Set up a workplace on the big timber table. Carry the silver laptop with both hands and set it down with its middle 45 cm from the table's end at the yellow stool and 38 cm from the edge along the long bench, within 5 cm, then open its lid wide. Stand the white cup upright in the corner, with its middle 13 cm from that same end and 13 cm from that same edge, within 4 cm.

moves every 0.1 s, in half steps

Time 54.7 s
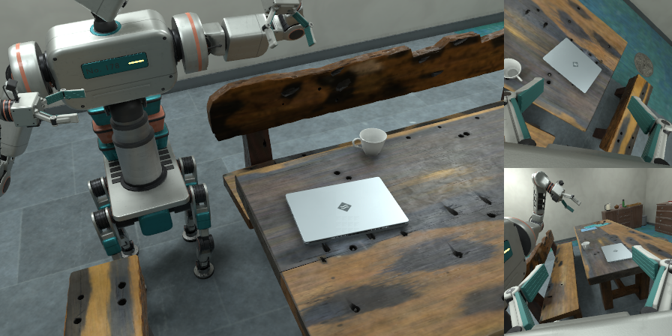C537 R364666558598507516516497401144e266736567 L519650599523573436423474442144e523668690

hold
R500508498e482498499 L500508498
R502524496502500500500e454500499 L502526496502500500500e505524488
R501548492504500502500e406488496 L503548492504500502500e508548477
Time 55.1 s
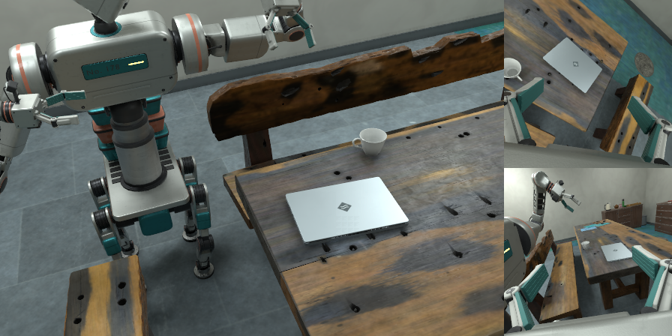C537 R364668557598507516516497401144e263736567 L519652599523573436423474442144e524669690

R507584480510498503500e400504505 L503566490e510570469
R510616467519500507500e425532517 L503574492e512584465
R512624465520500507500e463558519 L502568496e512582467
R512620469520500507500e485572515 L500558500e512576467
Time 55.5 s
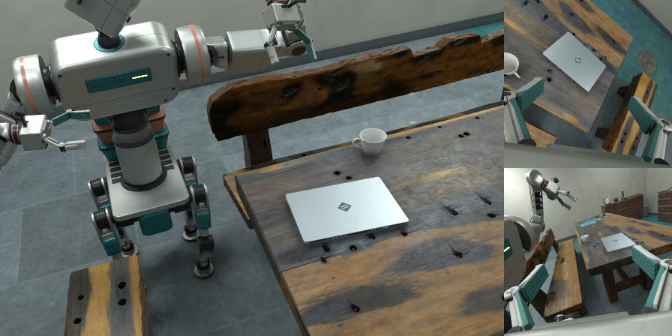C537 R366686553598509517516507402144e250740569 L520664597523574437423474442144e525681685

R510610473519500507500e495572508 L498546504e510566469
R507592480516500505500e498566496 L497532508498500500500e510556471
R505556488e501546492 L497514510496500498500e509534479
L497502508
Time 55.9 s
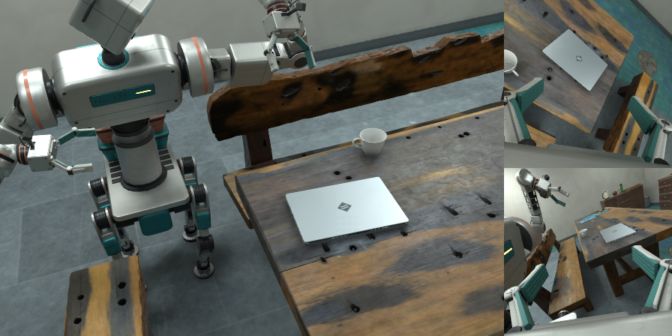C537 R367700549598510518516515403144e250750569 L519669598523573436423474442144e527691680

hold
hold
hold
L502504496
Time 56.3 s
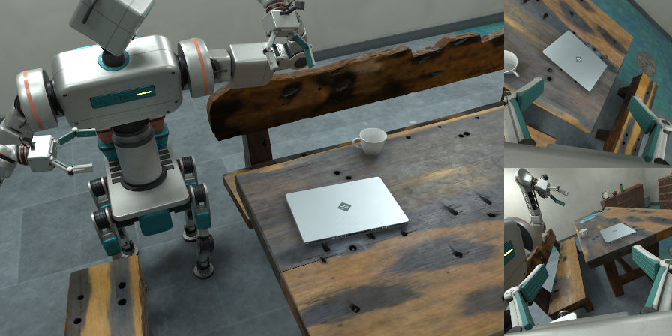C537 R367700549598510518516515402144e250751569 L519668599523573436423474442144e527692679

hold
hold
L502502498
L502502494502498500500
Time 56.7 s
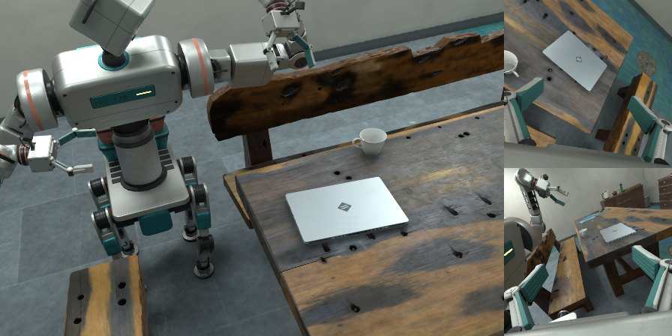C537 R367700549598510518516515402144e250751569 L519668599523573436423474442144e527692679

L503502492502498498500
L505502486502498496500
L507504481504496496500
L511504479504496494500
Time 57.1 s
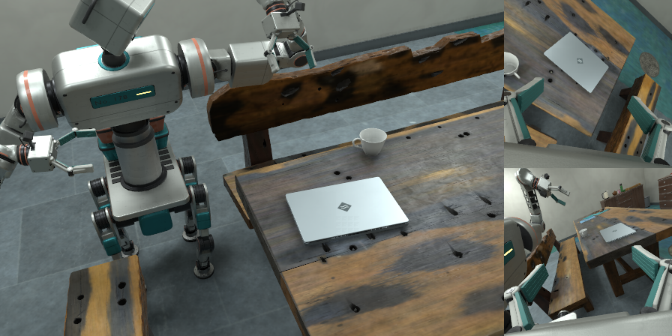C537 R367700549598510518516515402144e250751569 L520668596526574437423476441144e527690679

L512504475504494494500
L514504473503494492500
L516506471505492490500
L520508469505490488500
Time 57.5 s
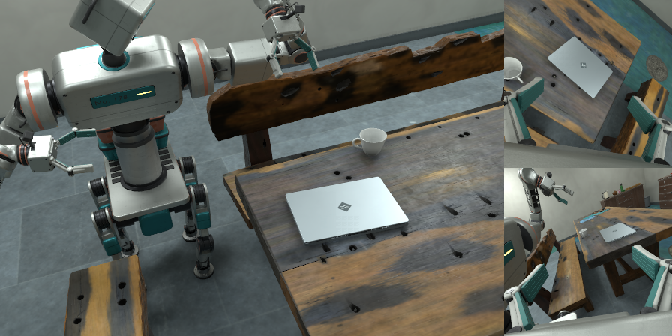C537 R367700549598510518516515402144e250751569 L522669592532574440425481437144e527686679

L522510466505490488500
L526510466505490488500
L528512468505488486500
L530512472505486486500e500476496
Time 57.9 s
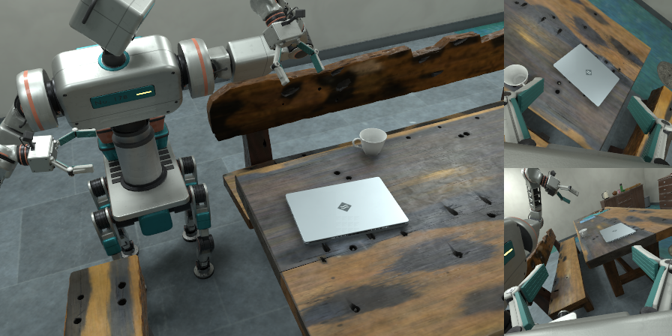C537 R367700549598510518516515402144e250751569 L526671587541573445428489432144e527681678

L534516476505486484500e498478496
Re500498502 L541516477503486484500e493466513
L545520483503484484500e487460521
L549522487503482484500e486460529
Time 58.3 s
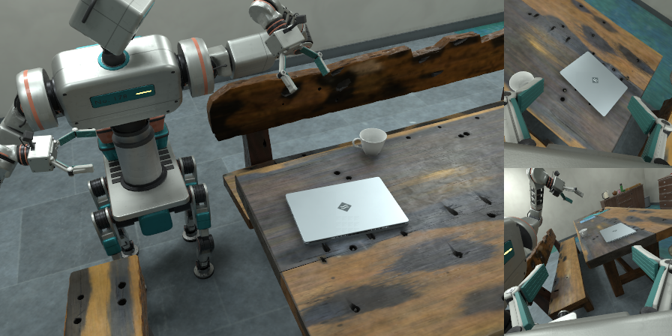C537 R367700550598510518516515403144e250751569 L531673583549571450431496427144e527677678

L562526494503480482500e480456537
L570530503503478482500e479458540
L571534513503478484500e479466540
L567538517503478486500e482474533
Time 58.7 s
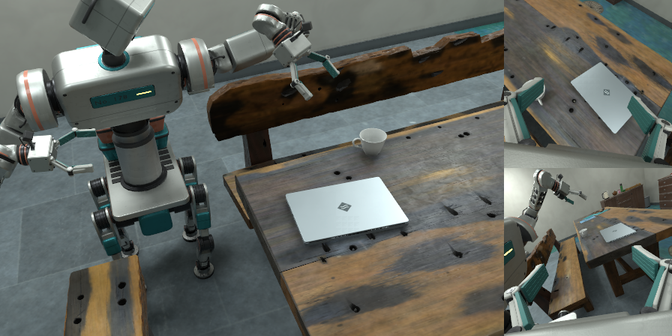C537 R367700550598510518516515403144e250751569 L541678583561566457440503420144e524670683

L566540522503480488500e480476535
L564540530501480490500e479480540
L563542538499482492500e477484542
L563546544499482492500
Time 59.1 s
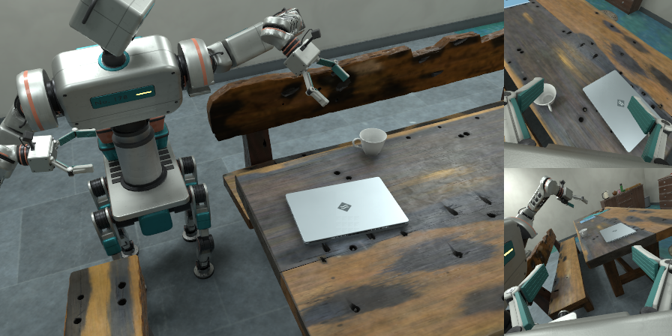C537 R367700549598510518516515403144e250751569 L552684587569563465450507414144e521667689

L561548548500482494500
L558552552500482496500
L554556554500482498500e477500542
L550558557498484498500e475506542
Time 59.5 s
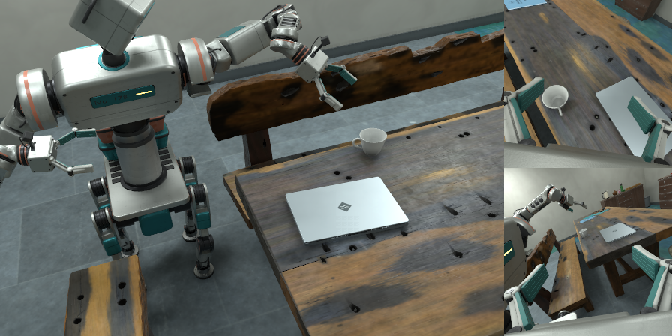C537 R367700549598510518516515403144e250751569 L561693595574561471458507409144e517665697

L546558559498484500500e477510542
L540558559498486502500e477512540
L534558558496486502500e477510538
L530558554496488504500e476508536
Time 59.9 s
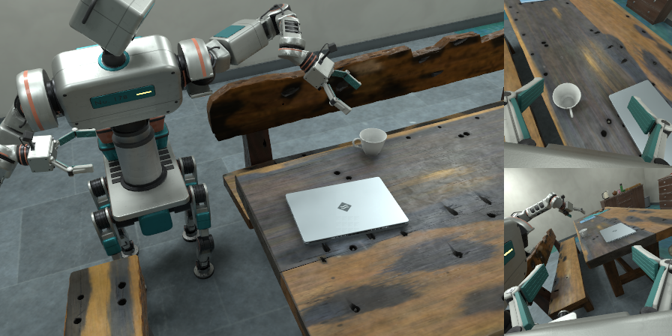C537 R367700550598510518516515402144e250751569 L568702604575561476466505406144e513667703

L523556551496488504500e478512534
L519552547496490504500e480514529
L515550543496490504500e484514525
L513546539496492504500e484512523
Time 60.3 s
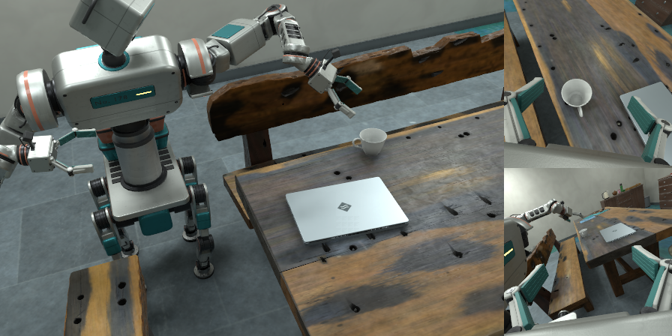C537 R367700549598510518516515402144e250751569 L572711612575563479471502404144e510669709

L510540533496492504500e487512519
L506534526498494504500e489510515
L505526520498496504500e493508511
L503520516e493504509
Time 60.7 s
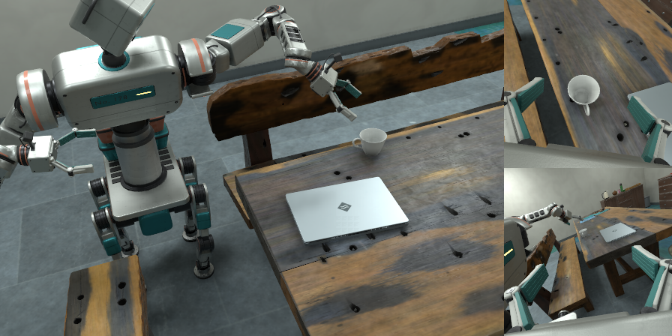C537 R367700549598510518516515403144e250751569 L573716616574564480474500403144e508671711

Le496504506
hold
L500502500
hold
hold
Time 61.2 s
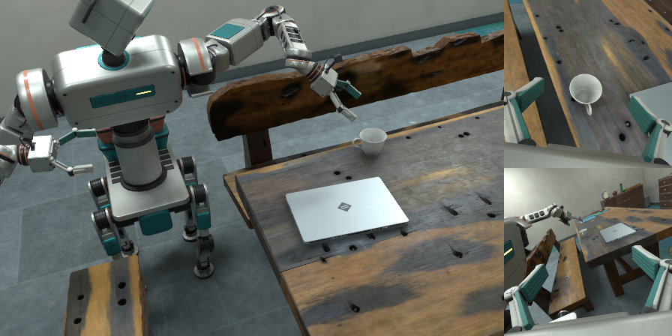C537 R367700549598510518516515403144e250751569 L573717617574564480474500403144e507671712

R514504497504500502497 L500512500
R532510494510502505489 L500526500500498500500
R563520490519506509500 L500548500
R591528484527508512490 L500562500
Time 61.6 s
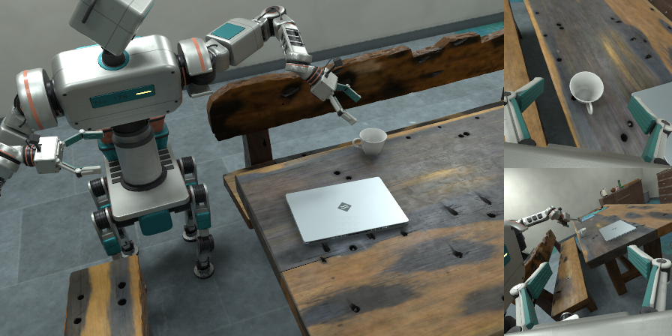C537 R373702548598512517514522404129e252751566 L573722617574564481475500403144e508672712

R613534482533510516500e581510430 L500562502
R625536479537512518491e601514429 L498550502
R631538479537514520500e616516434 L498532500
R633540479539514519491e622514442
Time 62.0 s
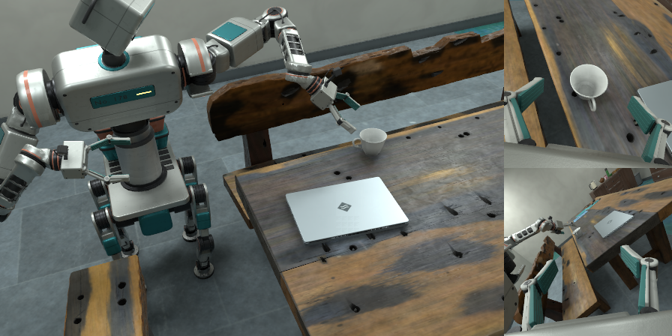C537 R393708545597517514506542410110e267753555 L573729617574564481475500403144e509673711

R633540479539514519500e625512451
R633540479539514519492
R633540479537512520500
R635540481537512520491
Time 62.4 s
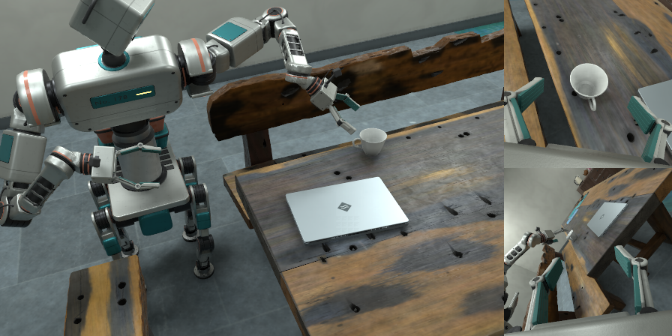C537 R414714541596524513495561421093e287755547 L573730617574564481475500403144e509673711

R637542481539514519500
R639542479541514519491
R637542479541514519500
R637540479539514519491
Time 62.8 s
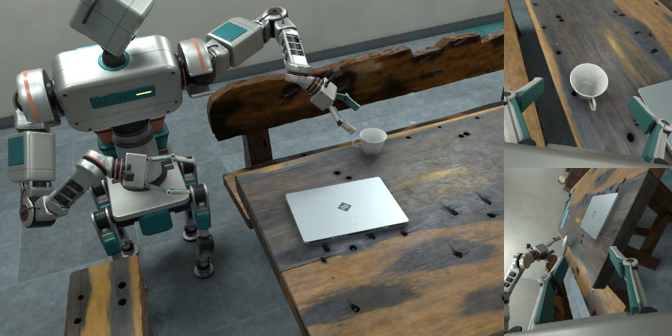C537 R436721537594531513484577438074e308754544 L573730617574564481475500403144e509673711

R635540479539514519500
R635540481537514520492e625476514
R633542481539514519500
R633542481539514519491
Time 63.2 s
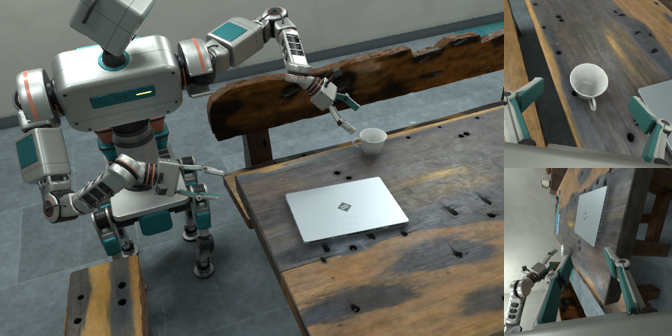C537 R458727533592537514472586457056e328750545 L573730617574564481475500403144e509673711

R633540481539514519500e615448514
R633540481537514518492e604430499
R631540481537514518500e593412488
R619538482533514516500e583402482
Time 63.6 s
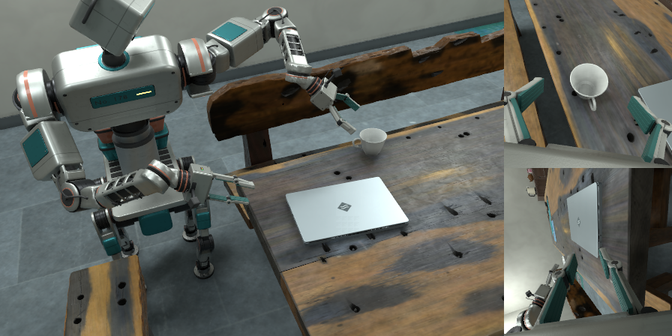C537 R479734530589543517461590479043e346739545 L573730617574564481475500403144e509673711

R583526484525510512500e552414474
R545512489e518432467
R516504493e491446459
Re479450457
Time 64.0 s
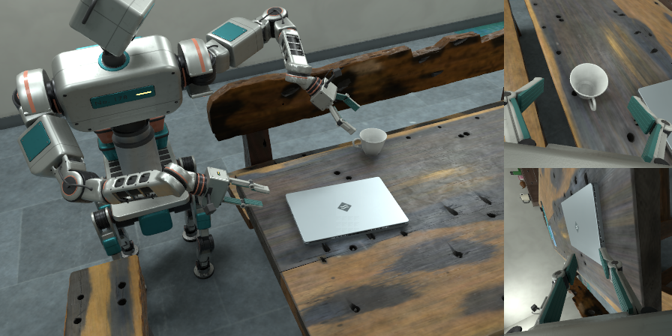C537 R487736528588545518457589487043e351727540 L573730617574564481475500403144e509673711

R500500498500502500500e477450457
Re479446461
R502504498502502500497e488446469
R516506495506502502500e509452485 L500500500
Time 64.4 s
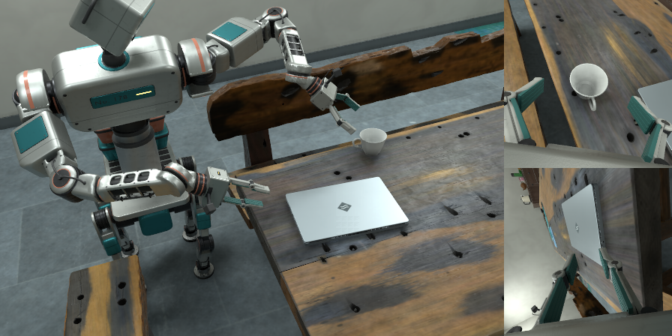C537 R488736528588545517457589488043e348718534 L573730617574564481475500403144e509673711

R524508494508502503500
R522506497
hold
R504500500
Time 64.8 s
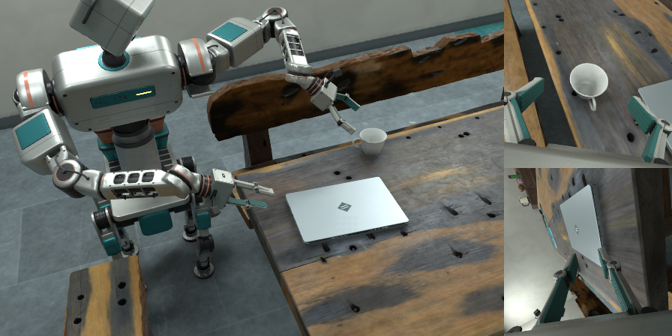C537 R490737528587545518456589491040e351714534 L573730617574564481475500403144e509673711

hold
hold
hold
hold
L510512497
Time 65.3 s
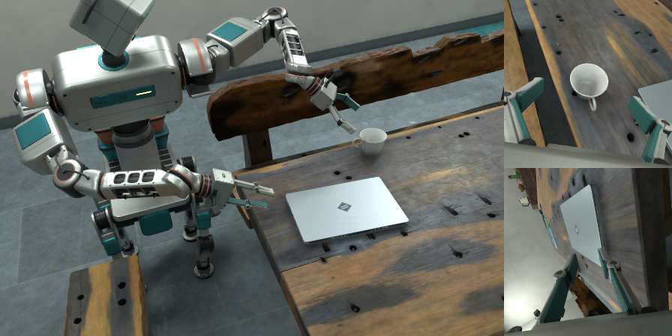C537 R491737527587545518456589491040e352714534 L573730617574564481475500403144e509673711

L520526495
L533548490
L545564485
L553572482
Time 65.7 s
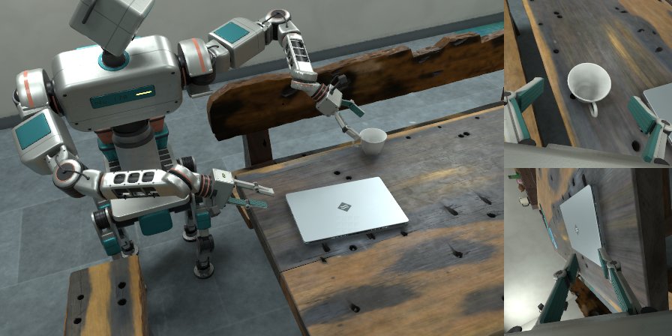C537 R491737527587545518455589491040e352714534 L578737615574564481475500403144e511674708

L555572484e533498454
L549562487e529486456
L541550489e523482462
L533534490e518490469
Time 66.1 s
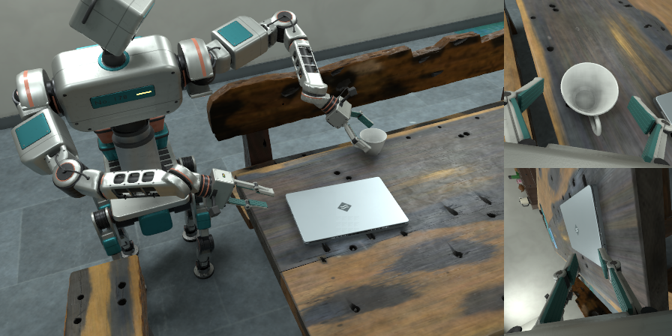C537 R491737527587545518456589491040e351714534 L586747613574564481475500403144e516674701

L526524494e512494477
hold
hold
hold
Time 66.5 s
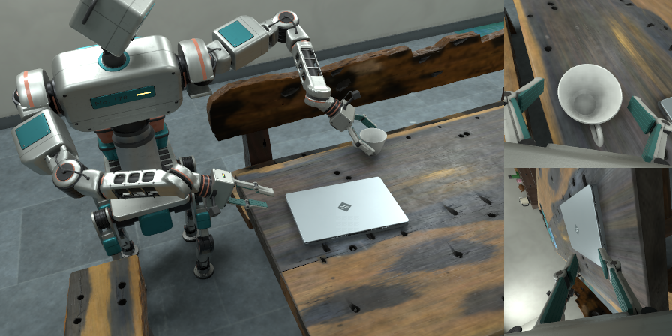C537 R491737527587545518456589491040e351714534 L589749612574564481475500403144e517673698

L500500500500500500460
L500500500500500500460
L500500500500500500460
L500500500500500500460
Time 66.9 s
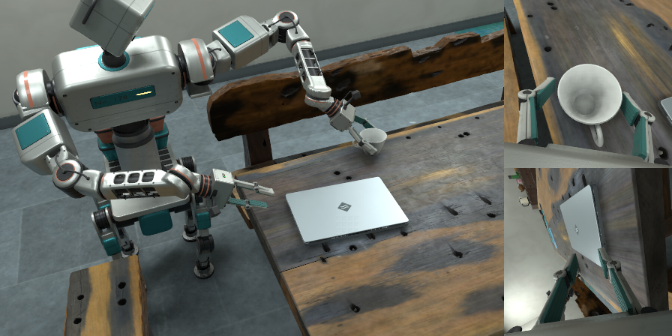C537 R491737527587545518456589491040e351714534 L589749612574564481475500403104e517673698

L500500500500500500460
hold
hold
hold
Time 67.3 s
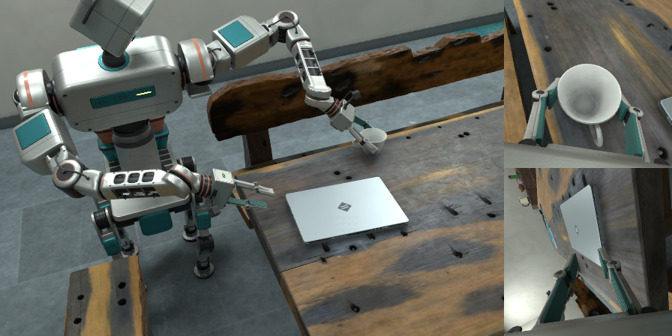C537 R491737527587545518456589491040e351714534 L589749612574564481475500403089e518673698

L500496500
L500478500
L500456500
L500438500
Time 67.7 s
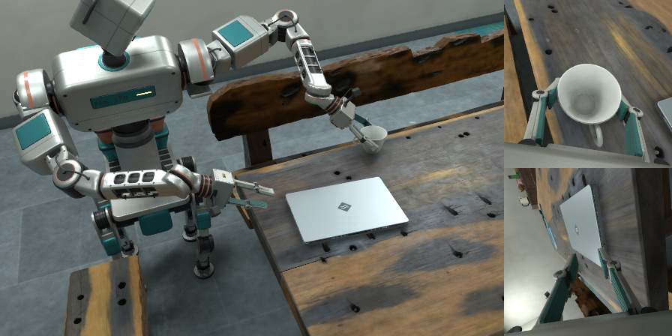C537 R491737527587545518455589491040e352714534 L589746612574564481475500403089e517672699

L500434500
L500452500
hold
hold
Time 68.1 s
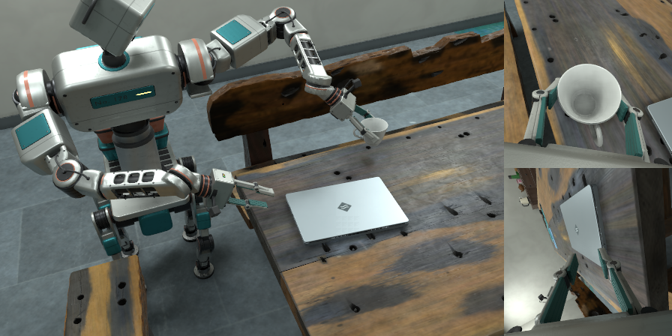C537 R491737527587545518456589491040e351714534 L589738612574565481475500403089e515670701

hold
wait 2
L510500499500506500500
L520502497500512500500
L539504491500522500500
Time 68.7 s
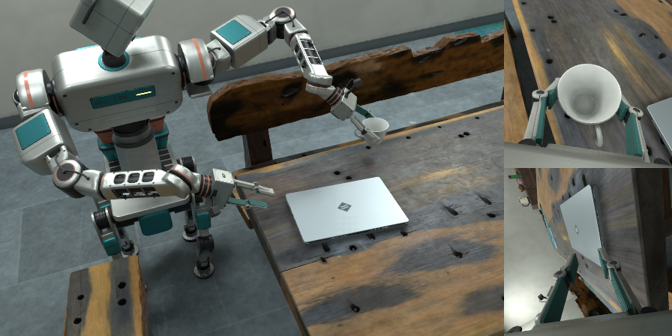C537 R491737527587545518456589491040e351714534 L590738612574564479473500404089e515670701

L555506486500532500500
L569508485500540500500
L577508483500544500500
L577508483498546500500
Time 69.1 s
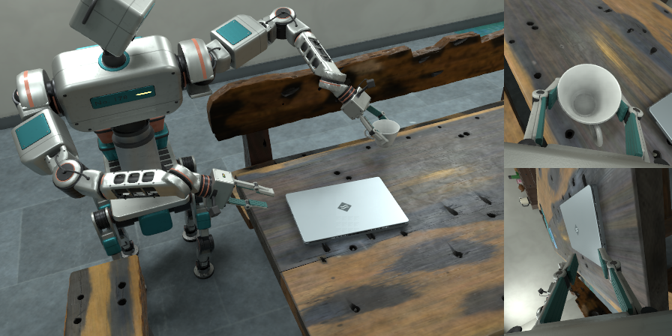C537 R491737527587545518455589491040e351714534 L600740609568565466455500411089e515670701

L577508483498544500500e517514479
L571512485498540498500
L563520488498534496500
L547530491498526496500
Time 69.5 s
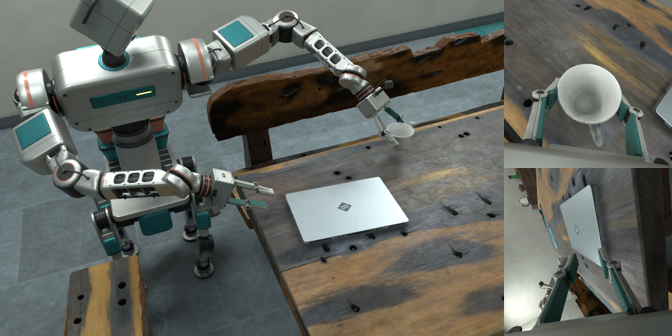C537 R491737527587545518455589491040e351714534 L611743607557565451435500424089e518673697

L532538494
L516536497
L506530500500502498540
L502518502500502500540
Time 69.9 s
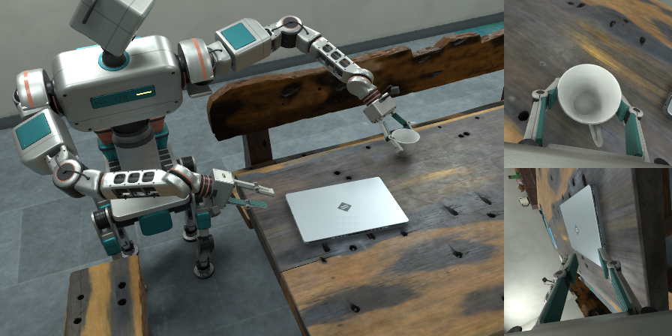C537 R491737527587545518455589491040e352714534 L615748606555564446430500428089e521677694

L500510502500500500540
L500504500502500500540
L500504500502500500516
hold
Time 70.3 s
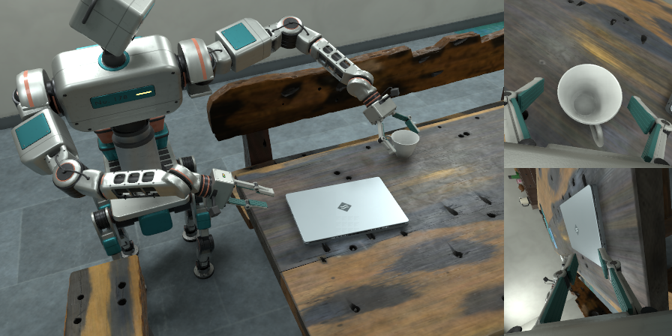C537 R491737527587545518455589491040e352714534 L615750606555564447430500429143e521677693

L500500500
hold
hold
L492488505
L487472513
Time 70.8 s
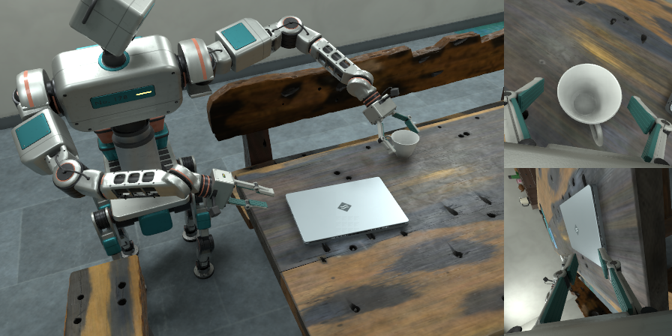C537 R491737527587545518455589491040e352714534 L615749606555564447430500429144e521677694

L474446526
L464424535
R500500500 L454414531498502500500
L449416519498508502500
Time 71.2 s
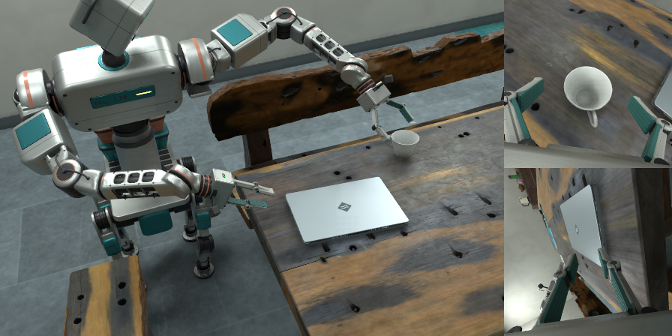C537 R491737527587545518456589491040e352714534 L609737611555564446430500429143e516670700

L445440484496518502500
L444466446494530502500e495522516
L444494408492540505500e516548493
L444510384490546505500e530564474
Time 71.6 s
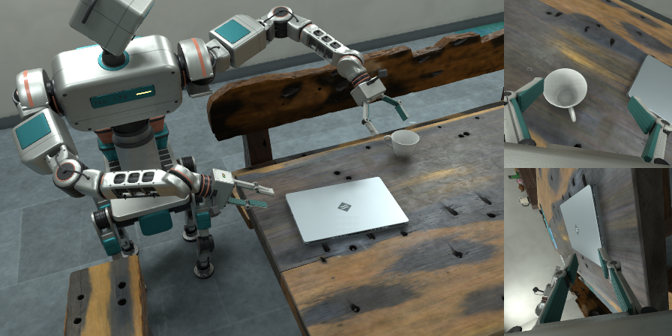C537 R491737528587545518456589491040e352714535 L600732603545563436419497441143e513670704

L445518373490548505500e539566457
L445520369490548503500
L445518371490548503500
L443520374488548503500
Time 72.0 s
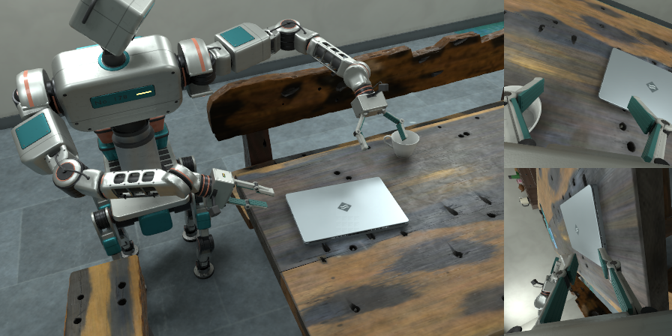C537 R491737528587545518456589491040e352714535 L591735582524560424407493464143e520680696

L443520370488550503500
L443520370488550503500
L445520371490548503500
L448518381490546503500
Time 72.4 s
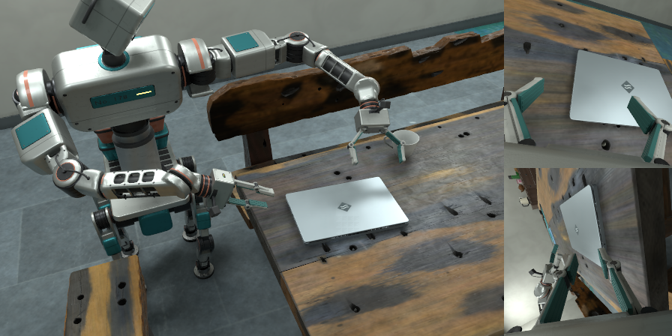C537 R491737527587545518455589491040e352714535 L582739561501556417401489492143e526687681

L457516405492536503500
L469510432494526500500
L481506461496514500500
hold
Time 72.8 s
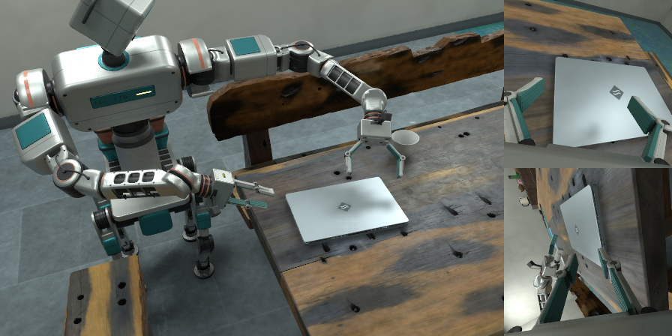C537 R491737527587545518455589491040e352714535 L576740551488553416401488507144e529691669

hold
hold
hold
R504506500492502501500 L500500500
R510514499482502499500
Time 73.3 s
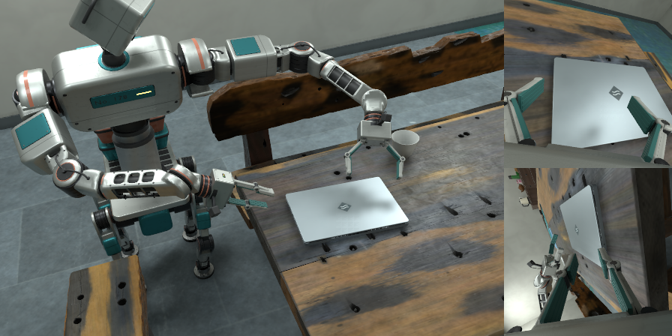C537 R491738527587546517455589491040e352714535 L576740550488553416401488507144e530691668

R516524501470504498500 L500500500
R520534501460506499500 L500502500
R522538501454506499500 L500514498
R522538501452506497500 L500530496
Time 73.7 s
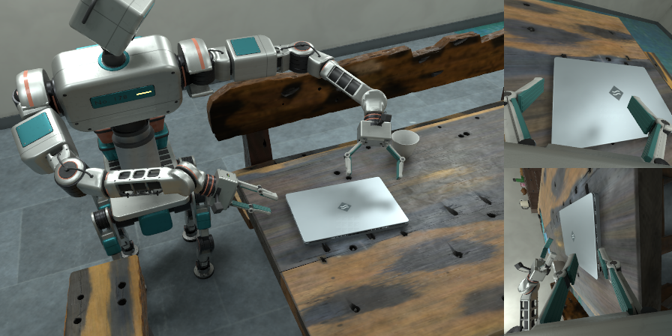C537 R493742527588548506455586475040e353714535 L576741550488553416401488507143e530691668

R522538501452506497500 L500554494
R522538501454506497500 L499570492
R518532503462506499500 L495572492
R514526501474504498500 L489562493
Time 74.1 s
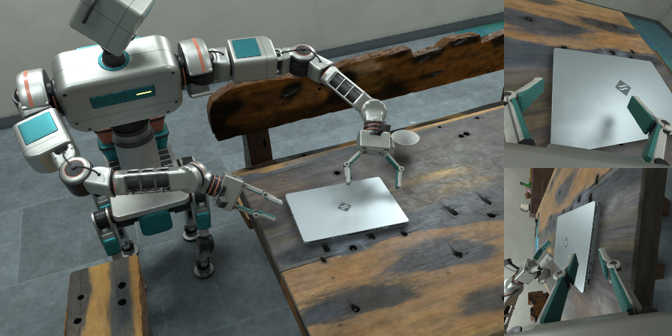C537 R497749527588547491455577455040e355715537 L576751549488553416401488507144e530693665

R508520501 L473542490
R506520500494502498500 L457526487
R506518502 L445514484
R510514501 L439506484
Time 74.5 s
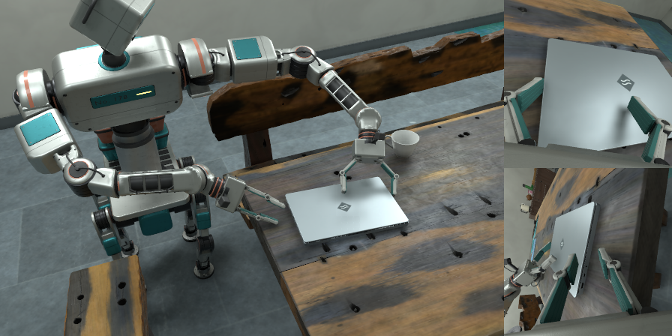C537 R498752527588545487455574451040e356717539 L572756548490553416401489506144e530694666

R516508503 L431506481
R522506504 L433506481
R524504506 L445508482
R522502506 L455506485
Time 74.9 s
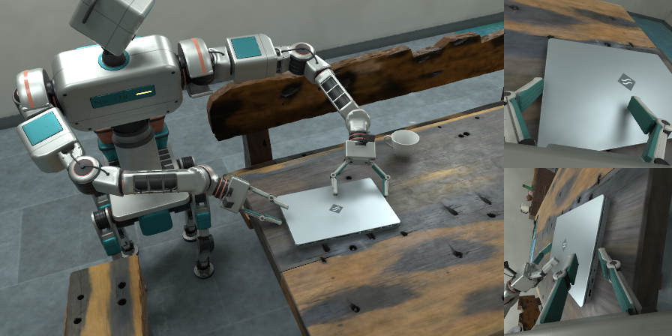C537 R502753528588545487455574451039e360717542 L565756546492553416401491504144e529693669

R516488503 L467492488
R512468503 L473476492
R510444503 L473454492
R510424505e507456489 L477432490
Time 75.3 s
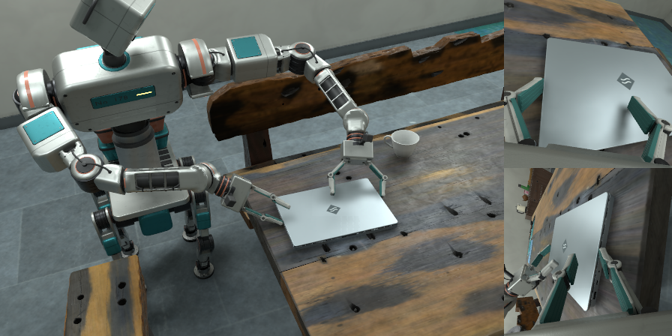C537 R502751527587548486452573452042e361715542 L563755546491554416401489504144e529692670

R513412513e507452489 L479424489
R513420513e506460494 L481438493
R513446513 L481462491
hold
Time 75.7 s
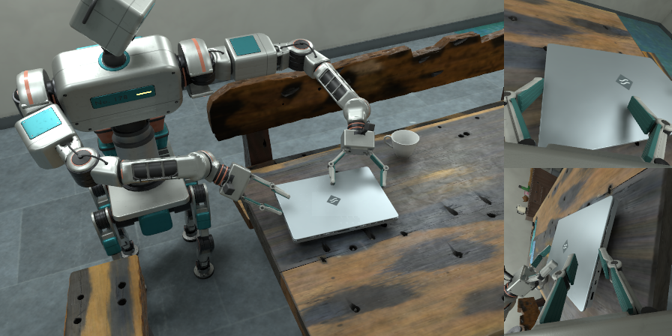C537 R502741527586548486451573452042e361708540 L563745546490553416401487504144e529690672

L481488491
hold
hold
hold
R507486522 L474494500
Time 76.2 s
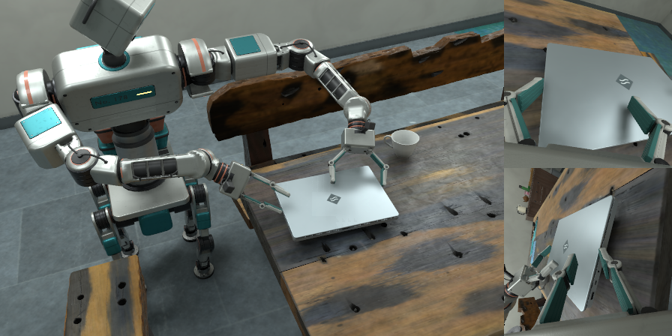C537 R502740527586548486451573451042e361707539 L563744546490554416401487504144e529690672

R500488532 L469496512
R488490553 L456498531
R479492572 L447500550
R472496582 L440506562
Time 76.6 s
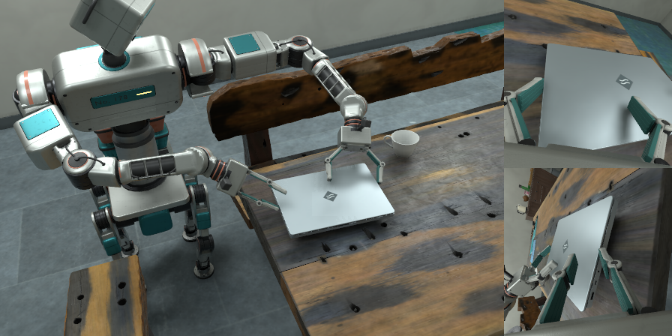C537 R499740532586548486451573452042e358709538 L560745551490553416401487504144e527688678

R472502584 L438514564e478484566
R477518572 L445528552
R488534557e486544507 L454542535
R497546538e493546513 L465550516
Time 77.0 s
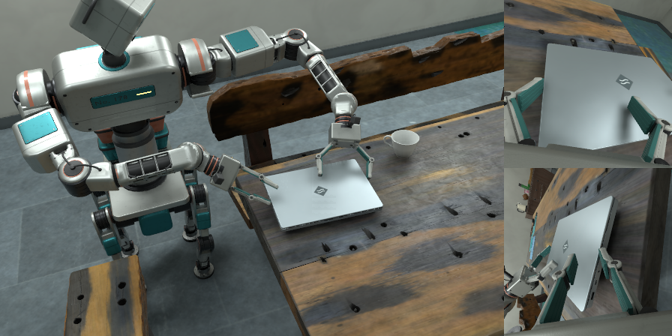C537 R493745542586548485451573451042e354715536 L555749561490553416401487504144e524686687

R504548526 L472550506
R507536520 L476536498
R509522515 L480524495
R501506510 L490508495
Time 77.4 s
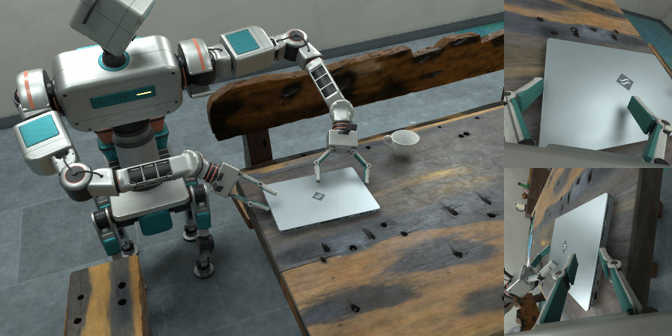C537 R492752544587548486452573451041e353720538 L554756563491553416401489504144e524687687

R491500509 L500502498
R480498505 L512500499
R474496500 L520500501
R477496492 L522496501
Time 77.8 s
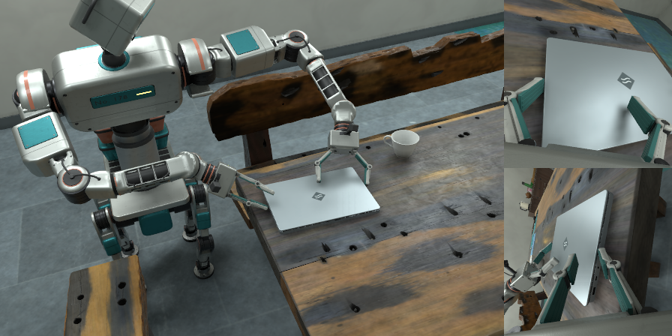C537 R490752545588546487454574451040e350723537 L555756563488553416401488506144e525687685

hold
L506496502
hold
hold
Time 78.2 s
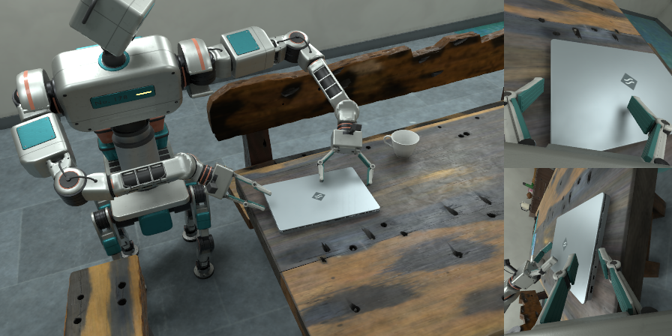C537 R488752544588545487455574451040e348723536 L557756563488553416401488507144e525688685

hold
hold
hold
R500496500
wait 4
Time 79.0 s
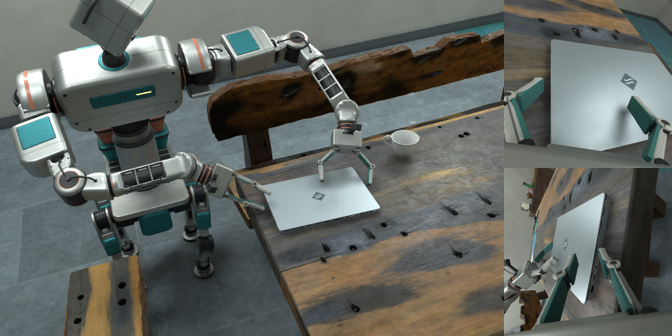C537 R488752544588545487455574451040e348723536 L557756563488553416401488507143e525688685

R490492497 L500486500
R478486496 L500470500
R455472489e462482469 L496450498500498500500
R437462484500500500503 L490440497502492502500
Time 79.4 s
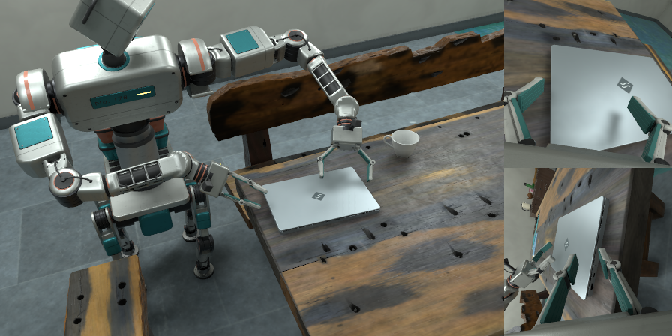C537 R484749543588545487455574451040e345722534 L556751563489553416401488506144e525687686

R416454476 L475446490506482504500
R404454472500500502507 L465460486508472505496
R410460472e415474454 L461474483508470505500
R422470475e425476463 L463484484506472504500
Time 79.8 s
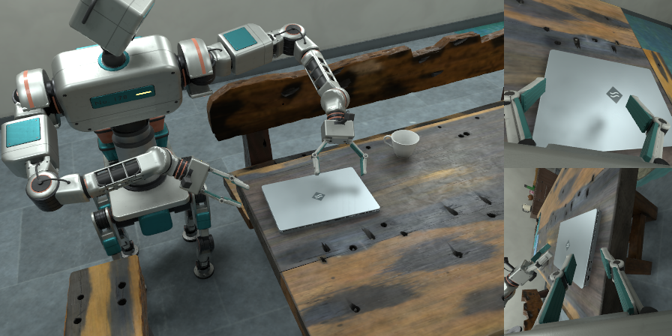C537 R470742539588545487454574451047e333719527 L551745561499557418401486492140e523683690

R434478476e434480470 L465492484506474504500
R438480478500498500505e438484476 L465496486506476506500
R438480476e436484478 L465496484506476506500e501466488
R438478476e437484480 L465496486504476506500
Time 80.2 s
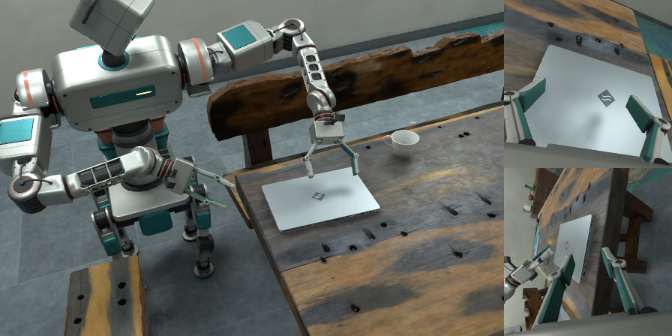C537 R459739536588545487454574451052e322716522 L546744559509560421404484478139e523677689

R438478476e437482482 L465496486504476504500
R434478476500500500504e433480483 L465496486506474504496
R418474470e415474482 L459496483508468505500
R399468463500500500505e395468483 L452494479510460505495
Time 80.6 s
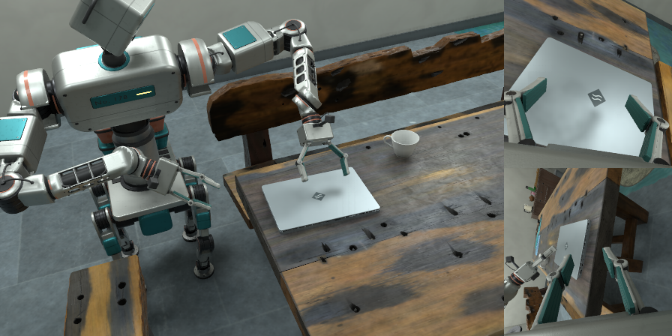C537 R448735532588545487455574451060e311713520 L539744557518564425409483463134e524677687

R385462458e379464488 L446492476510456505500
R381460456500500500504e371458495 L444492476510452505500
R379460456 L442492476511452507500
R381462456500500502504 L440494476511452507496
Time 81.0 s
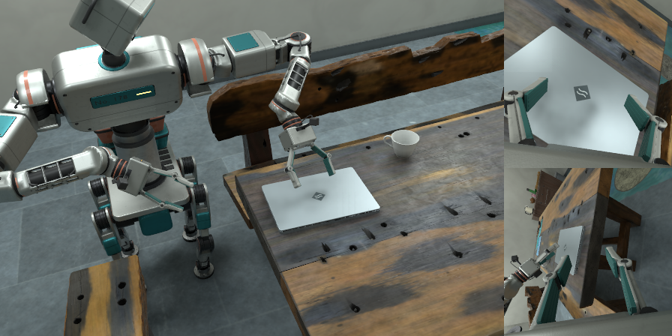C537 R428729525588545487455574451069e290707519 L530743553534569436422483440131e527686678

R403468464 L451496481510460505500
R432478477 L463498488508472503500
R455486485e451476509 L473500492506480504500e508528443
R465488486 L478500494504486504500e505504452
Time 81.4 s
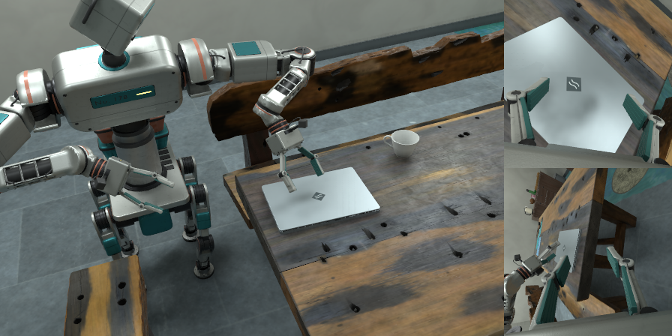C537 R417725521588546487454574451069e276703521 L524743551542573445433484427130e530695666

R467488486 L479500491504486502500e507486453
R467490488 L481500493504488502500e505474454
R467488488500498500505 L481498493504486502497e507464455
R455486483 L475500492506482504500e506454441
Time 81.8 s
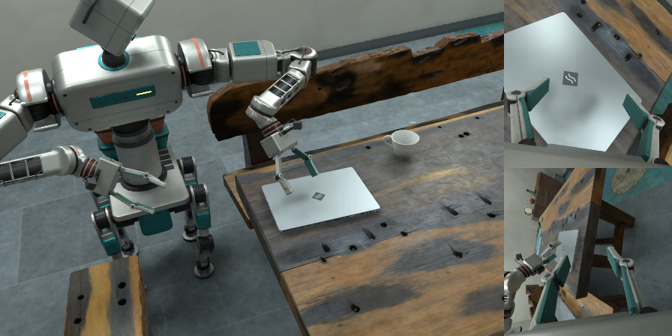C537 R411723519588546487454574451070e270700522 L520743550545574450439484422130e531692658

R436478476 L467498488508476503500e502446418
R418474470500500500504 L461496487510468505500e497446396
R405468464 L453494485510462505500e490452380
R401470465 L447494482512458505497e481458367
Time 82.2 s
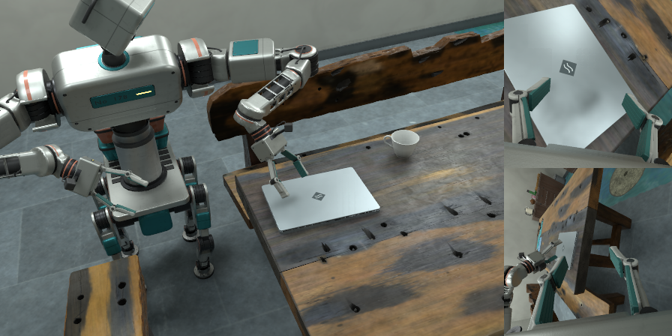C537 R398719515588546487454574450079e258695528 L514742548550578462454487412125e530684644

R416472468 L439496480513454507500e470450360
R436478476 L432494479515452507500e458440357
R463486486 L432494479515452507500e446432361
L432494477515452507496e439432372
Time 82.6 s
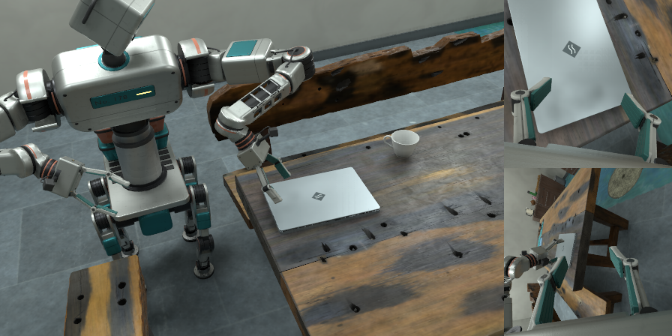C537 R388715511588546487454574450079e248691534 L503742545554582482479493403121e524675621

R494498498 L434496478513452507500e436452382
L432502479513452507500e437468394
L431516481511454507500e435482402
L431526481506458506500e438494412
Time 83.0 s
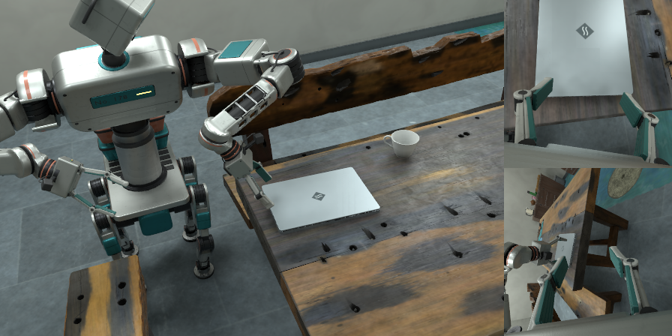C537 R388715511588546487454574450079e247691535 L492743541554584502506499400121e513669603

L439530486504466504500
R500500500 L453530491502474502500
L472520494
L486510497
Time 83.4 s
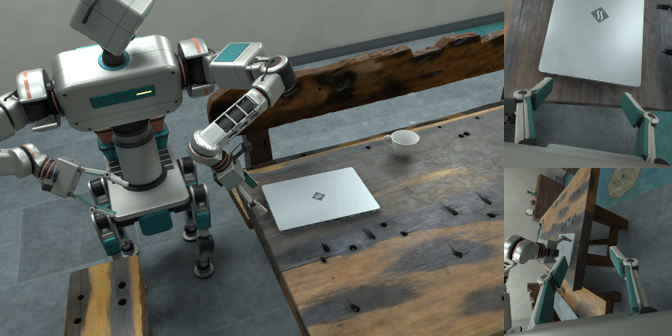C537 R388715511588546487454574450079e247691535 L485747540552585511520501402121e506670593

hold
hold
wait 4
R500502500
hold
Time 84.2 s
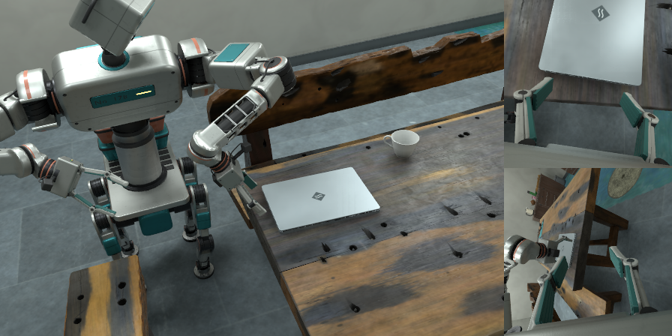C537 R387715511588546487454574450079e247691535 L485747540552585511520500402121e506670593

hold
hold
L504512498500498500500
L506524496500496500500
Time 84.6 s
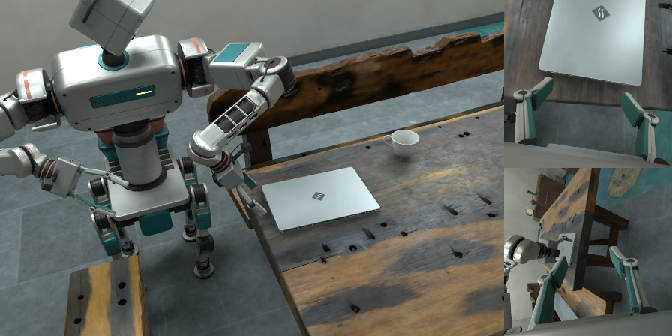C537 R387716511588546487454574450079e247691535 L485748540552585511520500402120e506670593

L511544491500494500500
L517556489500494500500
L526554494
L536542504
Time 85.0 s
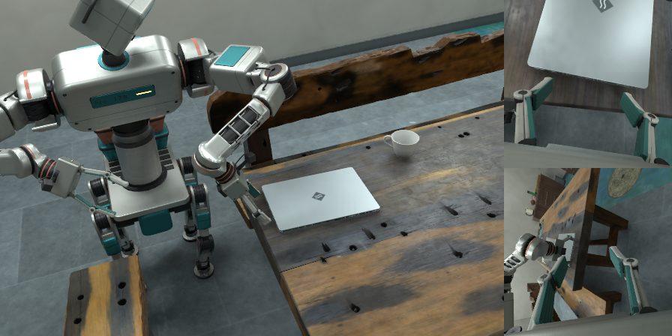C537 R388716511588546487454574450079e247691535 L488756538551585513523501403121e506676592

L549526519498506500500
L560514532498514500500
L569506545500522500500
L586504550500528498500
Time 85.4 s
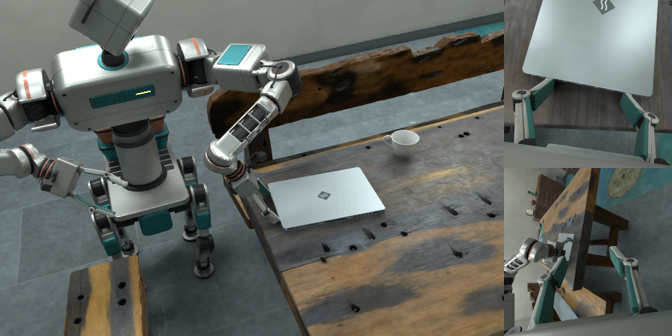C537 R387716511588546487454574450079e247691535 L496758543552585509517500401120e512677598

L590504552500532500500
L590504550500534500497
L595502548500536500508
L601502543500538498500
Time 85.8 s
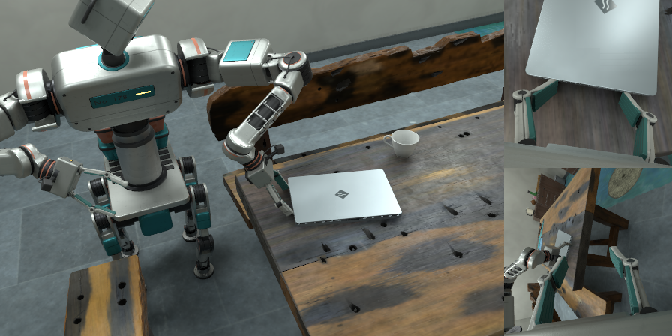C537 R387716511588546487454574450079e247691535 L510758551552585500500500400117e521677614

L601502539500536500500
L601502535500534498500
L602502531500536498500
L606500525500536498500
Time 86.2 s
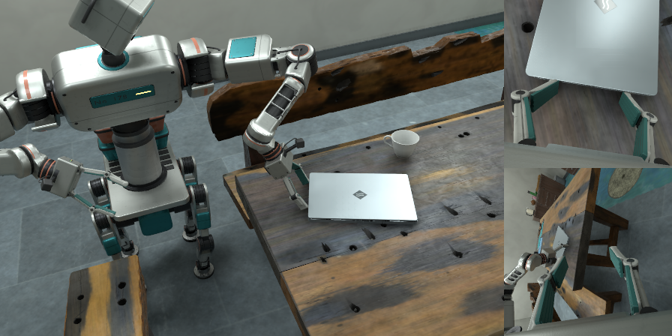C537 R387715511588546487454574450079e247691535 L525758557551585491483500402118e528679632

L606500519500536498500
L607500515500534498500
L609500511500536498500
L611500508500536498500
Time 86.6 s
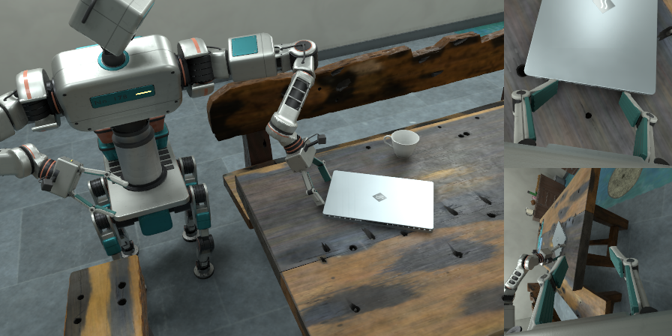C537 R387716511588546487454574450079e247691535 L541758559549585482465500406118e530682648

L605502505500534498500
L600500501500532498500
L584500498500528498500
L564500498500522498500
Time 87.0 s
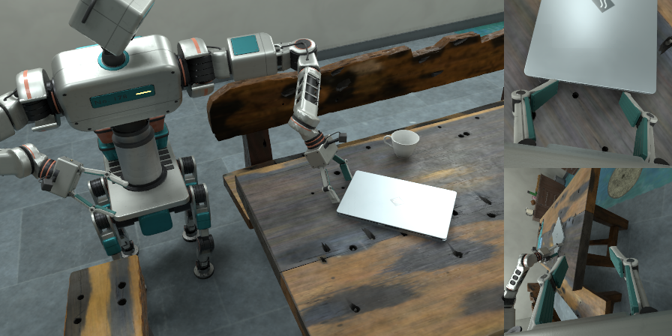C537 R387716511588546487454574450079e247691535 L555758559545585474451500413118e531684658

L534500500
L510498503
L494484506
L485470509500500498495
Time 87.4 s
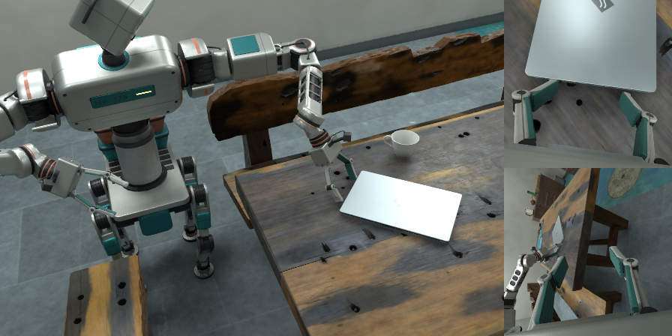C537 R388716511588546487454574450079e247691535 L557758560545585472447500415118e530685661

L480458499500492498500e500484500
L477458486500484500489e502476470
L480470467500472500500
L483482457500462500494
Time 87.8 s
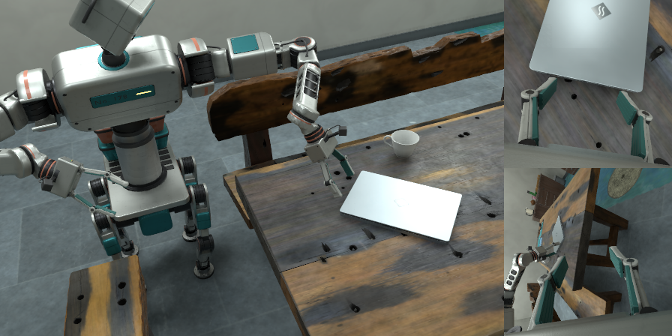C537 R387716511588546487454574450079e247691535 L554752558547585477456500410105e531682658

L485488449500456500500
L484490445500454500494
L484492443502454500500
L482496443502454500493
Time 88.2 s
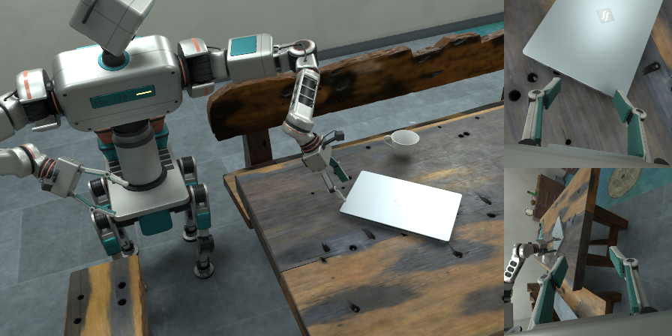C537 R388716511588546487454574450079e247691535 L551750549552585490480500402092e529678640

L482494441500454500500
L482492441500452500494
L482492443500454500500
L482494445500456500497
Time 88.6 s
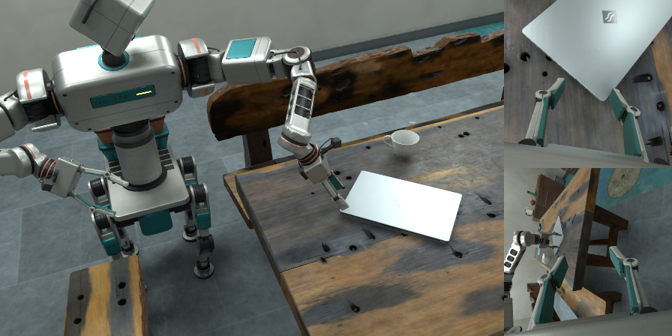C537 R387716511588546487454574450079e247691535 L549749540552585504507500400080e524676622

L485496455500464498500
L488496467500472498500
L493496480
L495498490500492500500
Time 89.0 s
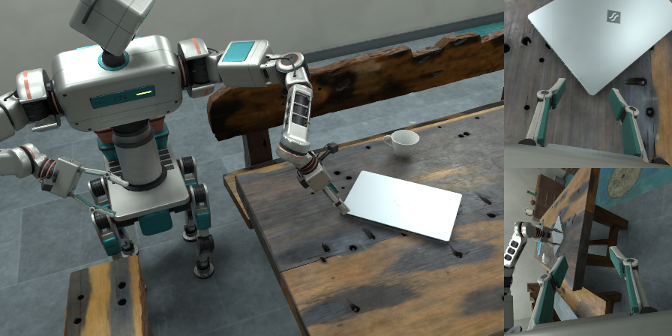C537 R387716511588546487454574450079e247691535 L547748535552585512522500402080e519675610

hold
hold
hold
L504512494498494500496
L507524487498490500490
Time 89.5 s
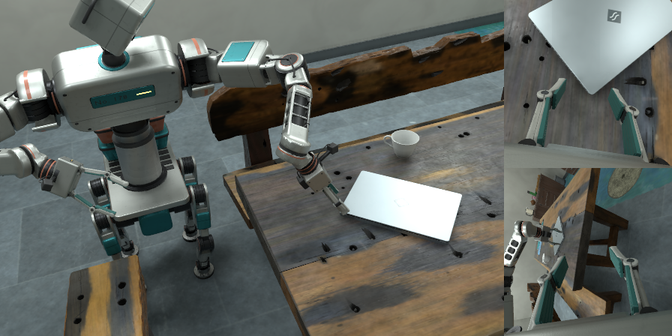C537 R387716511588546487454574450079e247691535 L547748534551585512523500403080e518676608

L507536483498488500500
L507540485500488500487
L505536492
L504528496
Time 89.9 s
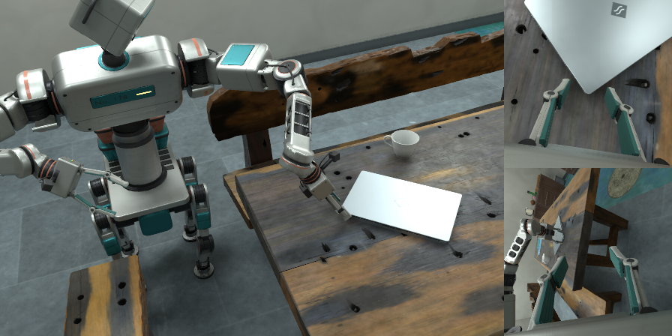C537 R388716511588546487454574450079e247691535 L548754532550585516530500404066e516680604

L502518498
hold
L500504500
L500502500500500500476
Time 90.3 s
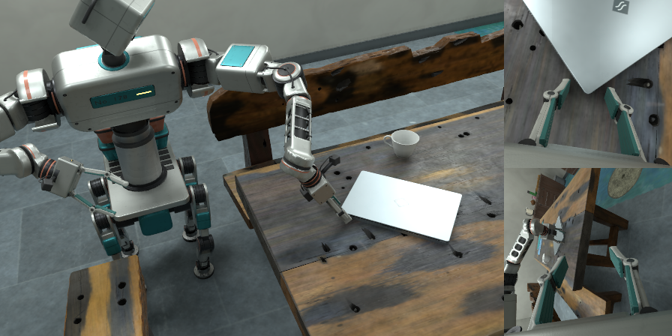C537 R387716511588546487454574450079e247691535 L548756532550585516530500405066e516681603

hold
hold
hold
hold
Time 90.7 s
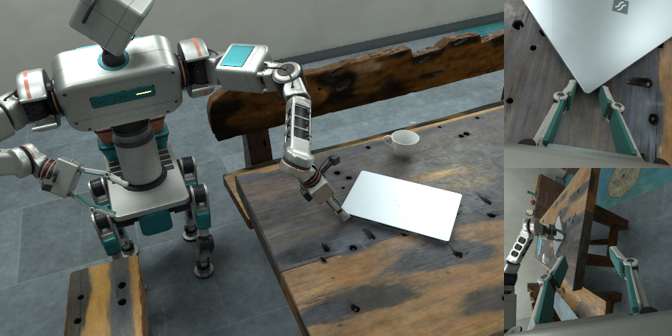C537 R387716511588546487454574450079e247691535 L548756531550585516530500405043e516681603

hold
L502502502498500500495
L504488502
L506472504498500500493
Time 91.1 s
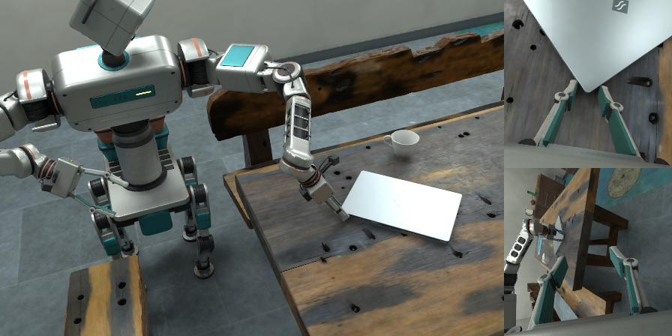C537 R387716511588546487454574451079e247691535 L547756531550585515529500404039e516681603

L508454503e503470508
L512440503500498498493e498462506
L512438503
L512446501
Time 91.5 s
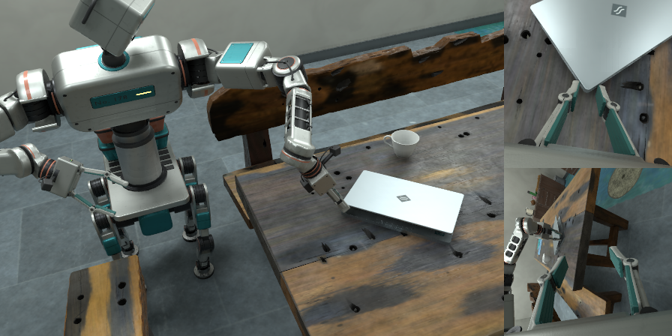C537 R387715511588546487454574450079e247691535 L548748532550585516530500405031e516676605

L508460501
hold
hold
hold
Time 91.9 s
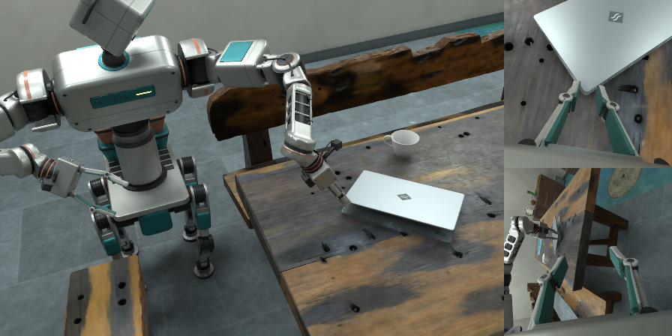C537 R387716511588546487454574450079e247691535 L549744532551585516530500405030e516673605

hold
hold
hold
hold
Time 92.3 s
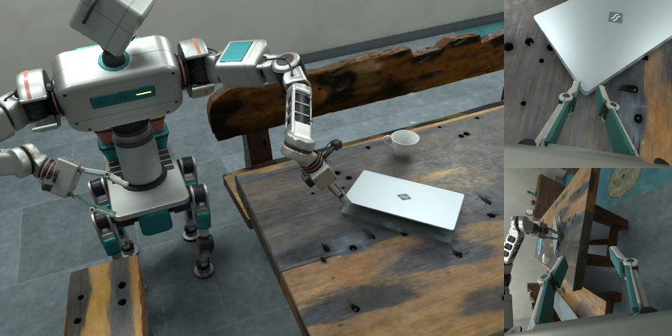C537 R387716511588546487454574450079e247691535 L549744532551585516530500405030e516673605

L488504495503500492496
L477510490505500484490
L473522488508500473500
L479536489512500465486
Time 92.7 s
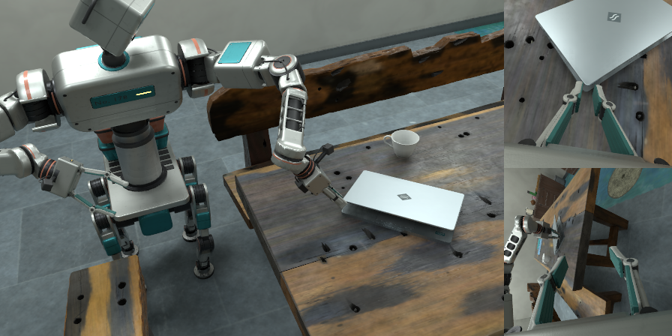C537 R387716511588546487454574450079e247691535 L546746531558579518530500405017e514673602

L492544497514500463500
L504546500514500463500
L520536507510500469500
L533518512506502478500
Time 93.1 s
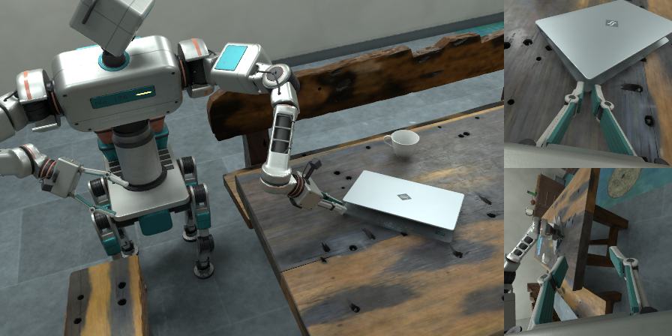C537 R388716511588546487454574450079e247691534 L547753531572565523530500405016e508677594

L535488518505508486500
L527458520503514492500
L520436525502522494500
L518422531500526496500
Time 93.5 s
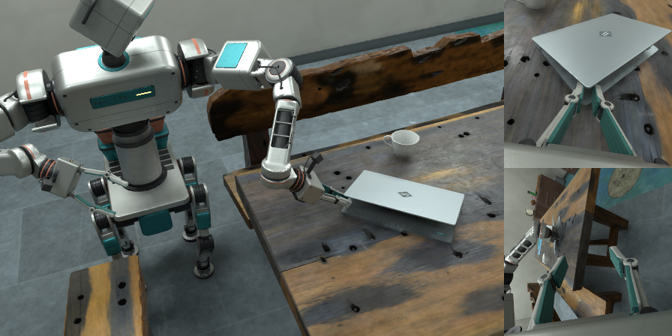C537 R387716511588546487454574450079e247691535 L551746534578561517522500402016e511674598

L521416539500534498500
L523416545500540500500
L525418550502542502500
L530422556502544504500
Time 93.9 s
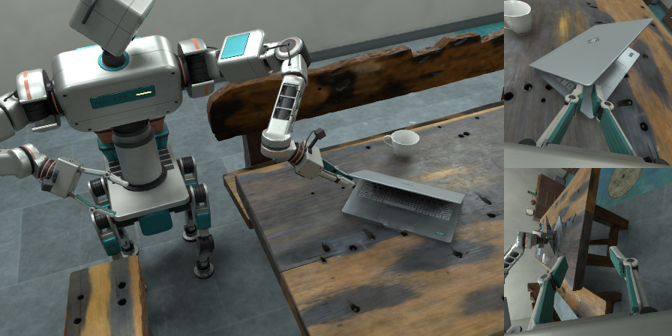C537 R387716511588546487454574450079e247691535 L554733541580561500501500400016e519665615

L534426560502542506500
L534430564501542508500
L537436566501538512500e535532662
L539442568503536514500e526554653
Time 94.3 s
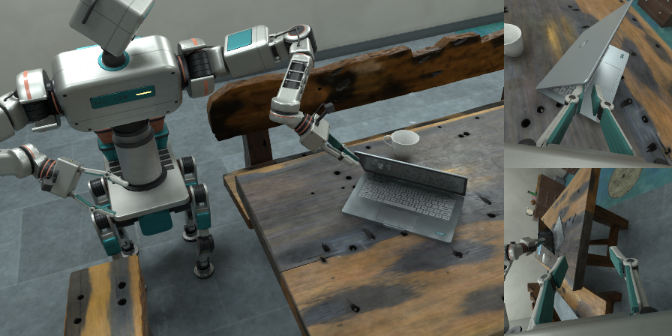C537 R387716511588546487454574450079e247691535 L559722551574565483478500402015e527665640

L543446569505532516500e517570637
L545448573505528516500e510572622
L547454577505526516500e501568608
L549460579505522514500e494558595
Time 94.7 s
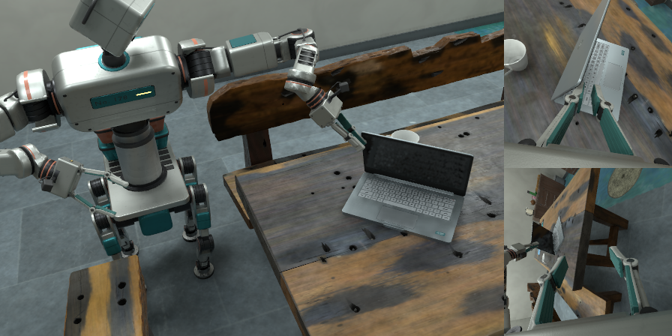C537 R387716511588546487454574451079e247692534 L566715562565572474463500407015e530676661

L547464579505520514500e491552581
L545470577505518514500
L543480577507516512500
L543488575507516510500
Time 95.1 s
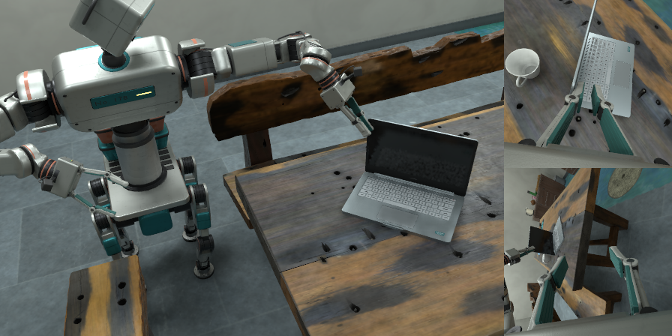C537 R387716511588546487454574450079e247692534 L573710574557577470454500411015e529684673

L543494575507514510500e489532549
L541498573505512510500e489526545
L537500566505510510500e489518539
L530502556505508508500
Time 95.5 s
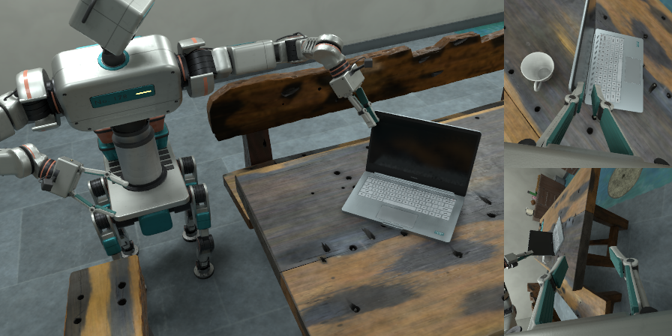C537 R387716511588546487454574450079e247691535 L579710585550581469448500415015e527688681

L521500537
hold
hold
hold
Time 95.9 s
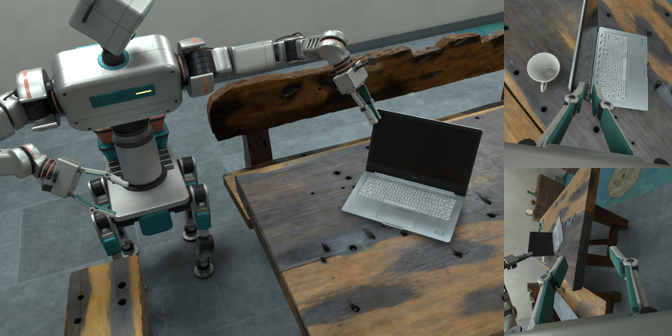C537 R387716511588546487454574450079e247691535 L581710589548582469446500416015e526690683

L500500502
hold
L496494502
L490486505
L478468507
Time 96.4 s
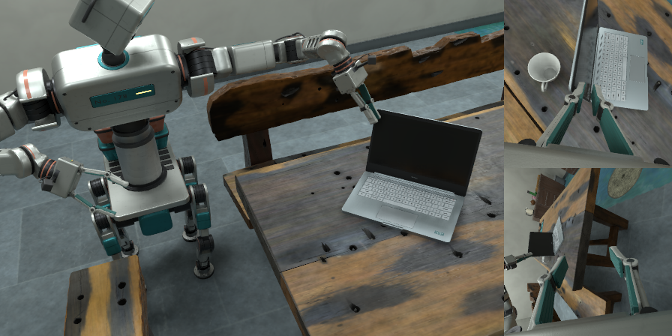C537 R388716511588546487454574450079e247691535 L581709589549582469446500416015e526690683

L463446511
L461432517500502500508
L470428528498504496500
L501440544495508492529
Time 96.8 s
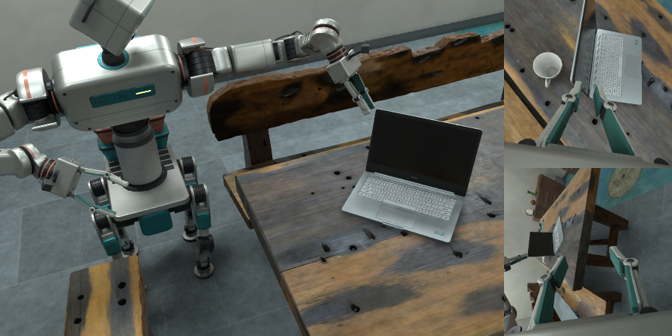C537 R387716511588546487454574450079e247691535 L575700592549581468446500416024e526689683

Re500500498 L540460561491512489500e481524547
L575478575489516485533e474536562
L598490584487520481500
L606496587485520479534
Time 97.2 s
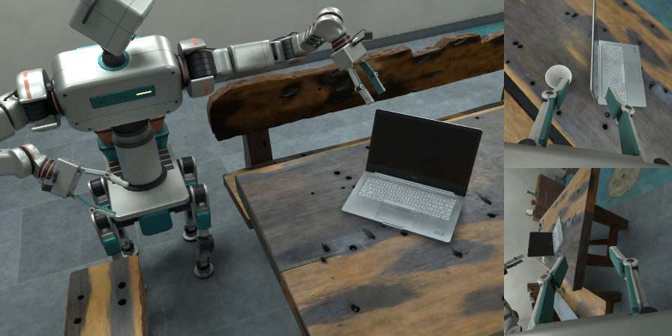C537 R387716511588546487454574450079e247691535 L584695602552576460439500421070e522694691

L606504587483520479500e464538561
Re500504500 L593526576485516481529
L572554559489512485500
L547588539493508490520
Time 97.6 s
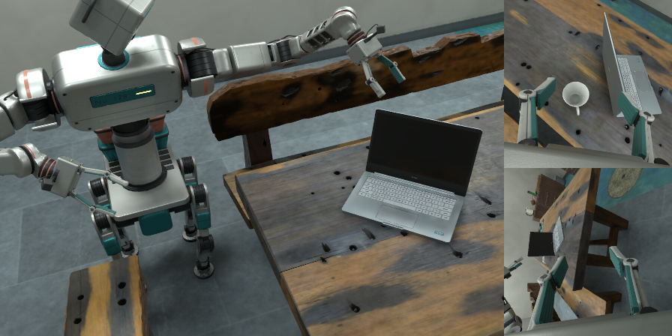C537 R387716511588546487454574450079e247691535 L600698614554567448431500428112e517700700

L525614518496504494500
L511630509498502496514
L502632502498500498500
L500616500498500500505
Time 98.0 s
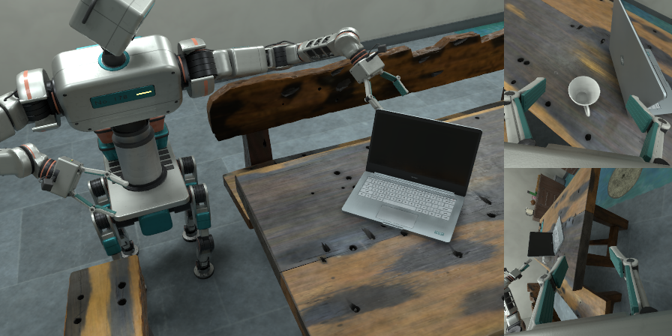C537 R388716511588546487454574450079e247691535 L604717617555564446430500429139e512707706

L498588500
L498556500500500500500
L498530500
hold
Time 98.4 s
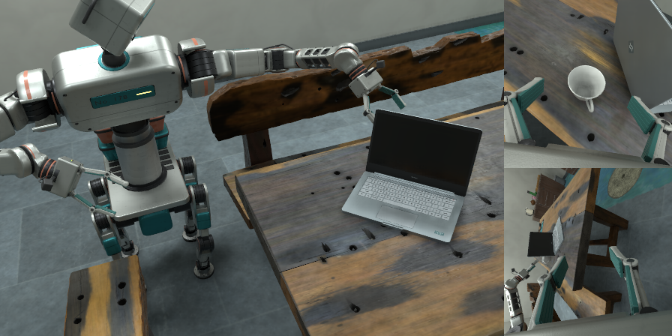C537 R387716511588546487454574450079e247691535 L603728617555564446430500429144e509710708

hold
hold
hold
L506512496
L515526487
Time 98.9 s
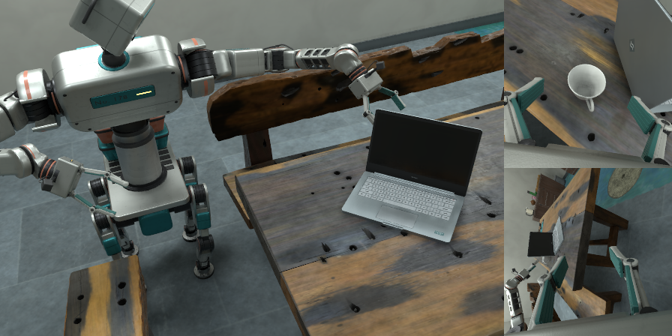C537 R387716511588546487454574450079e247691535 L604729616555564446430500429144e509710708

L527548478
L534566468e522488476
L542576465e524480474
L541576461
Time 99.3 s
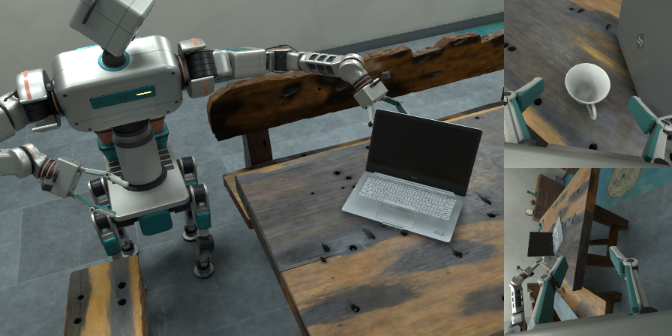C537 R387716511588546487454574450079e247692534 L608739612554565446430500429144e512709704

L540566465
L534552472e526474470
L526536476e522476474
L519524483e517480481
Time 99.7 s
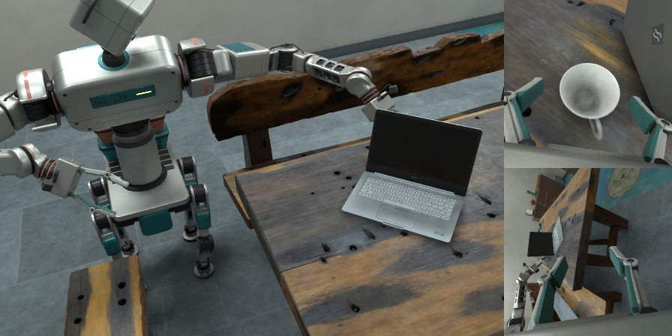C537 R388716511588546487454574451079e247692535 L614748607554565446430500429144e517705699

hold
L506506496
hold
L500502500500500500460
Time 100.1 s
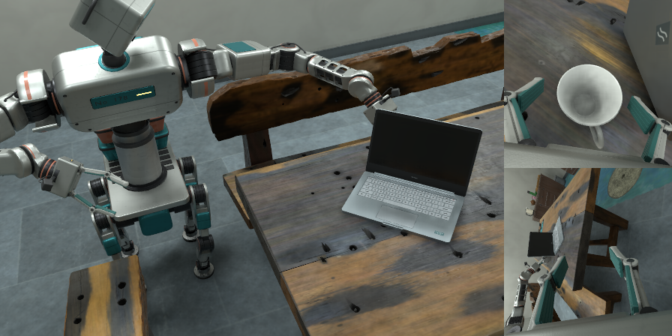C537 R387716511588546487454574450079e247692534 L616750605555564446430500429144e518703697

L500500500500500500460
L500500500500500500460
L500500500500500500460
L500500500500500500472
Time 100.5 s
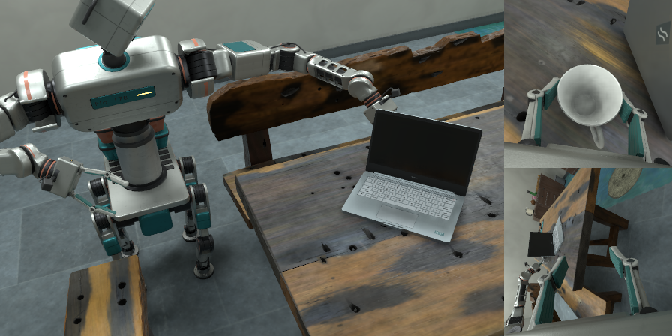C537 R387716511588546487454574450079e247692534 L616750605555564446430500429089e518703697

hold
L500496500
L500478500
L500456500
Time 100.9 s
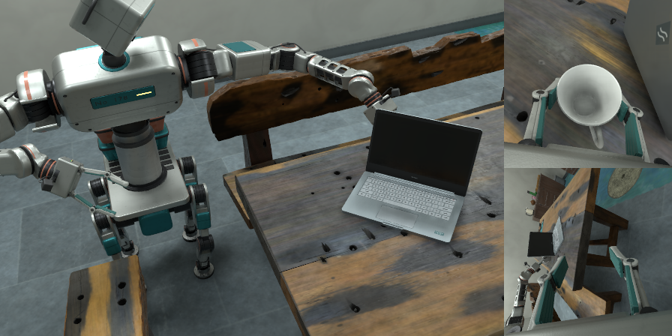C537 R388716511588546487454574450079e247692534 L616749605555564446430500429089e518703698

L500438498
L498434500
L500452500
hold
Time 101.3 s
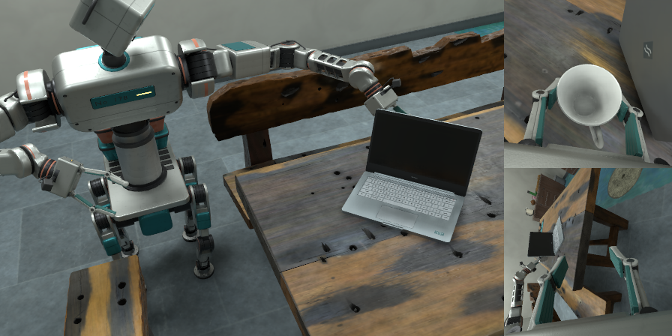C537 R388716511588546487454574450079e247692534 L615740605555564446430500429089e518701698

L500488498
hold
hold
hold
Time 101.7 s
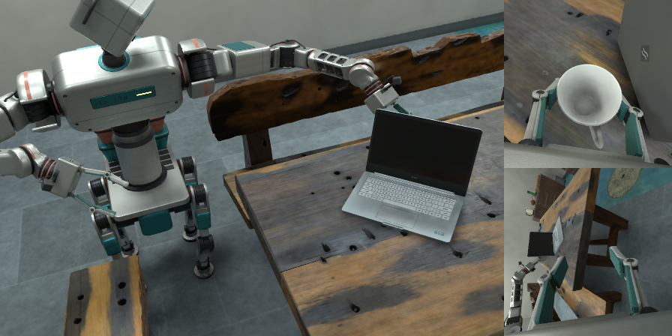C537 R388716511588546487454574450079e247692534 L616738605555564446430500429089e518701698

hold
Le502488502
Le504478504
Re500496500 Le502466504
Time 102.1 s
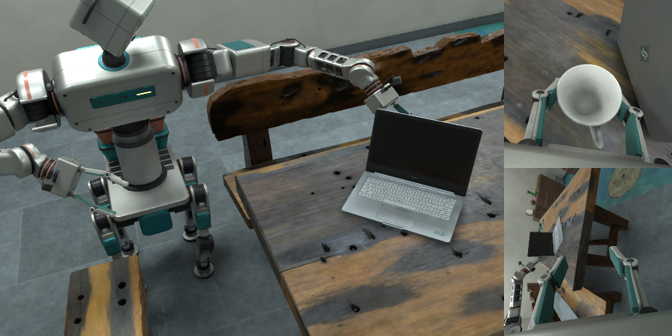C537 R388716511588546487454574450079e247691535 L616738605555564446430500429089e518699698

Le504464502
Le500462504
Le504464500
Le500466502
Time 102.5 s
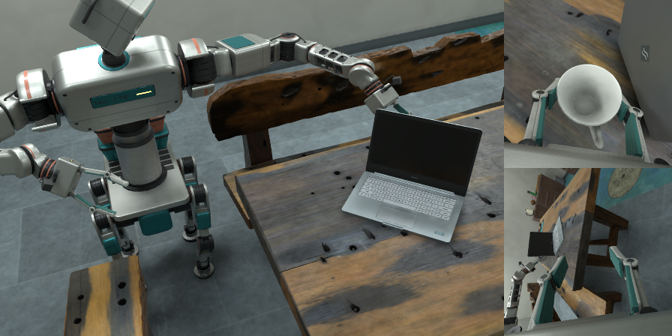C537 R388716511588546487454574450079e247691535 L616738605555564446430500429089e519694698

Le504466498
Le502464498
hold
Le504468496
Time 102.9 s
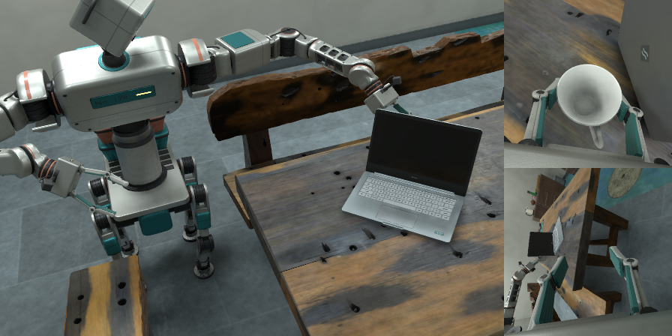C537 R387716511588546487454574450079e247691534 L615739605554564446430500429089e519688698

Le500466498
Le502464496
Le500464496
Le502468494
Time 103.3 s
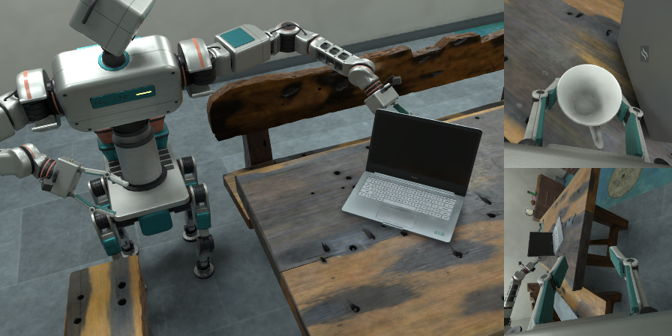C537 R388716511588546487454574450079e247691535 L615739605554564446430500429089e519683698

Le500466494
Le500468494
Le501470492
Le501468490
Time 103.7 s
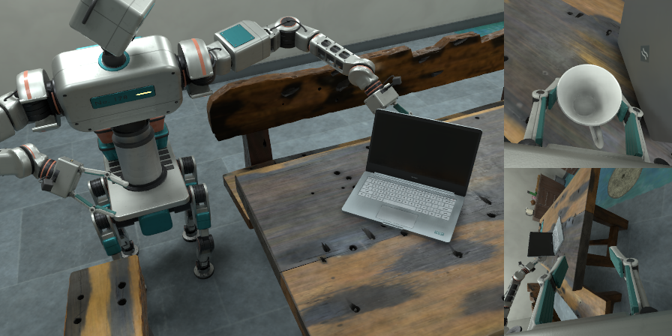C537 R388716511588546487454574450079e247691535 L615739605555564446430500429089e519678696

Le501468490
Le501466488
L500498500e499464488
Le501466486
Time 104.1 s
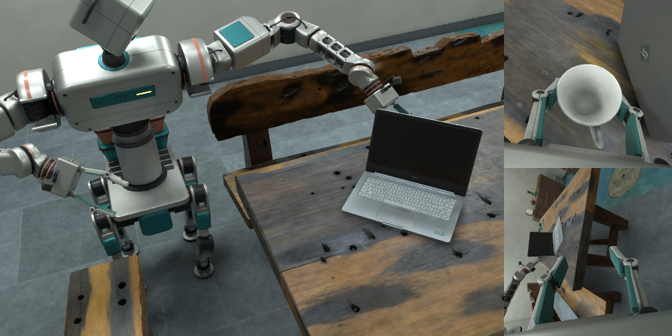C537 R388716511588546487454574450079e247691535 L616739605555564446430500429089e520672694

Le499466486
Le501468484
Le501468482
Le501468482
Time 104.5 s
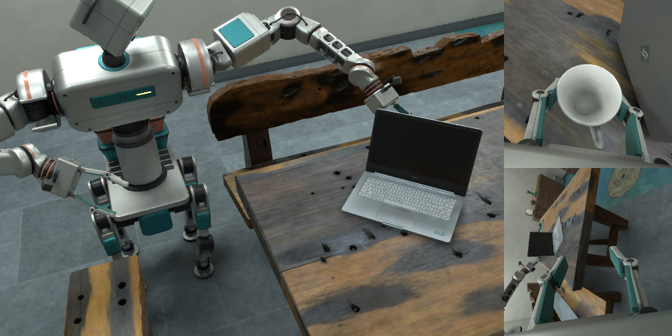C537 R388716511588546487454574450079e247691534 L616739605554564446430500429089e520667692

Le501468482
Le501470482
Le501474482
Le501474480
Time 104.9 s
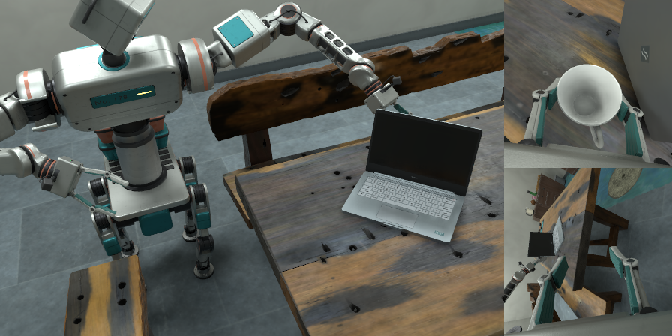C537 R388716511588546487454574450079e247691535 L616739605554564446430500429089e520662689

hold
Le501478482
Le501480484
Le501480482
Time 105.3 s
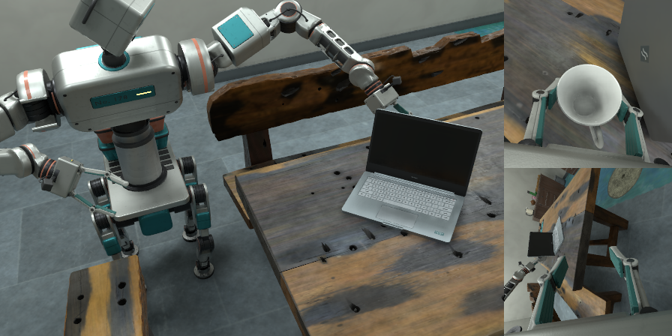C537 R388716511588546487454574450079e247691535 L615739605554564446430500429089e520659686

hold
L500498500e499484486
Le499484486
hold
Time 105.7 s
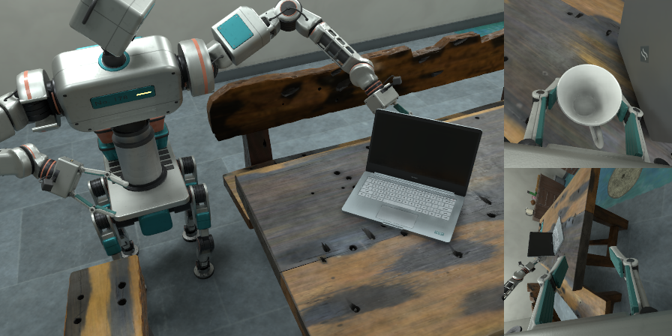C537 R388716511588546487454574450079e247691534 L616738605555564446430500429089e520656684

L492498503
L480498503500496500500
L456496507500490500500
L428496509500484500500
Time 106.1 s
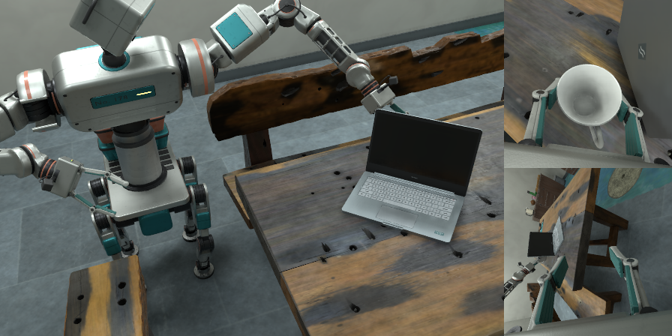C537 R388716511588546487454574450079e247691535 L612738606556564448432500427089e518652682

L399496513500480500500e456384443
L379496516500476500500
L365498519500474502500
L359498522502472502500
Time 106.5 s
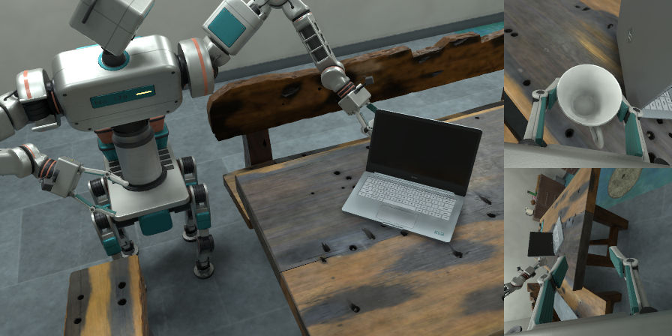C537 R388716511588546487454574450079e247691535 L592738609563564456443500418089e510633672

L359500514502472502500e440414416
L362500503502472500500e449436431
L369500483500472500500e464458448
L371504463500474502500e481478463
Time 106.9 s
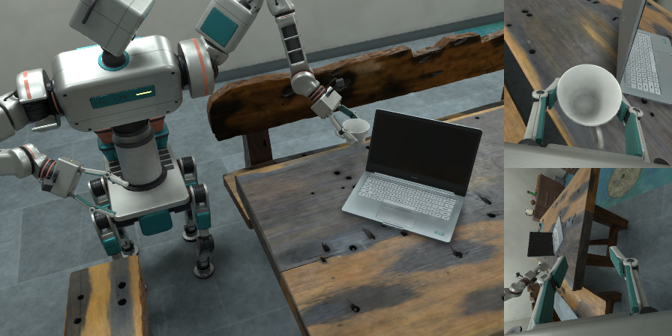C537 R387716511588546487454574450079e247691535 L570737609570564466457500410089e502621661

L376506444500476502500e500498470
L379510432500478502500e520518475
L381510428500480502500e536538473
L383510426500480502500e550552467
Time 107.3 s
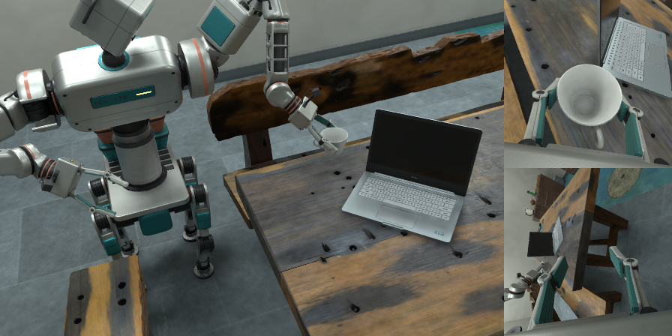C537 R388716511588546487454574451079e247691535 L551739598573564476468500405089e503622655

L383508426500480500500e559564450
L381508424500480500500e555570420
L382508422500480500500e541564393
L382506422500480500500e519554368
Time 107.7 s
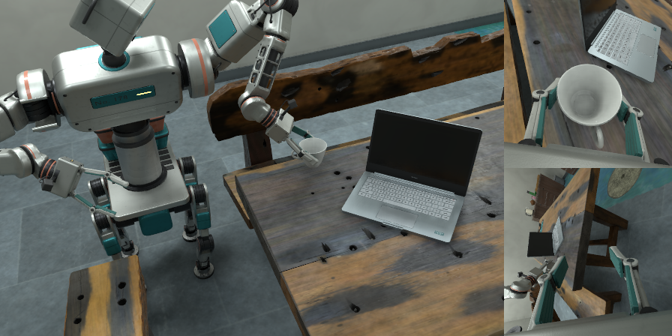C537 R388716511588546487454574450079e247691534 L531740586575564485480500402089e511632643

L384508422500480502500e496548354
L384512422500480502500e480542349
L395522431498482502500e477548363
L414532442498486502500e480556385
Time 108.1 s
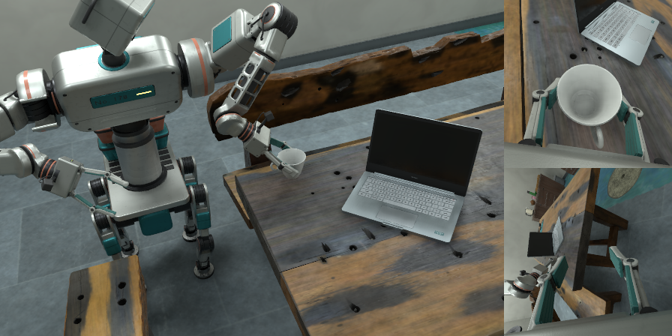C537 R388716511588546487454574450079e247691535 L513742575577564494491501400089e509638619

L441540460e497562420
L466542474498494500500e508564447
L483536487e518558473
L494528494498498500540e519548489
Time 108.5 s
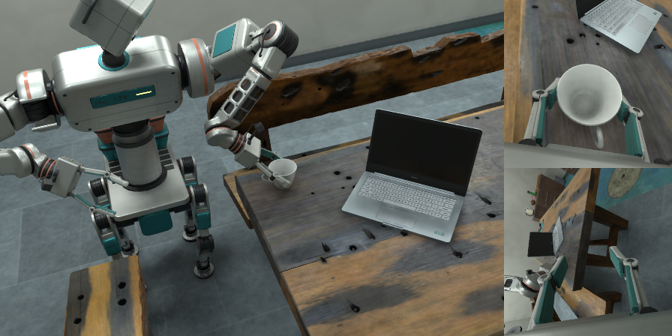C537 R387715511588546487454574450079e247691535 L507748571577564496494500400089e508648608

L498516498500500500540e516530499
L500508500500500500540
L500502500500500500540
L500502502500500500537
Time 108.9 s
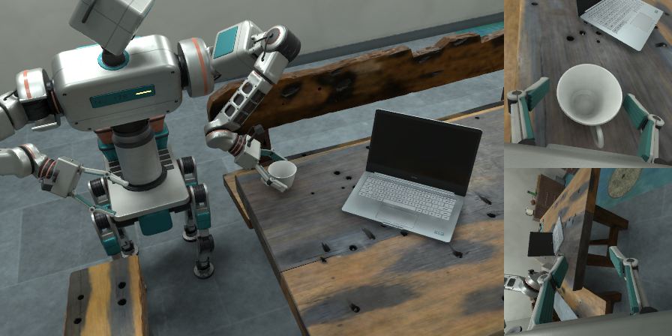C537 R387716511588546487454574450079e247691535 L507750571577564496494500400129e510652607

hold
hold
hold
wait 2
L496490500e502500504
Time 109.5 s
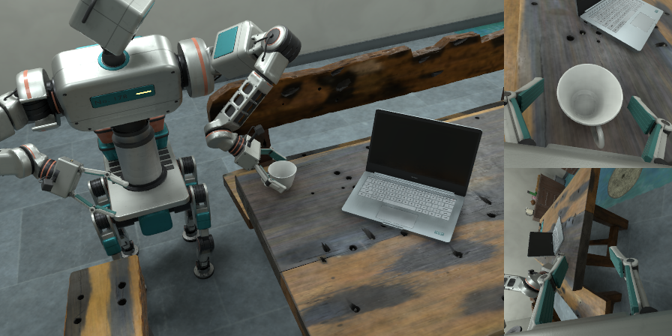C537 R388716511588546487454574450079e247691535 L507750571577564496494500400144e510652607

L488478501e505498508
L478456499e507492516
L466434500e503484518
L460418501e499476518
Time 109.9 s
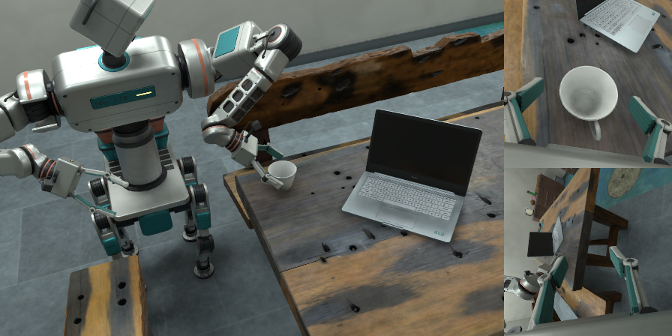C537 R388716511588546487454574450079e247691534 L504744571577564496494500400144e511651610

L456412503e491466513
L456414501
L456416501
L464430502
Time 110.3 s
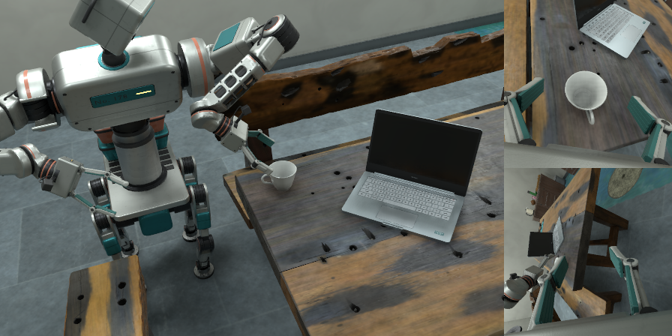C537 R388715511588546487454574450079e247691535 L497730571576564495494500400144e508644612

L474450502
L486472501
hold
hold
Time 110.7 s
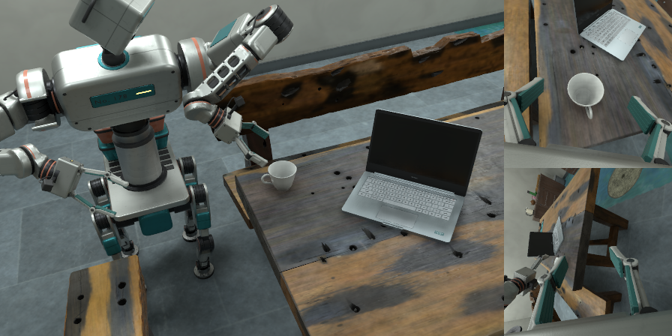C537 R388716511588546487454574450079e247691535 L494724572577564496494500400144e505638613

hold
hold
hold
L500500500
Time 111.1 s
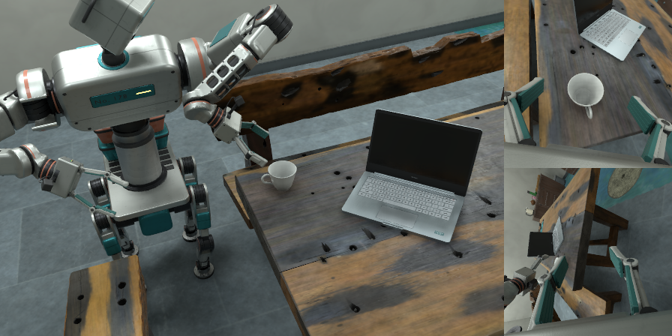C537 R387716511588546487454574450079e247691535 L494724572577564496494500400144e504637613

hold
hold
hold
hold
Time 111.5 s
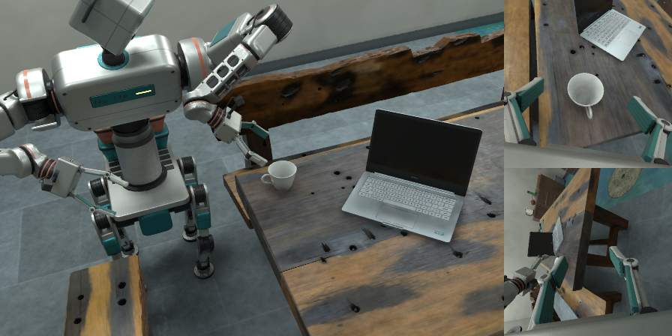C537 R387716511588546487454574450079e247691535 L494724571577564496494500400144e504638613

done
